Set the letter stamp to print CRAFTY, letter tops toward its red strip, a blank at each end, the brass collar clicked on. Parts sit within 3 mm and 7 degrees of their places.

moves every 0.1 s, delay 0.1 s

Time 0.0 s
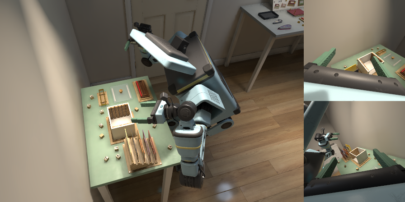C548 R472687520473506404405512528110e492759592 L480681397407529521529527592110e540730345

hold
R500498500e502497503 L500498500e509496498
R501494500e505491509 L500493500e518488495
R501488500e508484513 L501488500e517483496
R501483500e509478513 L502483500e511481498
R500478500500500501500e508474513 L501478500500500501500e508477499
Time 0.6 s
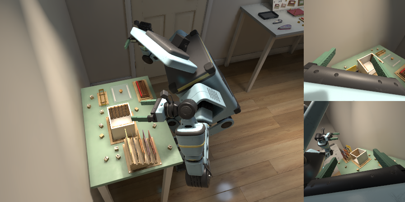C548 R473681520473506404405512528110e495752596 L480676397407530521529527592110e546723343

R500474500e505469513 L500473500e509471497
R501474500e504471510 L500474500e509470497
R501476500e504473507 L500476500e507473499
R500478500e505476506 L500479500e505477500
R500479501e505476506 L500479500e504478500
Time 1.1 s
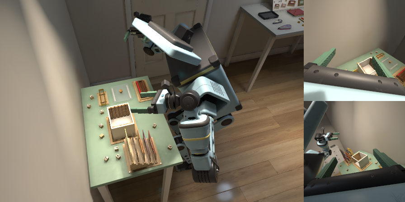C548 R473668520473506404405511528110e497736602 L480662397407529521529527592110e550708342

R500480501e505478505 L500480500e503480500
R500480500e505478504 L501480500e504479500
R500479499e505476504 L501479500e504478500
R500478500e506476504 L500478500e504477500
R500479500e507476504 L500478500e503478501
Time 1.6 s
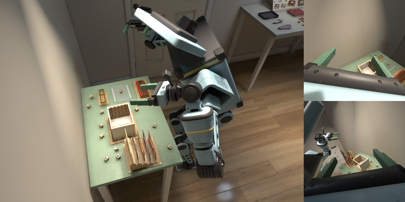C548 R473656520473506404405511528110e500723604 L481651397407529521529527592110e553696342

R500478500e507476504 L500478500e503478501
R501477500e507474505 L500477500e505476500
R501478500e508475505 L500478500e505478501
R500479500e509476504 L501479500e505479501
R499481500e511476504 L500481500e505480502
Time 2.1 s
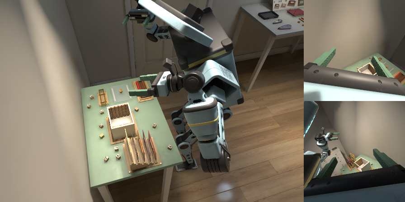C548 R473644520473506404405511528110e504709606 L481638397407529521529527592110e555683343

R499485500e514479504 L499485499e504485503
R499491500e515484504 L498491500e502491504
R498497500500500499500e511490505 L497498500500500499500
R498501500e505496504
hold
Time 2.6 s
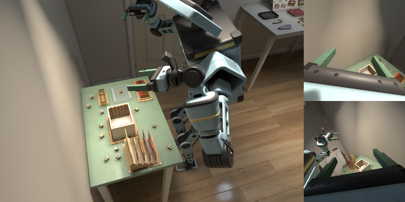C548 R472640520473506404405513528110e510702608 L480635397407530521529526592110e556679344

hold
R501498500
hold
B502499506
B507496521
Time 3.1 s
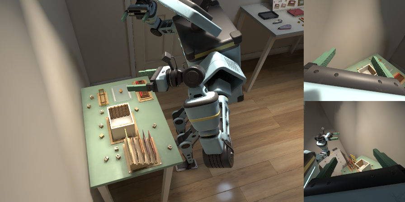C548 R472640519473506404405512527110e509702608 L480634396407529521529527592110e557678344

B512492539
B517489551
B518489555
B516490550
B512493537
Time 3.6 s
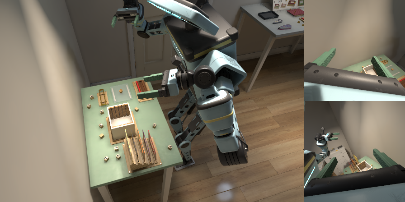C548 R458640505491506401401512510110e480702599 L489634386405530504512527596110e574679347

L502500499 B506497518
hold
hold
hold
hold
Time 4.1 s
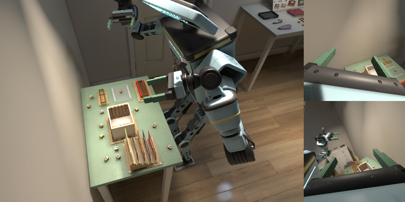C548 R457640502494506400401512507110e476702597 L491634383404529501509527596110e576679348

hold
hold
hold
R502501497502500500460
R502503493505501500460 L500500500
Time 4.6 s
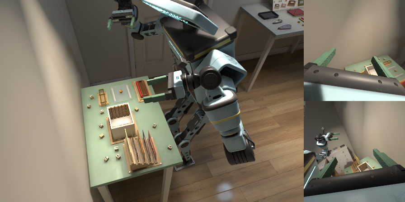C548 R457640502494507400401512507104e475701597 L491634383404529501509527596110e576679348

R504505488510502500460
R507507483513502499464
R508509480516503499500
R508511478518504499500
R509513476518505499500
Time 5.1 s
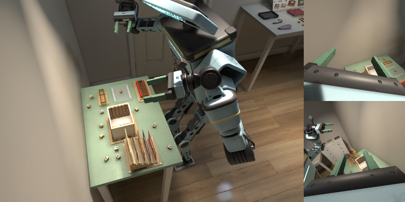C548 R461645492489533406402511515054e465686594 L491634383404529501509527596110e576679348

R510515475517506498500
R510519474516508497500
R511522473516510497500
R511526472515512498500
R511530472513513498500
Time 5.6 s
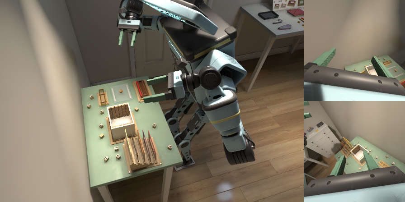C548 R466656477477560423406508534054e452671574 L491634383404529501509527596110e577679348

R511535472511514497500
R512539473510515496500
R512544476509514497500
R511547480508513497500e499504462
R510551485507511497500e501505473
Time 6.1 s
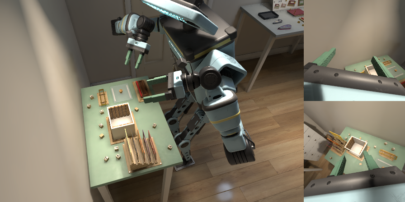C548 R472679463463574444419505559054e448670550 L491635383404530501509527596110e576679348

R509552490506509498500e502513480
R508553496505506498500e504524488
R507554500504503498500e505530498
R505554504503501499500e506530507
R504553506502500499500
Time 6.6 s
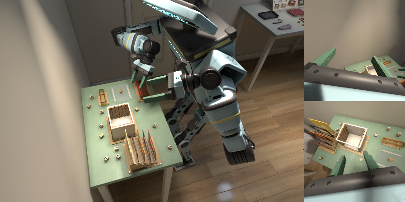C548 R475709461460580455426501567054e451682545 L491634383404529501509527596110e576679348

R503553506502498499500
R502554506502497499500
R500553505501497500500e510524517
R499550504501498500500e509520514
R499540502
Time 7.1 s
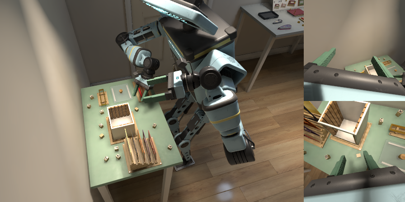C548 R475738464463582456424500564054e456697554 L491634383404529501509527596110e576679348

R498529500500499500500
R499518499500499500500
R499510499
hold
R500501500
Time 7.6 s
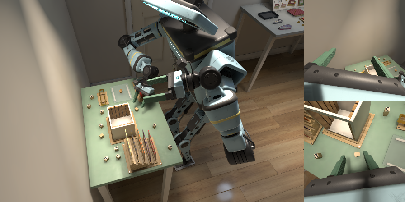C548 R475747464464582456423500564054e458701556 L491634383404529501509527596110e576679348

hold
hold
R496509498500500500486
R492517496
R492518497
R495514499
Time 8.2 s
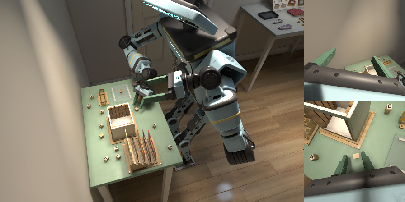C548 R472753463464582456423500564040e459703556 L491634383404529501509527596110e576679348

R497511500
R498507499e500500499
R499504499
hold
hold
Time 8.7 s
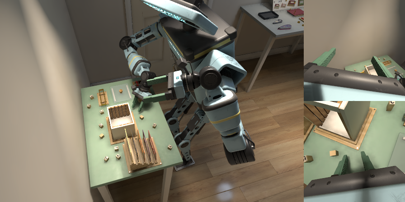C548 R471756462463582456423500564040e459704556 L491634383404529501509527596110e576679348

hold
R500495500
R501489499
R506483493
R513481484501501500500
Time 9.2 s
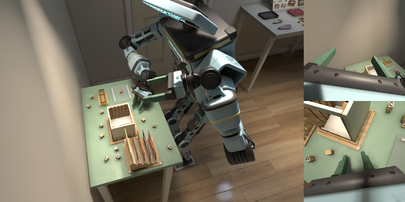C548 R472752461464582456423500564040e459703554 L491634383404529501509527596110e576679348

R520483473501502500500e501501461
R525489466500503500500e506505453
R522503467
R514517474
R505520483
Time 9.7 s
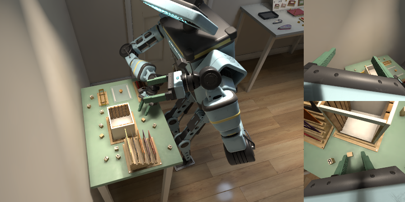C548 R482751445462582457425500566040e463706534 L491635383404529501509527596110e576679348

R498517491
R497511496
R498506498
R499503499
hold
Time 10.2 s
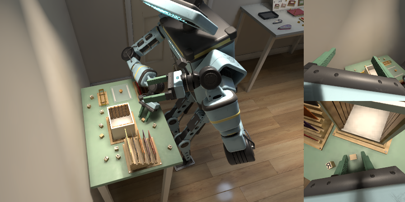C548 R482756443462582457425500566040e464708533 L491634383404529501509527596110e576679348

hold
hold
R501500498
R502499496500500500460
hold
R500500499
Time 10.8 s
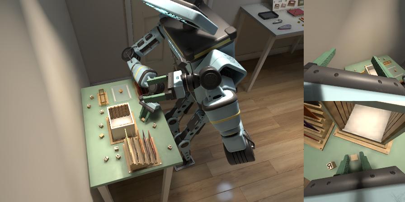C548 R482756442462582457425500566020e465709532 L491634383404529501509527596110e576679348

hold
hold
hold
R500493500
R499486501500499500500
R491480510501494499500
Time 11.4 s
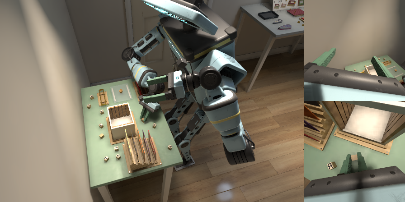C548 R482754442462582457425500566019e464707532 L491634383404529501509527596110e576679348

R483478521502489499500e478474530
R478481532502484498500
R477487540502481498500
R480491545502481499500
R484493548501481500500e495470564
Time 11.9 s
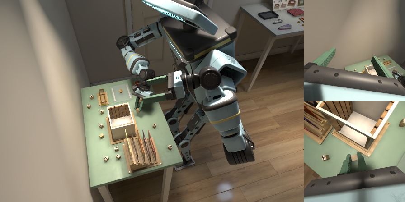C548 R472745457476584452410500544019e455693558 L491634383404529501509527596110e576679348

R489494550500480500500e502469565
R493495551500480499500e509469564
R497496554500480499500e516470562
R500497555500481500500e523471560
R504498556499482500500
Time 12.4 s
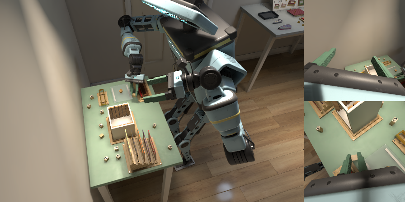C548 R468742486495584446400500509019e461677592 L491635383404529501509527596110e576679348

R507499555499482499500
R511502554499483499500
R513503551498485499500
R513504541499488499500
R511505529499491500500
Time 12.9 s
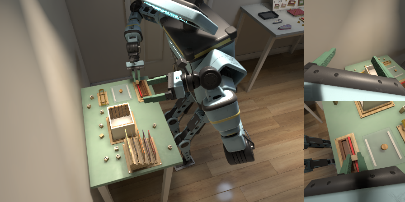C548 R474742514511582444402500480019e482669617 L491634383404529501509527596110e576679348

R507506518500494500500
R503505510
hold
R500501501
hold
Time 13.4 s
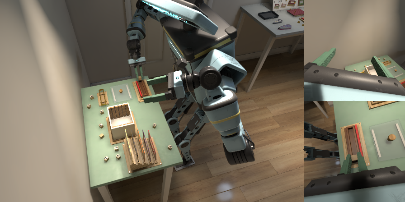C548 R476744521515582445404500473019e486668620 L491634383404529501509527596110e576679348

hold
R502506496499500500500
R503512492499501500500
R502511494499501501500
R500508498
R500507500
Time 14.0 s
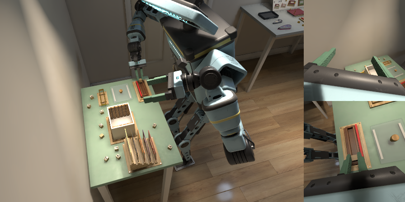C548 R477747519514581444403499474019e484670618 L491634383404529501509527596110e576679348

R500507502
R499507502
R499505501
hold
hold
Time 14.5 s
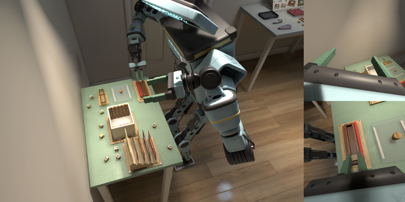C548 R477750519514581443403499474019e484671617 L491634383404529501509527596110e576679348

hold
R500502501500500500521
hold
hold
hold
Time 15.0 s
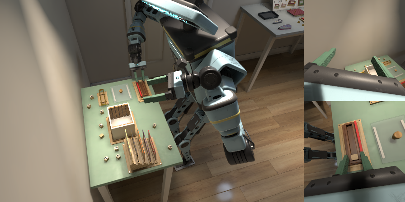C548 R477751520514581443403499474040e484671617 L491634383404529501509527596110e576679348

hold
hold
R500493500500500500508
R498487499
R489484490497500499500
R480484480494499498500e484496489
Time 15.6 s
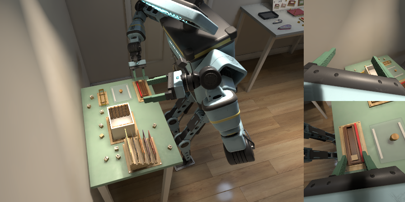C548 R475746518514580442403499474048e484670618 L491634383404529501509527596110e576679348

R471488471493499497500
R464493465493498497500
R463496462493496498500
R464498461495495499500
R465500461497495499500
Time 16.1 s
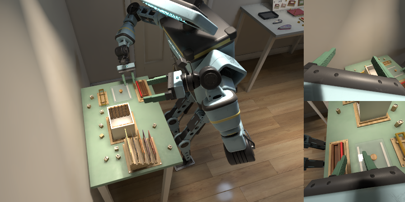C548 R456742500521572434405500469048e468673603 L491634383404529501509527596110e576678348

R466500462498494499500
R466501462499493499500e476510456
R465502462499493500500e478510453
R464504463500493501500e481510450
R464506465501494500500e484511448
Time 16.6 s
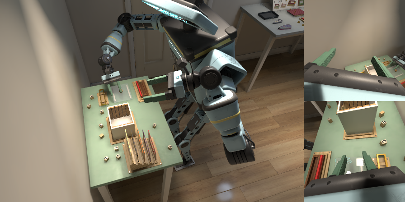C548 R437743479531571437410500456048e455679578 L491635383404530501509527596110e576679348

R463505465500496500500e488510447
R463508467500497501500
R468513470500498501500
R475518473
R486522480
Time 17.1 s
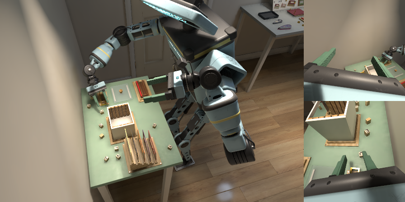C548 R419748462535570438413500451048e452686547 L491634383404530501509527596110e577678348

R497522487
R502518493
R502511497
R501505499
hold
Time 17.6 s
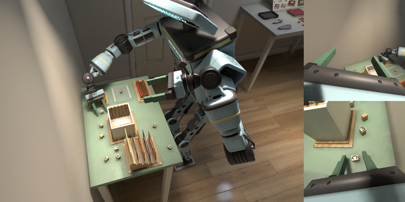C548 R419756457534571438413500451048e454691540 L491634383404529501509527596110e576679348

hold
hold
R499500500
hold
R499498500
R499497501500500499460
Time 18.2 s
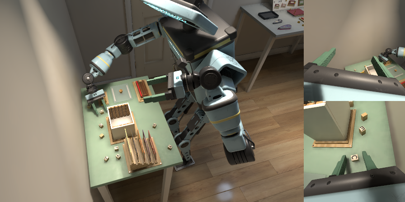C548 R419756457534571438413500451048e454691540 L491634383404529501509527596110e576679348

R499497501500500500460
R500499500500500500460
R500500500500501500472
hold
R500500501500500500500
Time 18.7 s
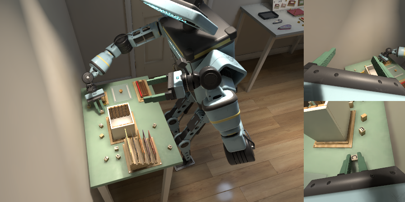C548 R418755458534571438412500452019e453690541 L491634383404529501509527596110e576679348

hold
hold
R500493500
R501486500500499500500
R505484504500493500500
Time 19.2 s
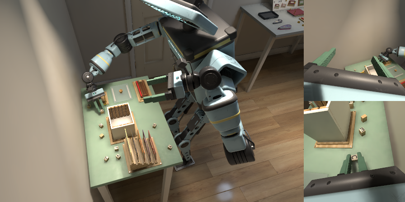C548 R419752458534571438413500451019e453689542 L491634383404529501509527596110e576679348

R510486509500487500500
R514488512499484500500
R516491514500482500500
R518494516500481499500
R518495515500481499500
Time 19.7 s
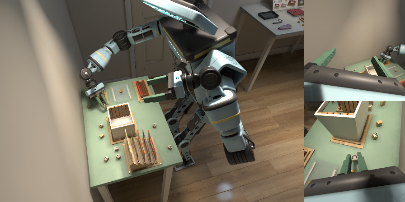C548 R426746464551571451431500428019e452686542 L491634383404529501509527596110e576679348

R517496515500481500500
R517496514500481500500
R517497514500482499500
R517498514500482499500
R516498515500481500500
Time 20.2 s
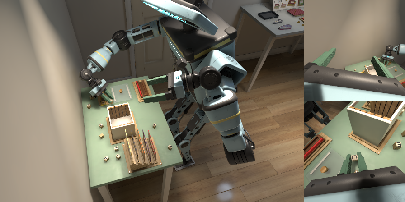C548 R436744472565571472460500408019e451684541 L491634383404529501509527596110e576679348

R516498514500481500500
R515498513500481500500e499494495
R515497513500481500500e499493495
R515497513500481500500
R515498514500481500500
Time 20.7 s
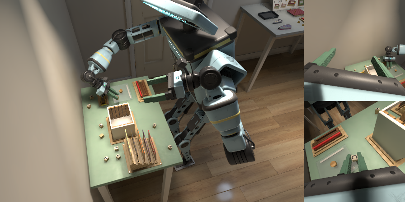C548 R444743479570571496495500400019e451682539 L491634383404529501509527596110e576679348

R515499514500482499500
R514498513500482499500
R513498513500481500500
R513498513500481500500
R513499513500482500500
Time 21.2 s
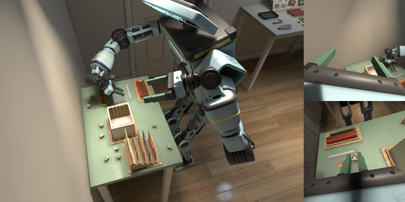C548 R452742487567571521530500405019e451680539 L491634383404529501509527596110e576679348

R513499513500482500500
R513498512500481500500
R513499512500481500500
R513499512500482500500e498490498
R512499512500482500500e497483495
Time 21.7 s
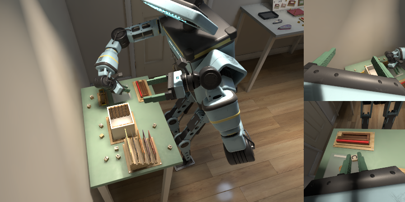C548 R460742494556571543561500421019e450678539 L491634383404529501509527596110e576679348

R512499512500481500500e498486495
R512499512500481499500e499493498
R511499512500482499500e500495499
R511500512500482500500e500494498
R511500511499481500500e500487494
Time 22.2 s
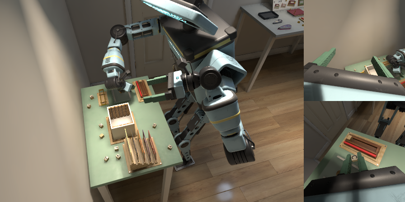C548 R466742500537571560585500447019e449672537 L491634383404529501509527596110e576679348

R511500511500481500500e499486492
R510499511500482500500e500490494
R510501512500482500500e500495496
R510500511500482500500
R510501511500482500500
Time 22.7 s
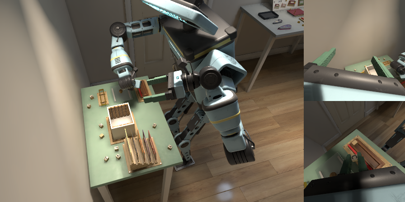C548 R472742507514571569598500480019e449668534 L491635383404529501509527596110e576679348

R509500510500481500500
R509502511500481500500
R509503511500482500500
R508503509500483499500
R506503507500486499500
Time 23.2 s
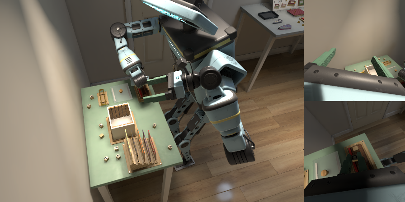C548 R477743512489571570599500515019e450667532 L491634383404529501509527596110e576679348

R504503505500490500500
R503503503500494500500
R502502502500497500500
R501501501500498500500
hold
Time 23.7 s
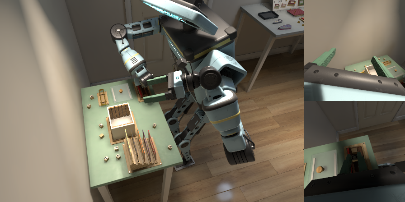C548 R478745514481571568596500526019e450668530 L491634383404529501509527596110e576679348

hold
R499502506
R498503511
R498504510499500501500
R499505506
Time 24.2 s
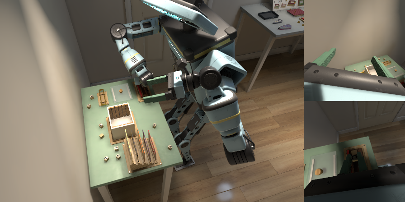C548 R478746517481571568596500527019e450668533 L491634383404529501509527596110e576679348

R499506502500500500500
R500506500
R500506500
R500507501
R500507502
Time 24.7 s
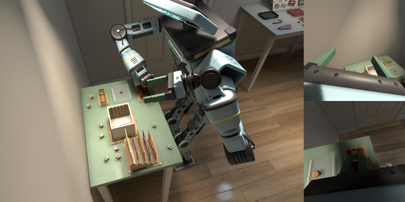C548 R478749518481571568596500527019e450670533 L491634383404529501509527596110e576679348

R499505502
hold
hold
R500501500500500500521
hold
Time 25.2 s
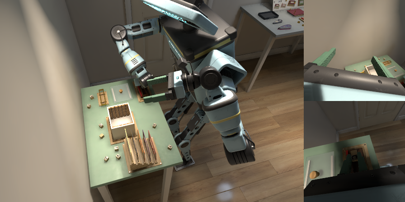C548 R477750518481571568596501527026e450671533 L491634383404529501509527596110e576679348

hold
hold
hold
hold
R500493500
R500486499500501500500
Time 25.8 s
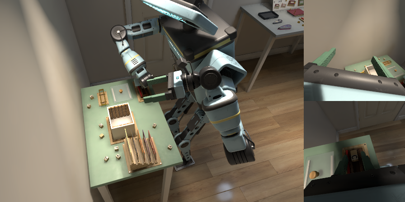C548 R477749518481571568596501527040e450670533 L491634383404529501509527596110e576679348

R502485494500506500500
R504487488500512500500
R505491483501517500500e501497494
R507494480501519500500
R508496477501519500500
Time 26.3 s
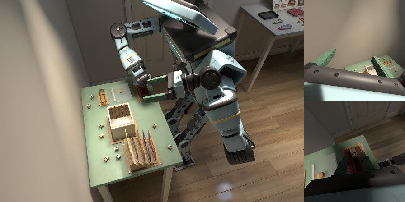C548 R480743511497571571600501503040e450668532 L491634383404529501509527596110e576679348

R508497477500519500500
R508498477500519500500
R508498476500519500500
R509499476500519500500
R509499475500519500500
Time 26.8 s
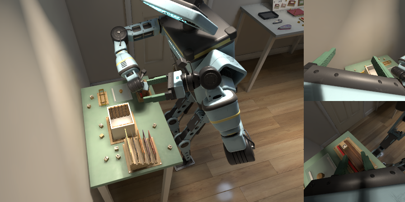C548 R484742498523570567595501468040e451672528 L491634383404529501509527596110e576679348

R509500475499519500500
R508500475499519500500e502503494
R508500475499519500500
R509500474499519501500
R509501474499519501500
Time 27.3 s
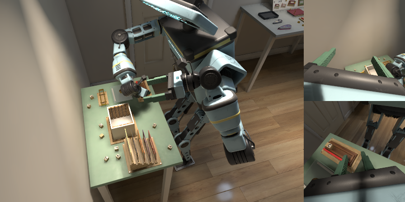C548 R489742484545571554577500436040e453674525 L491634383404529501509527596110e576679348

R509501474500519501500
R509501474500519500500
R508501474499519501500
R508501473499519501500
R508501473499519501500e502502497
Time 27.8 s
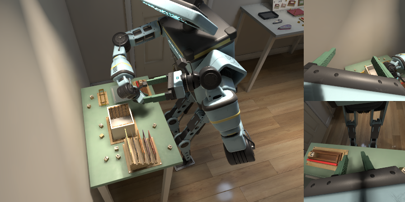C548 R493742469560573534549501413040e454678523 L491634383404529501509527596110e576679348

R508502473499519501500e502501498
R507502473499519501500e501502498
R508502473500519501500
R507502472500519501500
R507502472499519501500
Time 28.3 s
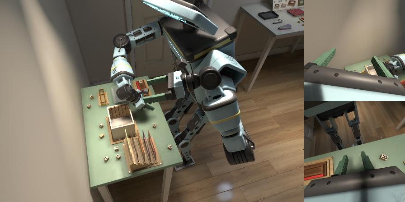C548 R497743454566574511515501401040e455679521 L491634383404529501509527596110e576679348

R506503472499519501500
R506503472500519501500
R506504472500519501500
R505505472500519501500
R505506474500518500500
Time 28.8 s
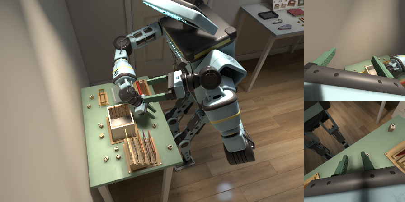C548 R500745439565575487479500402040e456681519 L491634383404529501509527596110e576679348

R503507479500515500500e502499495
R502507485500511501500e502498496
R501505491500507501500
R501504495500504500500
hold
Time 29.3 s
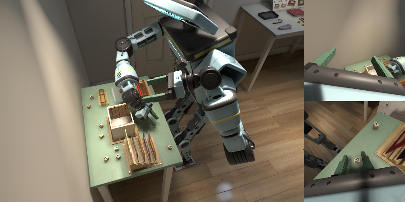C548 R501748431561575475462501408040e457682516 L491634383404529501509527596110e576679348

hold
R500500500
hold
R500502500
R499510500500501500500
R499518499
R500518499
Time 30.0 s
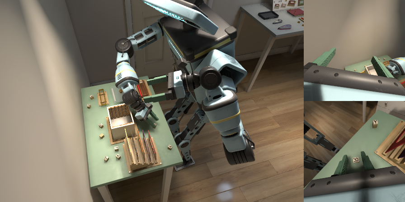C548 R501753431560575474460501408040e458684516 L491634383404529501509527596110e576679348

R500512500
R500506500
hold
hold
hold
R500500500500501500460
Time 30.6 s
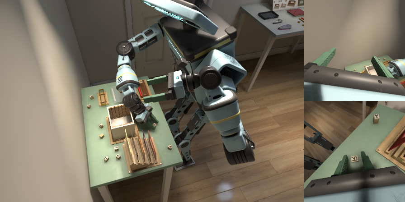C548 R501756431560575474460500408040e459687516 L491634383404529501509527596110e576679348

hold
hold
hold
hold
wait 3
R500493500
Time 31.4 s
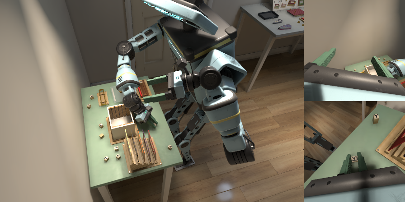C548 R501756431560575474460500408019e459687516 L491634383404529501509527596110e576679348

R499486502
R497481512499503500500
R495480525499508499500
R491484538499512498500e480479545
R488488546499514498500e482480554
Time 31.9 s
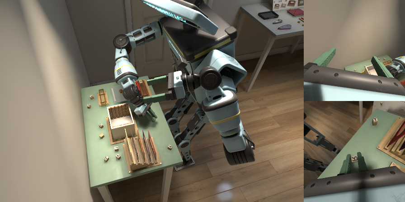C548 R498747441557575466450499414019e452678529 L491634383404529501509527596110e576679348

R486491548499515497500e487485561
R485493548498516496500e493489564
R484494548497517496500e499491565
R483495548497517496500e504490566
R482496548498517497500e510489564
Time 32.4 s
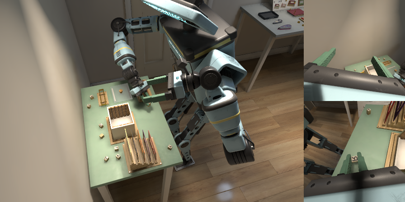C548 R490743467548569446425500433019e450671564 L491634383404529501509527596110e576679348

R483497548499517499500
R484498549500517500500e522490562
R486500550502517500500e531500565
R488502550504516502500e539507564
R490504548506514503500e540505554
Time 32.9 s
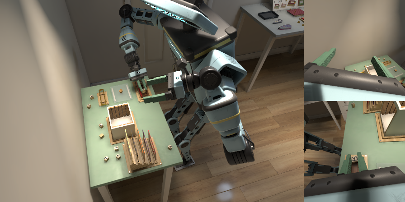C548 R482742494528569434408500461019e464669599 L491634383404529501509527596110e576679348

R492505538506511502500
R495506527505508501500
R497505516504505501500
R499504508503502501500
R499502503
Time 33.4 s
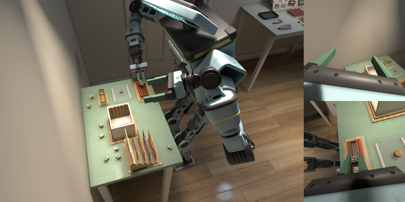C548 R480745508517575437404500474019e476669611 L491634383404529501509527596110e576679348

hold
hold
hold
R499504504499501500500
R498508508
R499509506500501500500e506506505
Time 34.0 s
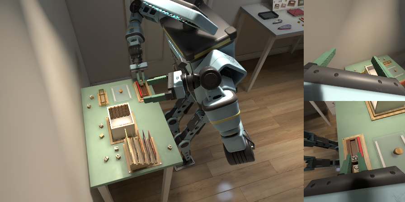C548 R480746510517575436403500474019e477669612 L491634383404529501509527596110e576679348

R500507502e503507502
R500507501
R499507501
R500506501
R500504501
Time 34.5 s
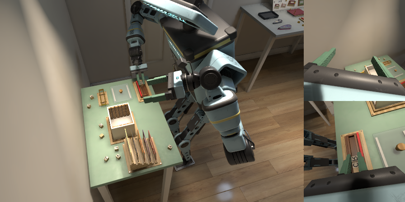C548 R479750511517575436403500475019e477672613 L491634383404529501509527596110e576679348

R500502500
hold
hold
R500502500500500500521
hold
hold
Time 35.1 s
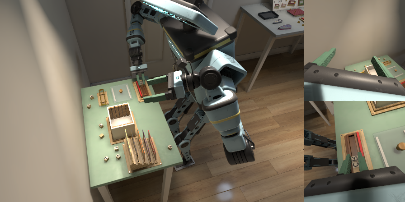C548 R480751511517575436403500475036e477672612 L491634383404529501509527596110e576679348

hold
hold
hold
R499494500 L497503501500502498460
R499487500 L493506502500504496460
R494478499499503500500 L488511504500507494460
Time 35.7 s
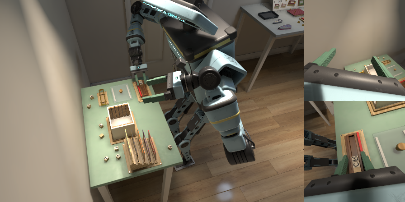C548 R479748511516575436403499475040e478671613 L489636384405532504513526596095e577678348

R487471497499506500500 L483516505500511492460
R474469494498510500500 L479521506500513490500
R462471492498514499500 L477525507500514488500
R455473492499516500500e496489498 L477528507499515488500
R453473493499516500500 L476532507498515489500
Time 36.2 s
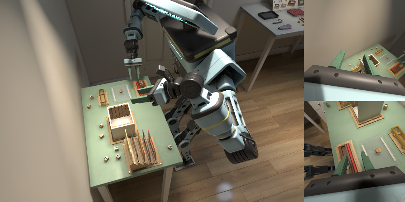C548 R464732508503573432400500495040e480666615 L479648387417550525540522589055e573673347

R453473494499516500500 L476538507497516489500
R454474495500515500500 L477542507497516490500
R455477495500514500500 L477545507496516491500
R458481496499513501500 L478546505496516491500
R466487498498510501500 L479546504495516491500
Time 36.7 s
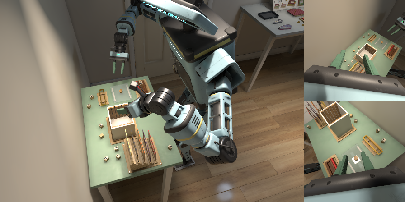C548 R439719505484572433403500523040e476662612 L466670391439566544569517571055e557683350

R475493499498506501500e495496495 L480547504495516492500
R485497500499504500500e496496496 L481545503495516493500
R492499499 L483543501495517493500
R497500500 L484542500494517494500
L485540499494517495500
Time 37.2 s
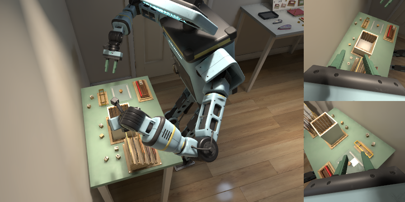C548 R431717505480571433404500529040e474661610 L456695392465577553589511543055e542690356

L487537498494517495500
L489535497494517496500
L490532496494518497500
L492530494494518497500
L493526493494518497500
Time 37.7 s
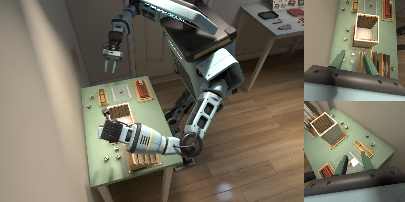C548 R431717505480571433404500529040e474661610 L450713390489585552599507510055e529691363

L494525493494518498500
L495523492494518499500
L497522491494518499500
L498521490494518500500
L498521490494518500500
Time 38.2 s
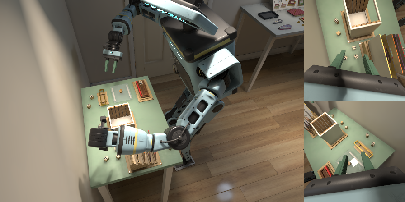C548 R431717505480571433404500529040e474661610 L447726386508590543597504475055e519688370

L499521490495518500500
L500523490495519500500
L502527490495519501500
L502529492496517501500
L503529495497514501500
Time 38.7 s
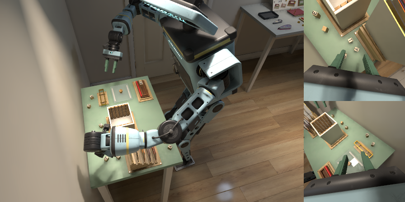C548 R431717505480571433404500529040e474661610 L447740381520593531582501443055e512688375

L503526498497510501500
L503518499498506501500
L502510500499503500500
L501505500
hold
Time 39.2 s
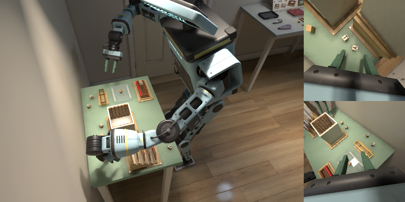C548 R431717505480571433404500529040e474661610 L449748380523594526576500435055e512690377

hold
hold
L505511506500501501486
L510522510
L509521509
L504513504500500500500
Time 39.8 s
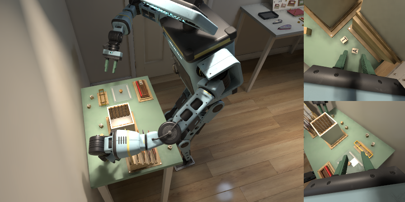C548 R431717505480571433404500529040e474661610 L451754383522594526575500434041e516695376

L502507502
hold
hold
hold
L500500500500500500460
hold
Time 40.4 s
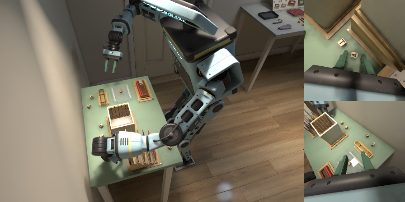C548 R431717505480571433404500529040e474661610 L452757384522594526575500434041e516695376

hold
hold
hold
hold
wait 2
L499493500
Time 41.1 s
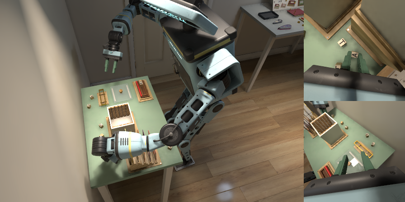C548 R431717505480571433404500529040e474661610 L452757384522594526575500434019e516695376

L499484501
L499471504500499500500
L500462508500497500500
L499456516500495500500
L498454525500493500500e501481490
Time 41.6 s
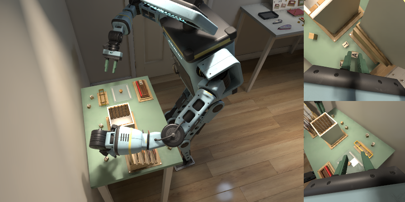C548 R431717505480571433404500529040e474661610 L452740388520594526578501437019e517691372

L499459534499491500500e500480491
R500500500 L501465542499489500500e500483494
L503475549500488500500e498489498
L503481552500487501500e497496501
L506488554500486500500
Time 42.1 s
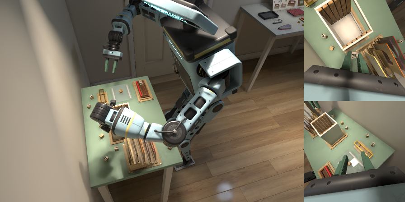C548 R431717505480571433404500529040e474661610 L453723411514595527589500454019e517683370

L508492554500485500500
L510496554500485500500
L512499554500486500500
L514502554500486500500
L515504554500486500500
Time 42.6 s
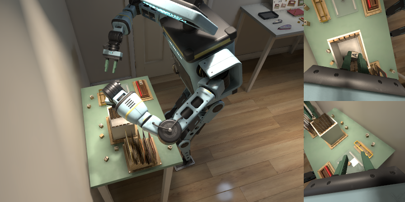C548 R431717505480571433404500529040e474661610 L459721440506596529598500480019e513688375

L516506553501486500500
L517507552501487500500
L518509551500487499500
L517510551500487500500
L518512551501488500500
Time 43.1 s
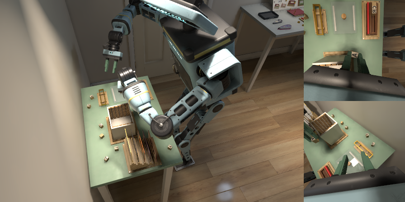C548 R431717505480571433404500529040e474661610 L469726468498595530600500505019e506694387

L519512551501489500500
L519514550501490500500
L518516549502492501500
L518520546502493501500
L516523541502495500500
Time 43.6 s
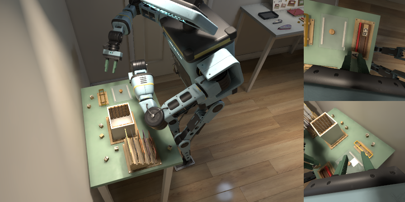C548 R431717505480571433404500529040e474661610 L479734495492595531597500523019e502702406

L512524531502497500500
L507522519
L504516509
L502510503
hold
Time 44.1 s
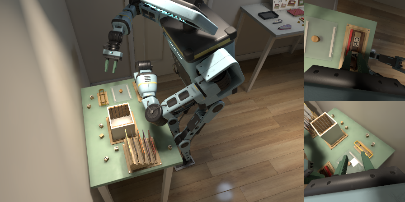C548 R431717505480571433404500529040e474661610 L483744505491594533597500526019e503708413

L499501500500499500500
hold
L500500500
L500501501
L499503505
L497506510500499500500
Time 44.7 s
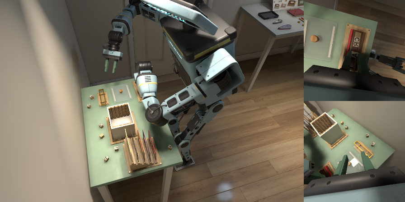C548 R431717505480571433404500529040e474661610 L483745506491594533596500526019e503709414

L497507509
L499506506
L500506502
L500506500
L499506500
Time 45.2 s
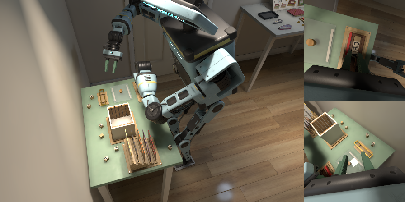C548 R431717505480571433404500529040e474661610 L482748509491594533596500527019e503710417

L499507501
L500506501
L500505501
hold
hold
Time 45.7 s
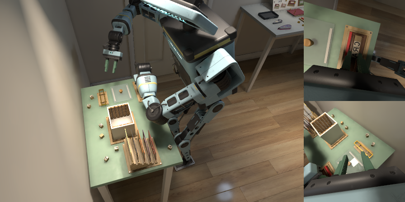C548 R431717505480571433404500529040e474661610 L482751509491594533596500527019e504711417

hold
L500502500500500500521
hold
hold
hold
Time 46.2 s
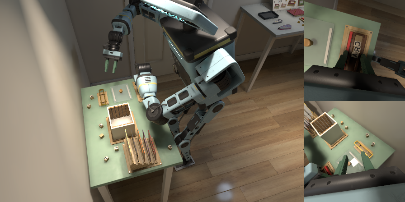C548 R431717505480571433404500529040e474661610 L482751509491594533596500527040e504711417

hold
hold
R497502498500503500508 L500493500
R493503496500506500500 L500485499
R490506494501510500500 L499477491502499500500
R486508492501514500500 L497472480505497501500
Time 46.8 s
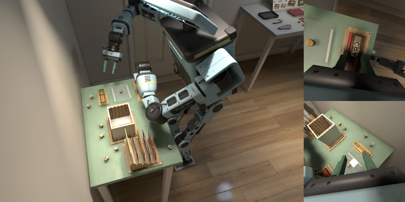C548 R429718504474571435407500537048e472661608 L482745508490594534596500528040e503709415

R485509491501517500500 L496473467507496502500
R484509492500519500500 L495477457508495503500
R486509494500520500500 L494481453509495503500
R487509496500520501500 L494484451508494503500
R488509496500519501500e489509484 L494486450507493503500
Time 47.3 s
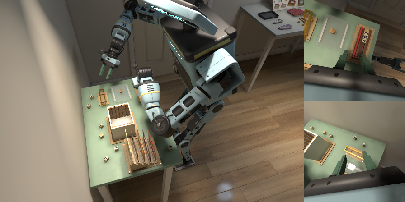C548 R421723500454572448425500566048e466667601 L478733485482587546593500537040e513707390

R489509497500519500500 L495487450507493503500e537497455
R489509497500520500500 L494486450507492503500
R490510497500520500500 L494486450506491503500
R490508497500520501500 L493483449506490503500
R490509498500519501500 L494483449505489503500
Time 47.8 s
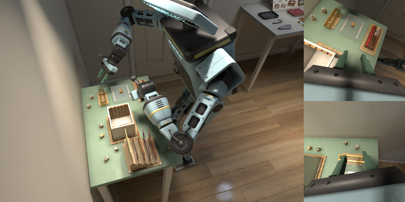C548 R415728498438572468454500589048e459673590 L475725458469579552586500551040e534703367

R491509498500519501500e489509476 L495482449504488503500
R491509498500519500500e489507474 L495482450504487503500
R491509497500519500500 L494482449503486503500
R492508497500519501500 L495481448502486503500
R492508497500519501500 L495480449502486502500
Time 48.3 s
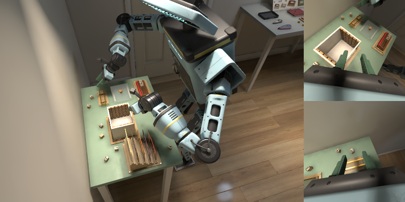C548 R410733497430571491488500599048e454678577 L472715430452574547571500571040e554692353

R492509497500520500500 L495480449502485502500
R493509496501519500500 L495482448502485502500
R493508496501519500500 L496483447501486502500e529473492
R493508496500519500500 L496484448500486501500e527474493
R493508495500519500500e498505468 L496486451500487501500
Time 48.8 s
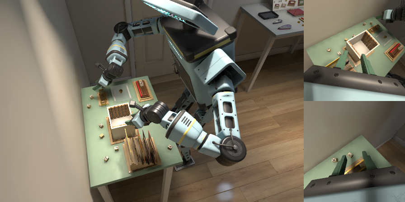C548 R405737495432571517525500597048e452684561 L469705402439571534549500587040e571678348

R494508494501519500500e497499465 L497491461500490501500
R494508493501519500500e497492464 L498494471500493500500
R494507493500519501500e499493464 L499496482500496500500
R494507493500519501500e502500465 L499498490500498500500
R494509493500519500500e505504464 L500500497500499500500
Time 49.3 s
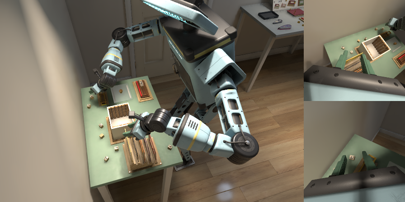C548 R402742492442570541558500581048e451683541 L468702387435571527538500592040e576673347

R494511493500519499500e507502462 L500500499
R493513494500518500500e510504461
R492518497500517500500
R493522503500510500500
R493523508500503500500
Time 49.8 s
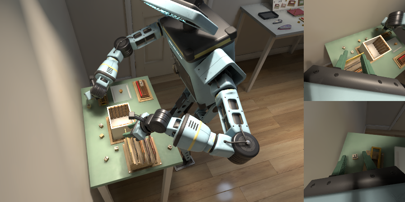C548 R398750490458571556580500560048e457687522 L468702387435571527538500593040e576673347

R494518508
R497511504
R499504501
hold
hold
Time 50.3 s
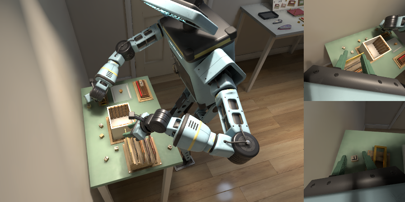C548 R396756492458571556580500560048e458690522 L468702387435571527538500593040e576673347

hold
R499499501500501500500
R498498501500502500460
R499498500500502500460
R500499500500500500460
R500500500500500500469
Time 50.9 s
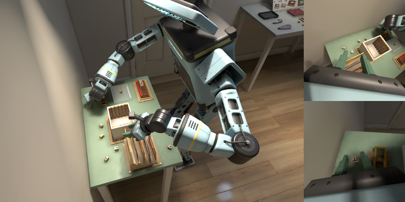C548 R396755492459571557581500558024e458689521 L468702387435571527538500593040e576673347

hold
hold
hold
hold
R500493500
R500485500500498500500
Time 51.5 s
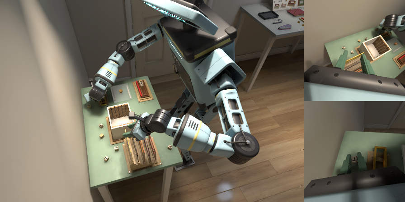C548 R396755492459571557581500558019e458689521 L468702387435571527538500593040e576673347

R501478499499493499500
R503477500498488498500
R505479500497485497500
R507484500497483497500
R508487499497482497500
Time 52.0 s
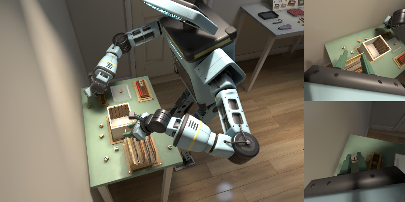C548 R398744492451574546568500573019e451681537 L468702387435571527538500593040e577673347

R508490499498481496500
R508492499498481496500
R509493500498482497500
R510493500498482497500
R511494500499481497500
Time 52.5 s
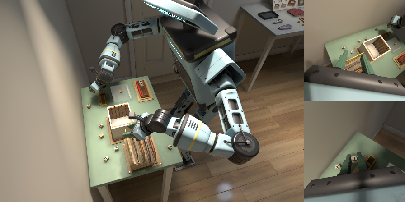C548 R403739491443578524539500592019e449676552 L468702387435571527538500593040e577673347

R512494500499481497500
R512494500499481498500
R513494501500482498500
R514495501500482498500e502491522
R515495501500481499500e503490522
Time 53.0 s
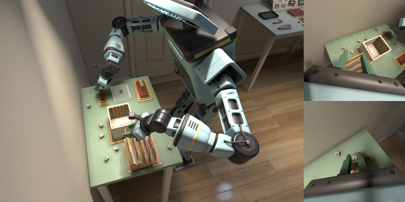C548 R410736492441581502504500600019e450672565 L468702387435571527538500593040e576673347

R515495501500481499500
R516495502500481499500
R518496502500481499500
R518495502499481500500
R518495503499481500500
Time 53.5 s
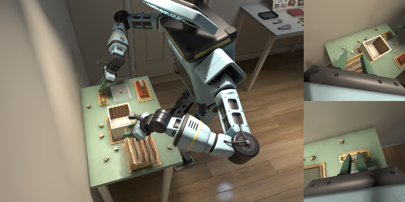C548 R419733492445582482468500595019e453669578 L468702387435571527538500593040e577673347

R520496503500481500500e508493521
R521497503500482500500e507491519
R521497503499482500500
R522497503499481501500
R523496503499481501500
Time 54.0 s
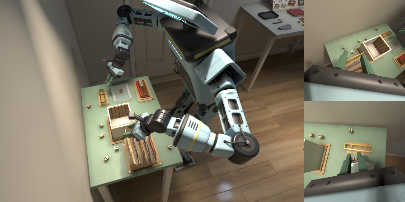C548 R430731494454581463437500578019e458666589 L468702387435571527538500593040e576673347

R524498504499481501500
R525500504498481501500
R526500503498481500500
R527500503498481500500e510494515
R528501504498481501500e510494514
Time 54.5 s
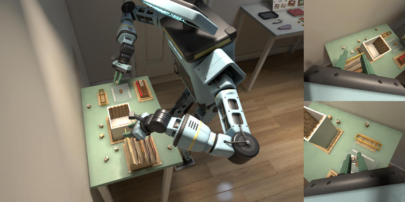C548 R444730495469579447413500550019e464664599 L468702387435571527538500593040e576673347

R528502504498481501500e510496513
R530503504498481500500e509497512
R531504504497481500500e508496510
R532506504497481500500
R532508504497481500500
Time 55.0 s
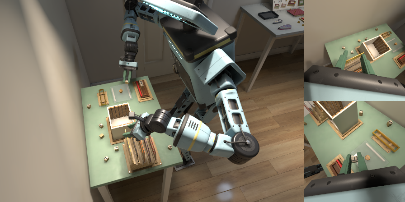C548 R460732498489576435401500516019e469663605 L468702387435571527538500593040e576673347

R533510504497481500500e506507506
R534513504497482500500e506512506
R532516504497482499500e502511502
R527519504497485499500e500511499
R519519503498489499500e499512498
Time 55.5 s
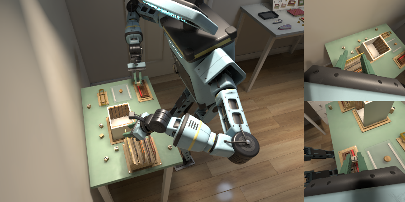C548 R478739500512572432401500483019e471668607 L468702387435571527538500593040e576673347

R512514501499493500500
R506509500
R502504500500499500500
hold
hold
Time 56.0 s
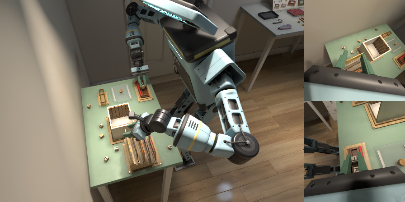C548 R482745500518571432403500474019e470670606 L468702387435571527538500593040e576673347

hold
R499504505499500500500e506503505
R498509509e510507509
R499509508
R500508503
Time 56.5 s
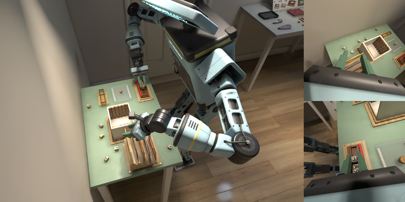C548 R482747503518570431403500474019e473672608 L468702387435571527538500593040e576673347

R500506500
R499506500
R499506502
R500505502
R500503501
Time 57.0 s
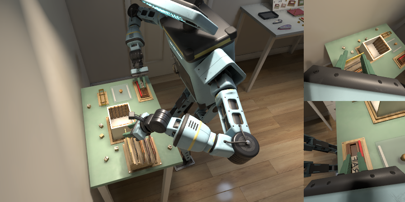C548 R481750503518570431403500474019e472674607 L468702387435571527538500593040e576673347

hold
hold
R500501501500500500521
hold
hold
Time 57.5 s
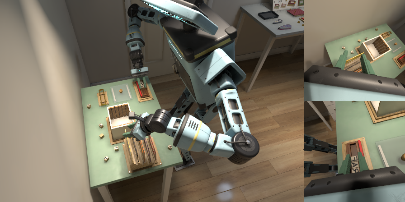C548 R481751503518570431403500474037e473674608 L468702387435571527538500593040e576673347

hold
hold
hold
R500495500
R500489500
R500480500
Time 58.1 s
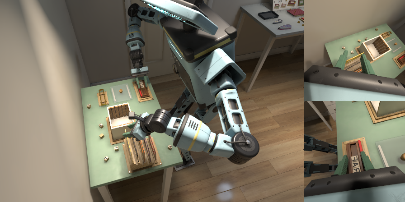C548 R481748503518570431403500474040e473673608 L468702387435571527538500593040e576673347

R500473499
R499475499501500500500
R500481500
R500488500
R500494500
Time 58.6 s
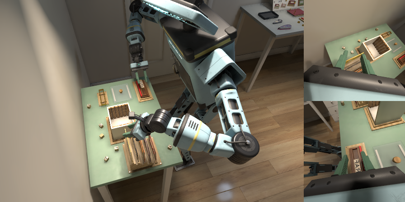C548 R481737503518571432403500474040e476669612 L468702387435571527538500593040e576673347

hold
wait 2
B500501500
B500504501
B500509503
B500514505
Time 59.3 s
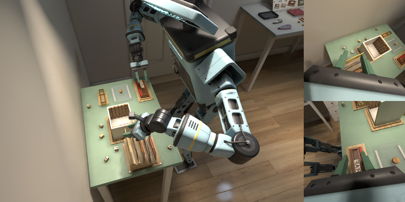C548 R482737502518571432403500474040e476668610 L469702386435571526537500593040e578673346

B500519506
B499523507
B499526509
B499529510
B500532510
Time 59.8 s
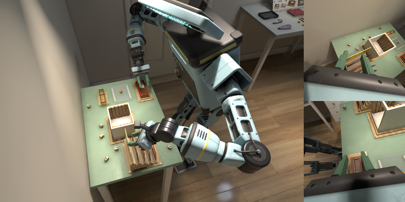C548 R486737489520571432404500471040e477668595 L476702372434571525535500594040e586673334

B500534511
B499536512
B499537512
B499537512
B499537512
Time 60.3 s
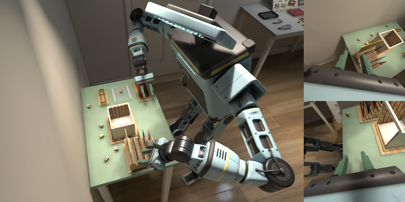C548 R492737467523571433406500467040e479668572 L488702350433571522531500595040e600673317

B499536512
B500534511
B500532510
B499529510
B499525509
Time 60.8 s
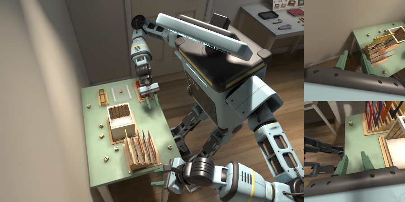C548 R500737446526571434407500463040e482668552 L500702329432571519527500596040e614673301

B500522507
B500518506
B500514505
B500509503
hold
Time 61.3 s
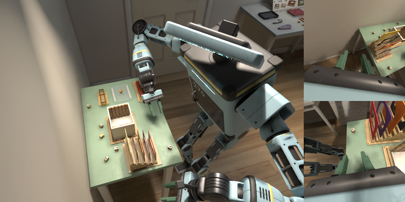C548 R504737435528571435408500461040e484668541 L508702318431571517524500597040e621673294

hold
hold
hold
hold
hold
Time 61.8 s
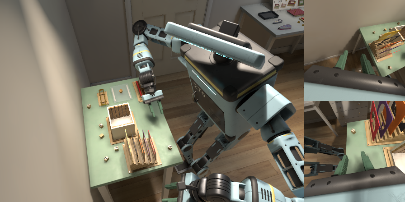C548 R504737435528571435408500461040e484668541 L508702318431571517524500597040e621673294

hold
R497494498501501501500
R493487494502503501500
R484481487505507502500
R476480481507511503500
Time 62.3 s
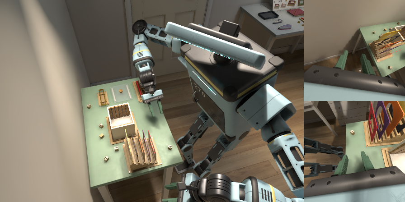C548 R502733433525572436407500464040e482667540 L508702318431571517524500597040e621673294

R470481477508514503500
R469484477508516503500e482489473
R470487478507518502500e483488472
R472489480507518502500
R475489482506518501500
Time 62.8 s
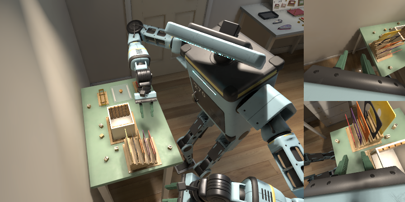C548 R487724421504582443400499492040e473661525 L508702318432571517524500597040e620673294

R477489484505518501500
R480491487505518501500
R482491489505519500500
R484491490504519500500
R485491491503518500500e494490480
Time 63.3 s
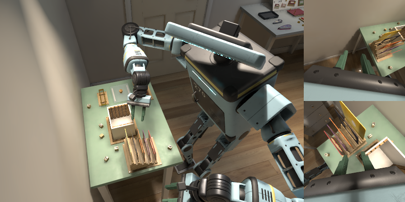C548 R475718414486587453404498526040e468658513 L508702318431571517524500597040e621673294

R486491492503518500500
R488491494503519499500
R489491494502519499500
R489492495502519500500
R490492496502518500500
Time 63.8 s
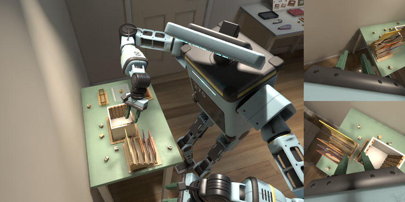C548 R468713410472589465419498558040e465654502 L508702318431571517524500597040e620673294

R490492496502518499500e499490482
R491492497502519499500
R492492497502519499500
R492494497502518499500
R492493497501518499500
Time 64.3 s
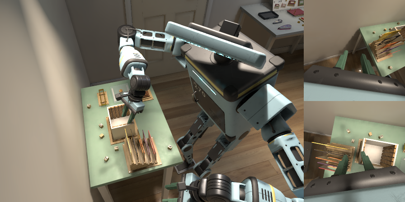C548 R463709408464591480444496583040e465650493 L508702318432571517524500597040e621673294

R493494498501519500500
R494495498501519500500
R494495498501518499500
R493495498501519499500e501494484
R494496498501519499500
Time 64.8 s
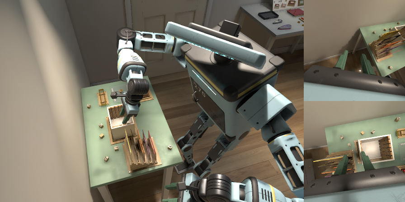C548 R459706407461592494476496597040e465648484 L508702318431571517524500597040e621673294

R495496498501518499500
R494496499501518499500
R494498499501519499500
R495499498500519499500
R495500497500518499500
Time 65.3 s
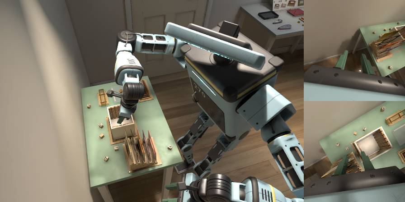C548 R456704406464593509512495599040e466647476 L508702318431571517524500597040e621673294

R495501498501518499500
R495501498501519500500
R495502497500519500500
R495504496500518499500
R495505496500518499500
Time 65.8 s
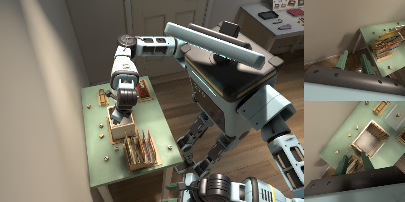C548 R453705405471593521546494589040e467649469 L508702318431571517524500597040e620673294

R495507496500519499500
R495510495500519499500
R495512494500518499500
R494514494500518499500
R493517493499519499500
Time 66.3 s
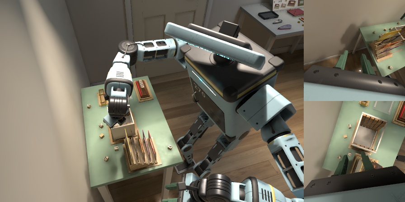C548 R451710402482594530573492568040e468654461 L508702318431571517524500597040e620673294

R493521492499519499500
R494525491499518499500
R494531490499518499500
R493537489499518499500
R493544489499517500500
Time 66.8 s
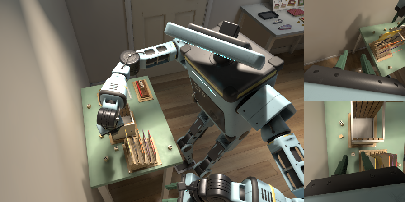C548 R447724397496595532592491537040e472665451 L508702318431571517524500597040e620673294

R494547490499514500500
R496542493499510500500
R498532496499506500500
R499520498
R499511499500501500500
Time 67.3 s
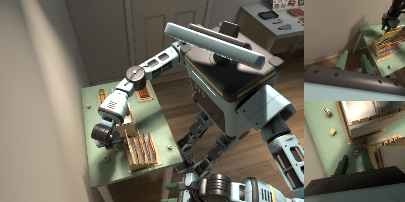C548 R444745394503595531598491518040e479677442 L508702318431571517524500597040e620673294

R499505499
hold
hold
hold
R503509504499500501500
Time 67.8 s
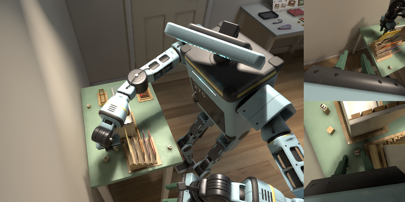C548 R444747393504595531598491517040e480678441 L508702318431571517524500597040e621673294

R505517507499501502500
R506519507500501502500
R506515504
R505511502500500501500
R502507501
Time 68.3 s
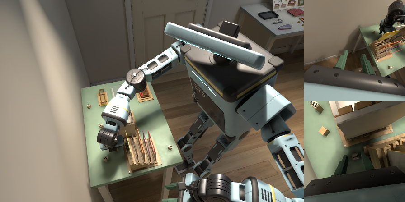C548 R447755396501595530598494517040e477681446 L508702318431571517524500597040e621673294

R500504501
hold
hold
hold
R500499500500500500460
hold
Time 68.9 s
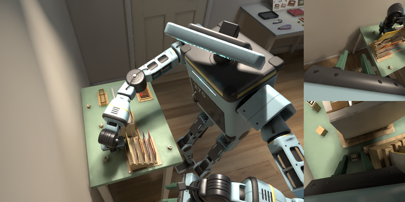C548 R447756396501595530598494517039e478682446 L508702318431571517524500597040e621673294

hold
hold
hold
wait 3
R498493499
R496483499500498500500
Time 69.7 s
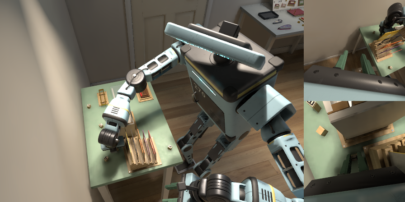C548 R447756396501595530598494517019e477681446 L508702318431571517524500597040e620673294

R493470501499495500500
R491460503500493500500
R491453507500488500500
R492453510500484500500e487467519
R492458513500482500500
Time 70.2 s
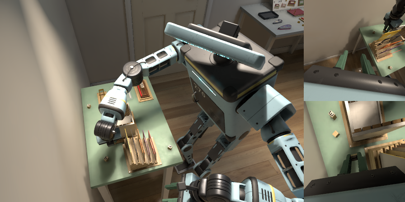C548 R443736398496596529595495532019e471668454 L508702318431571517524500597040e621673294

R492465514501481499500
R493474516501481499500
R493478515500481500500
R493483516500481500500
R494486516500481500500
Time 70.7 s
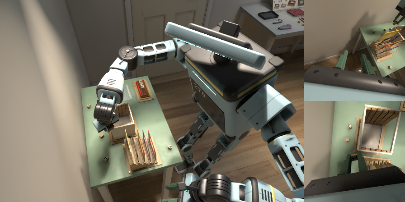C548 R439720406486595526577494563019e467657466 L508702318431571517524500597040e621673294

R495488516500481500500
R496490517500481500500
R497493518500481500500
R498495518500481500500
R500495519500481500500
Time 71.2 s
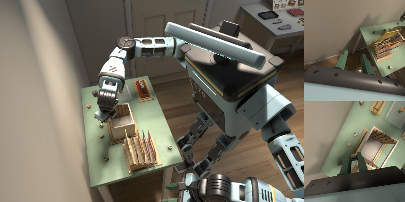C548 R437714416477595520550494587019e465653481 L508702318431571517524500597040e621673294

R502496519500481500500
R503498520500481500500
R505500521500481500500
R506500522500481500500
R507501522500481499500
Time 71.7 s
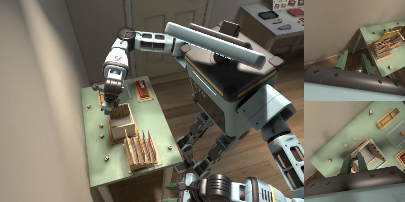C548 R439713427471595510515494599019e465652499 L508702318431571517524500597040e621673294

R509502522500482499500
R510503523499481500500e508499535
R511503523500481500500
R512504524500481499500
R513506524500481499500
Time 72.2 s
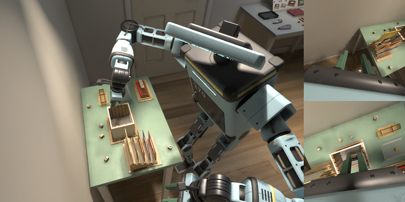C548 R445714439469595499479494598019e470653517 L508702318431571517524500597040e621673294

R514507525500481500500
R515507525500481500500
R515507525500481499500
R516508525500481499500
R516508525500481500500
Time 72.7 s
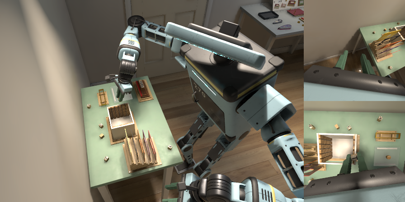C548 R453718452472595488445495584019e480657536 L508702318431571517524500597040e621673294

R517509526500481500500
R518509526500481499500
R518509525500481499500
R518510526500481499500
R517510526500481500500
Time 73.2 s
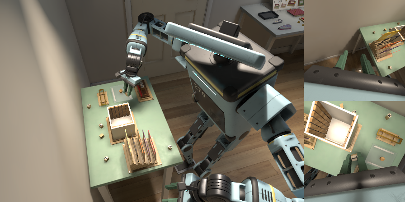C548 R462723466478595479419495559019e496661553 L508702318431571517524500597040e621673294

R517510525500480500500
R518510525500480499500
R517510525500481499500
R516510525500481499500
R516511524501480500500e530505514
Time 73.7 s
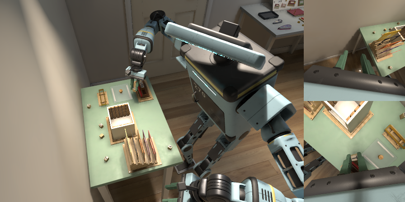C548 R472729480488595472404495526019e514664564 L508702318431571517524500597040e621673294

R515512523500480500500e527506512
R515512523500481499500
R513514522500481500500
R513519521501481499500
R510518517500484500500
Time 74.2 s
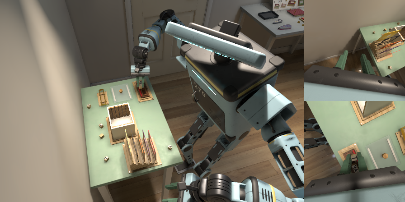C548 R480736492498595470401495490019e526665569 L508702318432571517524500597040e621673294

R507517512500489500500
R504514507500493500500
R502510504501496500500
hold
R500501500
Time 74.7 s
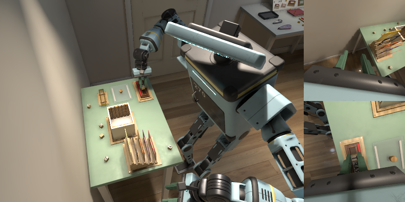C548 R483744497503596471404495474019e527664569 L508702318431571517524500597040e621673294

hold
hold
R500505503499500500500
R501509506499500501500
R500509506499501501500
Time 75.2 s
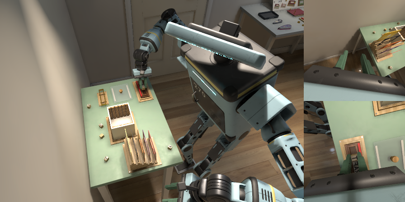C548 R483746498502595470404494474019e528664569 L508702318431571517524500597040e621673294

R499506505e504503501
R499506502
R500506500
R500506500
R500506501
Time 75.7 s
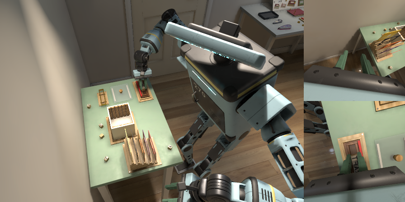C548 R483749499502595469403494475019e528665569 L508702318431571517524500597040e621673294

R499507502
R499507501
R499503501
hold
hold
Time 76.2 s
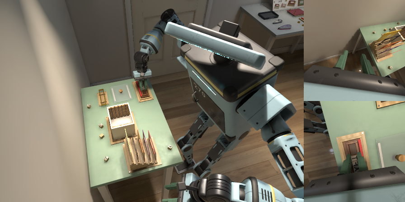C548 R482751500502595469403494475019e527665569 L508702318431571517524500597040e621673294

R500501500500500500521
hold
hold
hold
hold
hold
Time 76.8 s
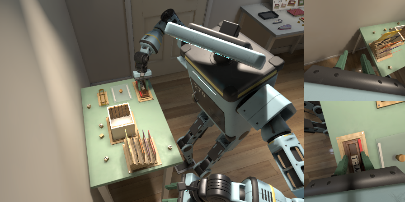C548 R482752500502595469403494475040e527665569 L508702318431571517524500597040e621673294

R500493500
R499486499499500500500
R496483494495501498500
R492484489490503497500
R489488482486504496500
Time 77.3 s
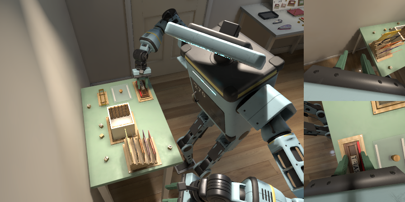C548 R481745497503592462403494477040e529665569 L508702318431571517524500597040e621673294

R489491476483504496500e493506498
R489494470482505496500e488507497
R491495466482506496500
R494496460483506497500e478498494
R498497455483505497500e472496491
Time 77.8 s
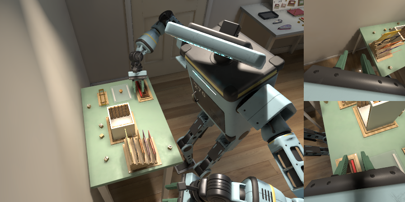C548 R475741480504575434401495488040e521666567 L508702318431571517524500597040e621673294

R503497450484505498500e468496488
R508498447485506498500
R513499445487506499500
R516500446490506499500
R519500447493506499500
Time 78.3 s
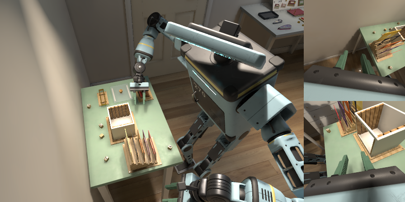C548 R479741452498557418400497500040e502666557 L508702318431571517524500597040e621673294

R521500448494506499500
R522499449495506500500e452502455
R524501452497506500500e458511451
R527502454499507499500e465521450
R528501455500507499500e473529449
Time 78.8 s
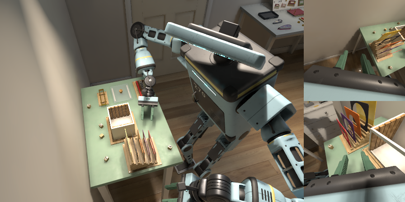C548 R491741425489551415401498512040e478671533 L508702318431571517524500597040e620673294

R530503457502509499500e477533443
R532503459504510498500
R534504464507512497500
R536504470510513497500
R534506477511514496500
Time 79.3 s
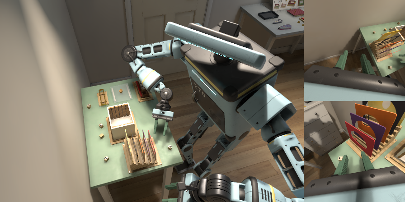C548 R508744404475561424405500531040e469687496 L508702318432571517524500597040e620673294

R530508483512514495500
R524511487512513495500
R518515489510510495500
R508519490506506497500
R499521491
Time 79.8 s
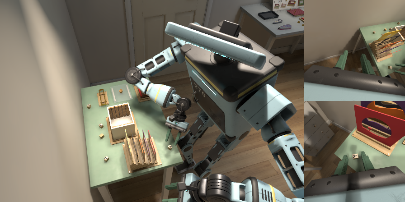C548 R520751397467575443413500549040e475700471 L508702318431571517524500597040e620673294

R496516494
R498509497
R499504498
R500501499
hold
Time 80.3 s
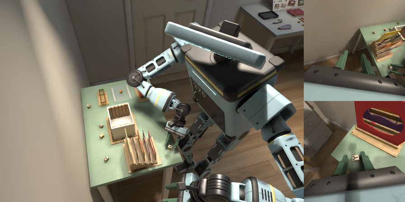C548 R519756395467575443413500549040e476701471 L508702318431571517524500597040e621673294

hold
R499501502500501500500
R499502503500502499460
R499502502
R499501501500500500500
hold
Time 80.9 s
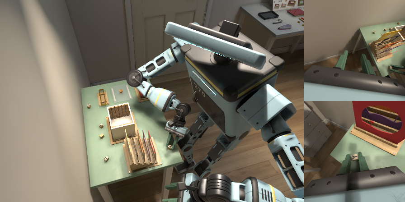C548 R518756396467575443414500551019e476702472 L508702318431571517524500597040e621673294

hold
hold
R500493500
R499486501500501500500
R495484505501507499500
R490486510503513498500
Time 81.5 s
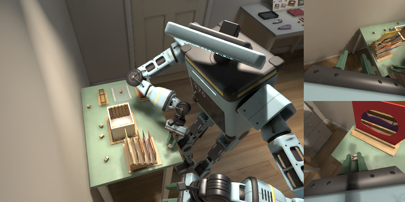C548 R518752396466576444415500552019e475700472 L508702318431571517524500597040e621673294

R486489514504516498500
R483492517504518498500
R482494519503519497500
R482495520503519497500
R482496521503519497500
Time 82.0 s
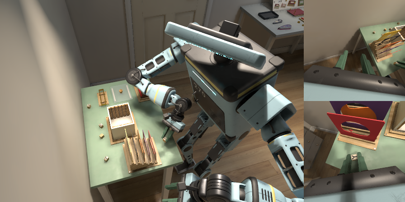C548 R510747405455580461436501577019e475702476 L508702318431571517524500597040e621673294

R482497522503519497500
R482497522502518497500
R483498522502518497500
R483498523502519498500
R483498523501519498500e495494512
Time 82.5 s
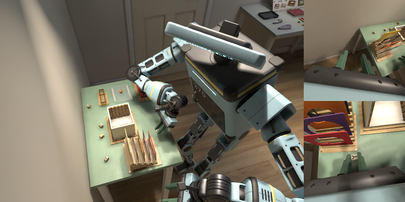C548 R500745417450584482466500594019e476703484 L508702318431571517524500597040e621673294

R483498524501519497500e490483511
R483498525501519498500e489478511
R484498525501519498500e490477512
R485498526501519498500e490477513
R485498527501519498500e491477514
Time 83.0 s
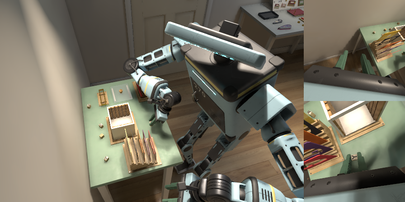C548 R491744431450586501502500600019e470692491 L508702318431571517524500597040e621673294

R486498527500519499500e492476515
R487498527500519500500e493476515
R487499528501519500500e494476515
R488499529501519500500e495476516
R489498530501519500500e497476516
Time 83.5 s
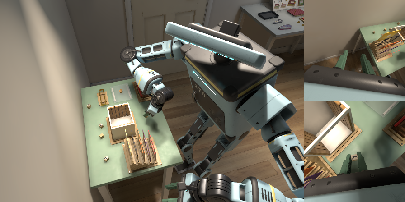C548 R484743446454587518537500593019e467679499 L508702318431571517524500597040e621673294

R491499531501519500500e498476516
R491499531501519501500e501483519
R493499532502519502500e504493522
R494499533502519502500e506498524
R497500534503519502500
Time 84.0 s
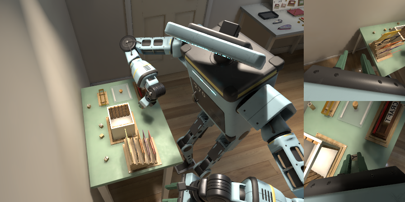C548 R480742464462586535568500573019e468672511 L508702318431571517524500597040e621673294

R498500534504518503500
R501500535504518503500
R503501536505518503500
R505502536506518503500
R506503535506517502500
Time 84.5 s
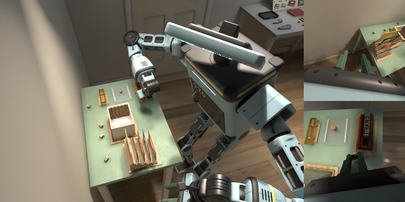C548 R480743483473581552589500546019e473673524 L508702318431571517524500597040e621673294

R506503528505513502500
R505504521504510502500
R504504513503506501500
R502502507502503500500
hold
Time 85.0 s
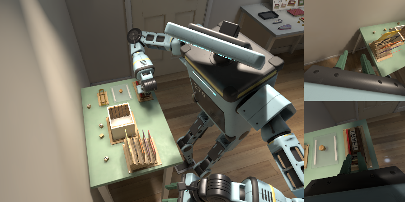C548 R483745495482576563596500527019e476674530 L508702318431571517524500597040e621673294

R500500501500501500500
hold
hold
R500503506
R500505512500501500500e505496509
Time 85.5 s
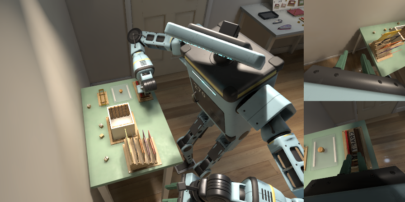C548 R483745496483576563597500526019e477674531 L508702318431571517524500597040e621673294

R500506509
R499506503
R499506501
R500506501
R500506502
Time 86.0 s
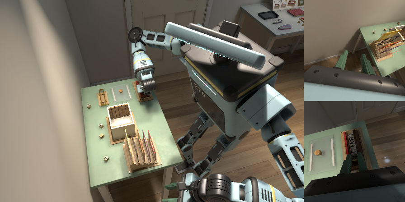C548 R483748499484576563597500525019e478674532 L508702318431571517524500597040e621673294

R500505502
hold
hold
hold
R500500500500500500521
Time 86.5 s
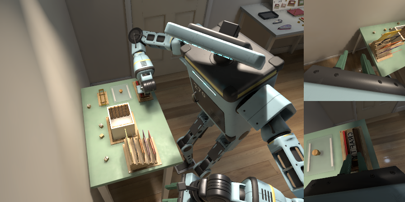C548 R483750499483576563597500525019e478675532 L508702318431571517524500597040e621673294

hold
hold
hold
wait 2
R500493500
R499486499500501500500
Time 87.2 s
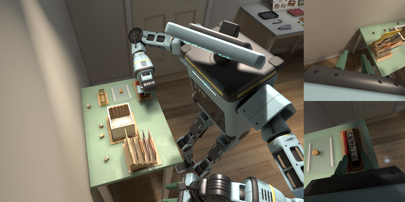C548 R483749499484576563597500525040e478674533 L508702318431571517524500597040e621673294

R493484496498506500500
R485485492496511499500
R481487489495515499500
R480489486495518500500
R480490485495519500500
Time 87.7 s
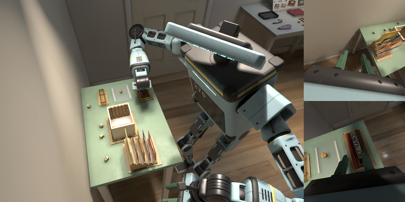C548 R477741496495580560600500507040e478670534 L508702318431571517524500597040e621673294

R481489484495518500500
R483488484495518500500
R485488483496519501500
R487488483496519501500e495493492
R488487483496518501500
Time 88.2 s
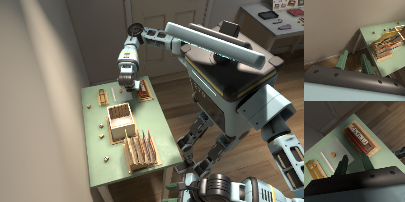C548 R468735487515585551596500472040e476667530 L508702318431571517524500597040e621673294

R488486483497518502500
R489486483497519502500
R489485482497519502500
R490486482497518502500
R490487481497518502500
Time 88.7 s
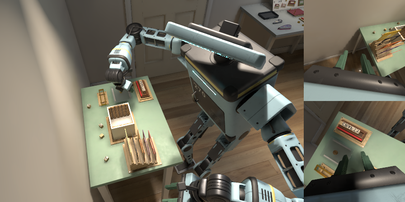C548 R461727477528588538580500440040e473665526 L508702318431571517524500597040e621673294

R490487481498519502500
R489488481498519502500
R489489480498519502500e496494492
R489490480498519502500
R489490480499518503500
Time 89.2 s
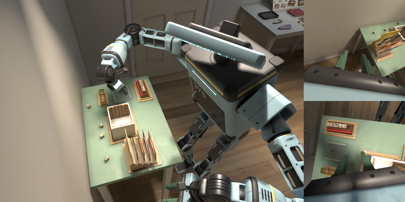C548 R455720467535591522554500416040e471663522 L508702318431571517524500597040e621673294

R489491480499518503500
R488492479499519502500
R487494478499519502500
R487496478499519502500
R486497477499519502500
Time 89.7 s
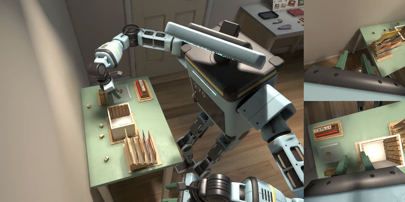C548 R449716455537593508521500402040e469662515 L508702318431571517524500597040e621673294

R485499477500519502500
R484502476500519502500e495498484
R483505476500519502500e495499483
R482508475500519501500e495502480
R481512474500519501500
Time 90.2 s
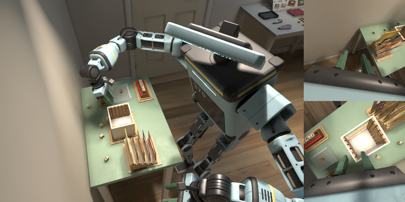C548 R440717442534594495485500401040e466662506 L508702318431571517524500597040e620673294

R480516473500519501500
R479520473500519501500
R479528472500518501500
R479534471500518500500
R482541473500516500500
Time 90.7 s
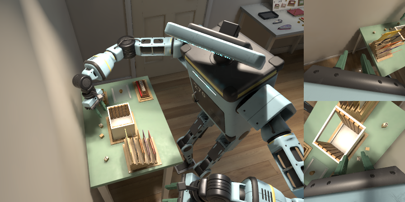C548 R428728427530594484451501413040e464669490 L508702318431571517524500597040e621673294

R486544477499514501500
R492539484499510501500
R496531490500506500500
R498520494500503500500
R499512496
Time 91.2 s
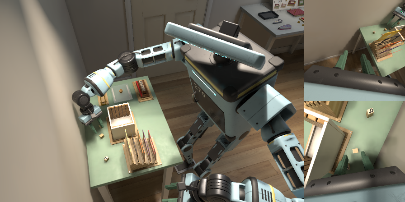C548 R423747418527594478435501424040e467680477 L508702318431571517524500597040e621673294

hold
hold
R500500501
hold
R501502500
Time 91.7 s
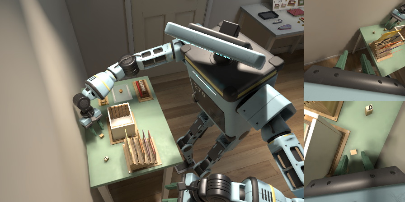C548 R422749417526594477434500425040e467680476 L508702318431571517524500597040e621673294

R506509497e500500501
R510516494
R508515494
R505511496
hold
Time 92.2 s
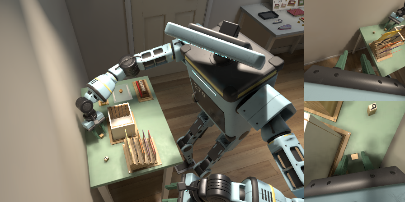C548 R426755415526594477434500425040e468683476 L508702318431571517524500597040e621673294

hold
R500500500
hold
R500500500500500500460
hold
hold
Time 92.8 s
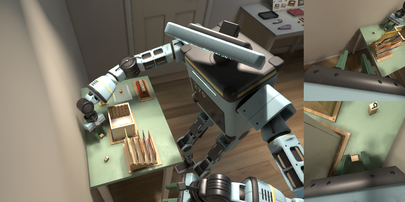C548 R426756415526594477434500425026e468683476 L508702318431571517524500597040e621673294

hold
hold
hold
R500494500
R500485500
R500472503500501500500
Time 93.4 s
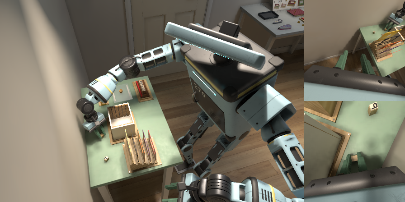C548 R426754415526594477434500425019e467681477 L508702318431571517524500597040e621673294

R501463507500503500500
R503456513500505500500
R506453519500507499500e496473539
R509456527499509499500e499474547
R513463535499510499500
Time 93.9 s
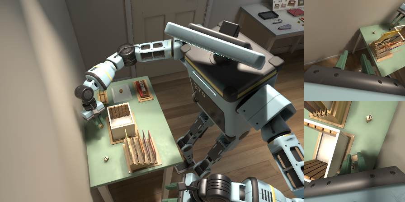C548 R428732422523594475428499431019e465668496 L508702318431571517524500597040e621673294

R517473541500511498500
R520481544500512498500
R524491546499511499500
R527499545499510499500
R531505543499509499500e527498550
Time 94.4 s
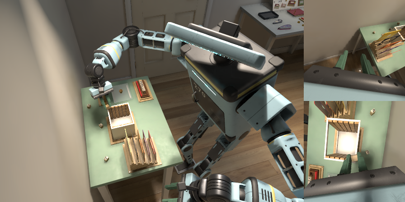C548 R439721444518593469415499447019e474664527 L508702318431571517524500597040e621673294

R533511541499508499500e530498547
R534515539500507499500
R534517538500506499500
R534518536500506499500
R536519535500505500500
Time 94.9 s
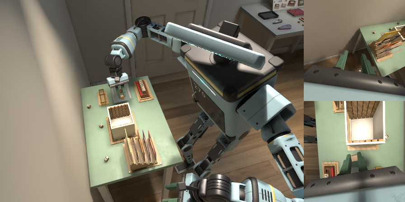C548 R457729466515593466408500460019e492664550 L508702318431571517524500597040e621673294

R536518536501505500500
R536516536501505500500
R535515536501505500500
R533513534502505500500
R526512527502505500500
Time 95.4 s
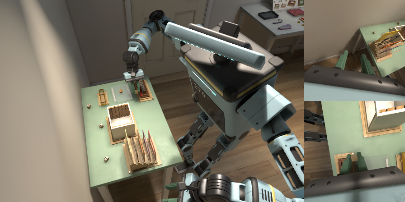C548 R477738485511593465405499470019e515662565 L508702318431571517524500597040e621673294

R518511519
R511508512501502500500e515501505
R505506506e508503503
R501503502e502501501
R500501501e499497500
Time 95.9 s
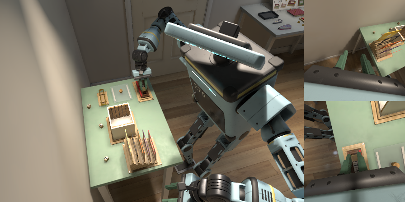C548 R484743493509594467403500474019e522661567 L508702318431571517524500597040e621673294

Re500500500
hold
hold
hold
hold
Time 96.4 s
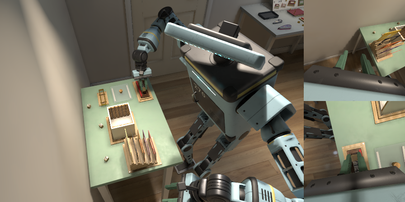C548 R484743493509594467403500474019e522661567 L508702318431571517524500597040e621673294

R502501498
R504502497
R504506498
R501509499
R500510500
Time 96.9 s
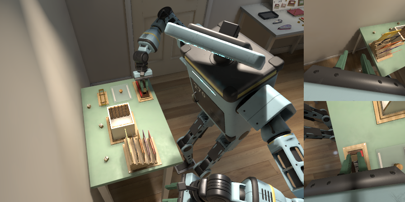C548 R485745492509594467403500474019e521661567 L508702318431571517524500597040e621673294

R500509501
R500508501
R499507501
R499506501
R500506501
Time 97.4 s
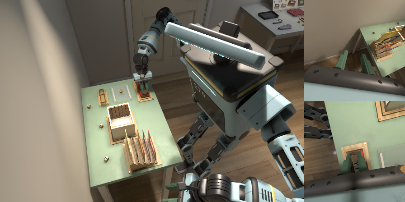C548 R485749492509594467403500474019e519661566 L508702318431571517524500597040e621673294

R500506501
R500506501
hold
hold
hold
R500500500500500500521
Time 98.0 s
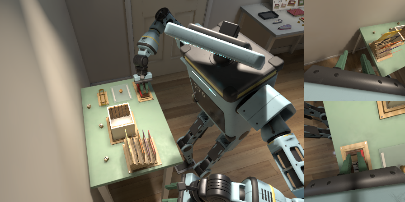C548 R485752493509594467403500474019e518662566 L508702318431571517524500597040e621673294

hold
hold
hold
hold
hold
R500493500500500500516
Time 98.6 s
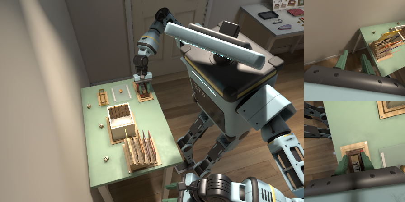C548 R485752493509594467403500474040e518662566 L508702318431571517524500597040e621673294

R497487500499500500500
R486483500495500499500
R473482499491500497500
R459485498488500496500
R450490498486500496500
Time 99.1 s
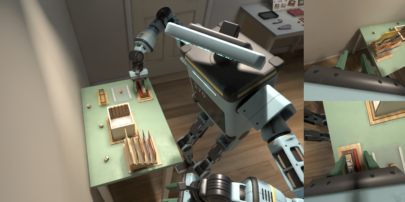C548 R475743492512589456403500474056e517662566 L508702318431571517524500597040e621673294

R447494497485500496500
R447495498485499496500
R447497498487499497500
R446498499489500497500
R446500500492500497500e460508469
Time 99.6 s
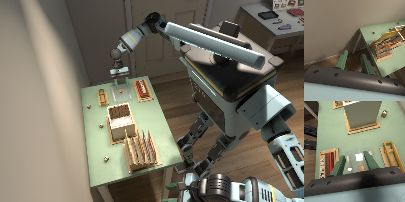C548 R445740492519574435404500473056e499667555 L508702318431571517524500597040e621673294

R447502501495500499500e460510465
R449503502499500501500e465513464
R454507504503500501500
R463509503505500501500
R472510501505500501500
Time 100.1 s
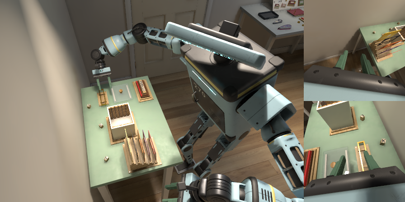C548 R419742493520572434404500472056e480673535 L508702318432571517524500597040e621673294

R483509501505501501500
R492507500
R497504500e500505497
Re501504500
hold
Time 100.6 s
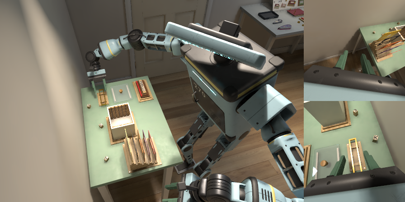C548 R415745493518575437404500472056e477677529 L508702318431571517524500597040e621673294

hold
R503509493
R505518487
R504519488500501500500
R502515493
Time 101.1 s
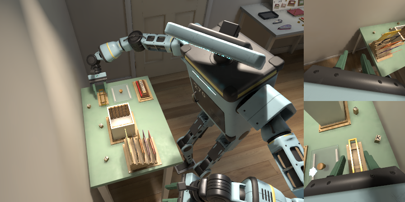C548 R416750489518575437404500473056e477679528 L508702318431571517524500597040e621673294

R502511496
R501507498
R500504499
hold
hold
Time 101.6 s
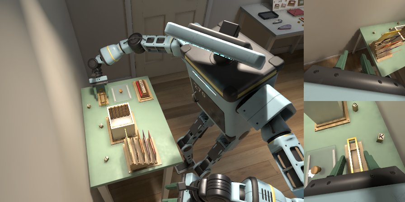C548 R416754487518575436404500473056e476681527 L508702318431571517524500597040e621673294

hold
R500500501501501500460
R500500501500501500460
R500500500500500500460
R500500500500499500460
R500500500500500500469
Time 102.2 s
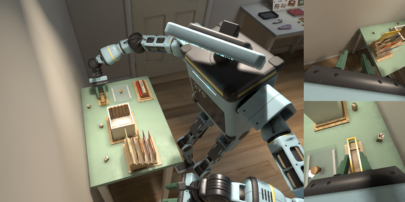C548 R416754488518575437404500473031e477681527 L508702318431571517524500597040e621673294

hold
hold
hold
R500494500
R502487500
R512482502498500500500
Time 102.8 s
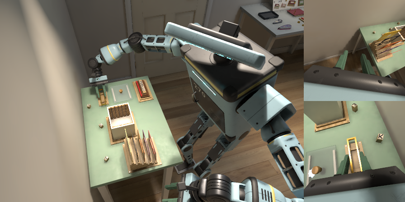C548 R416751488517575437403500474031e477679530 L508702318431571517524500597040e621673294

R525481506496500499500
R537483510495500499500
R545486512495500499500
R549489514496500499500
R550491515496500499500
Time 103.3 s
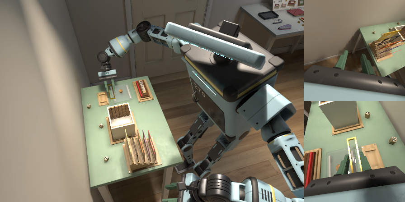C548 R437744493518571432403499474031e493671550 L508702318431571517524500597040e621673294

R550493516
R549494517500499499500
R549495516502499500500
R550498516503500500500
R548501515503500500500e535485516
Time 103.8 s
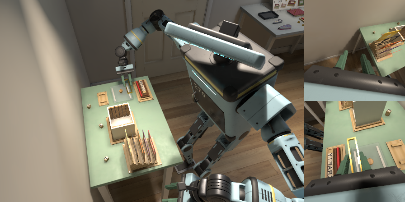C548 R464742501518571432403500474031e513661564 L508702318431571517524500597040e621673294

R544503512504499501500
R534504509504499501500
R524506507503500500500
R513505503
R507504502501500500500
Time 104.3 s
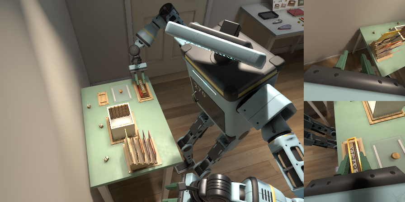C548 R480744505517575436403500474031e525655568 L508702318431571517524500597040e621673294

hold
hold
hold
R501503501
R502505502
R501506501
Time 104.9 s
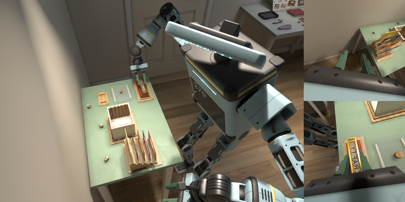C548 R481746506517576437403500474031e525655568 L508702318431571517524500597040e621673294

R500506500
R500506500
R500506500
R500506499
R500506499
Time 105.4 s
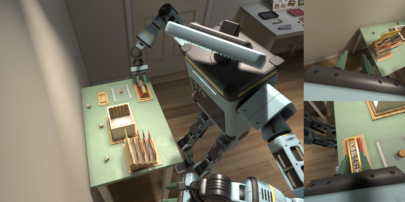C548 R482749506517576437403500474031e523656567 L508702318431571517524500597040e621673294

hold
hold
R500503500
R500506500
R500509500
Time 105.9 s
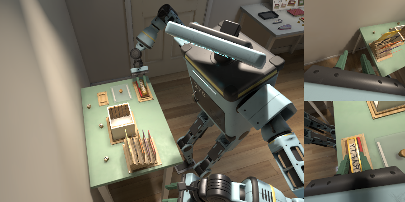C548 R482750506517575436403500474031e522657567 L508702318431571517524500597040e621673294

R500512500
R500513500
R500512500
hold
hold
R500512500
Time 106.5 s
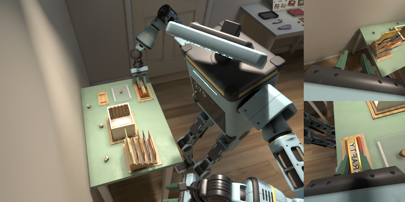C548 R482751506517574435403500474031e521657567 L508702318431571517524500597040e621673294

hold
R500511500
R500506500
R500501500
R500498500
R500496500
R500496500
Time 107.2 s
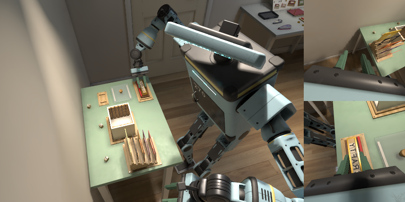C548 R481750506517575437403500474031e522657567 L508702318431571517524500597040e621673294

hold
hold
hold
R500502500
R500504500
hold
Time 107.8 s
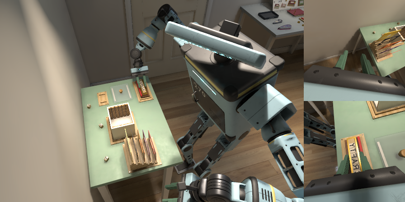C548 R482751506517576437403500474031e522657567 L508702318431571517524500597040e621673294

R500501501499500500525
hold
hold
hold
R500499500
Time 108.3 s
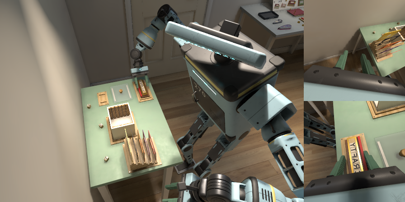C548 R482751506517575436403500474056e522657567 L508702318431571517524500597040e621673294

R500494500
R500487500
R499476502
R498466507
R496461516e525489505
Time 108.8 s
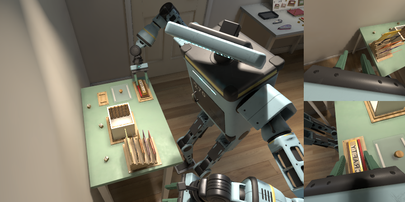C548 R481741507517575436403500474056e527653569 L508702318431571517524500597040e621673294

R493463524e523492504
R493470523500500500500
R495479517
R497489510
R498494505
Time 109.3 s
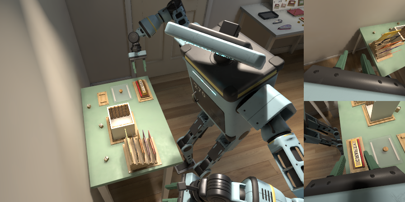C548 R479727517517575436403500474056e535650570 L508702318431571517524500597040e621673294

hold
hold
R500500500
hold
hold
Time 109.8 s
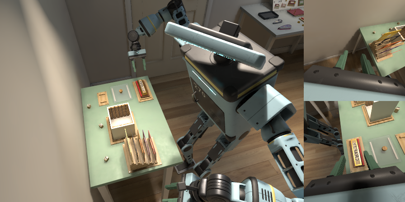C548 R478726518517575436403500474056e536650570 L508702318431571517524500597040e621673294

hold
hold
hold
hold
hold
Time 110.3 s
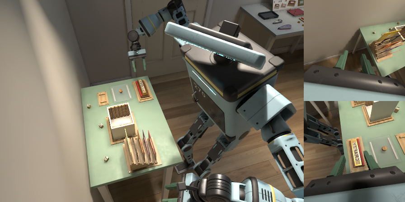C548 R478726518517575436403500474056e536650570 L508702318431571517524500597040e621673294

done
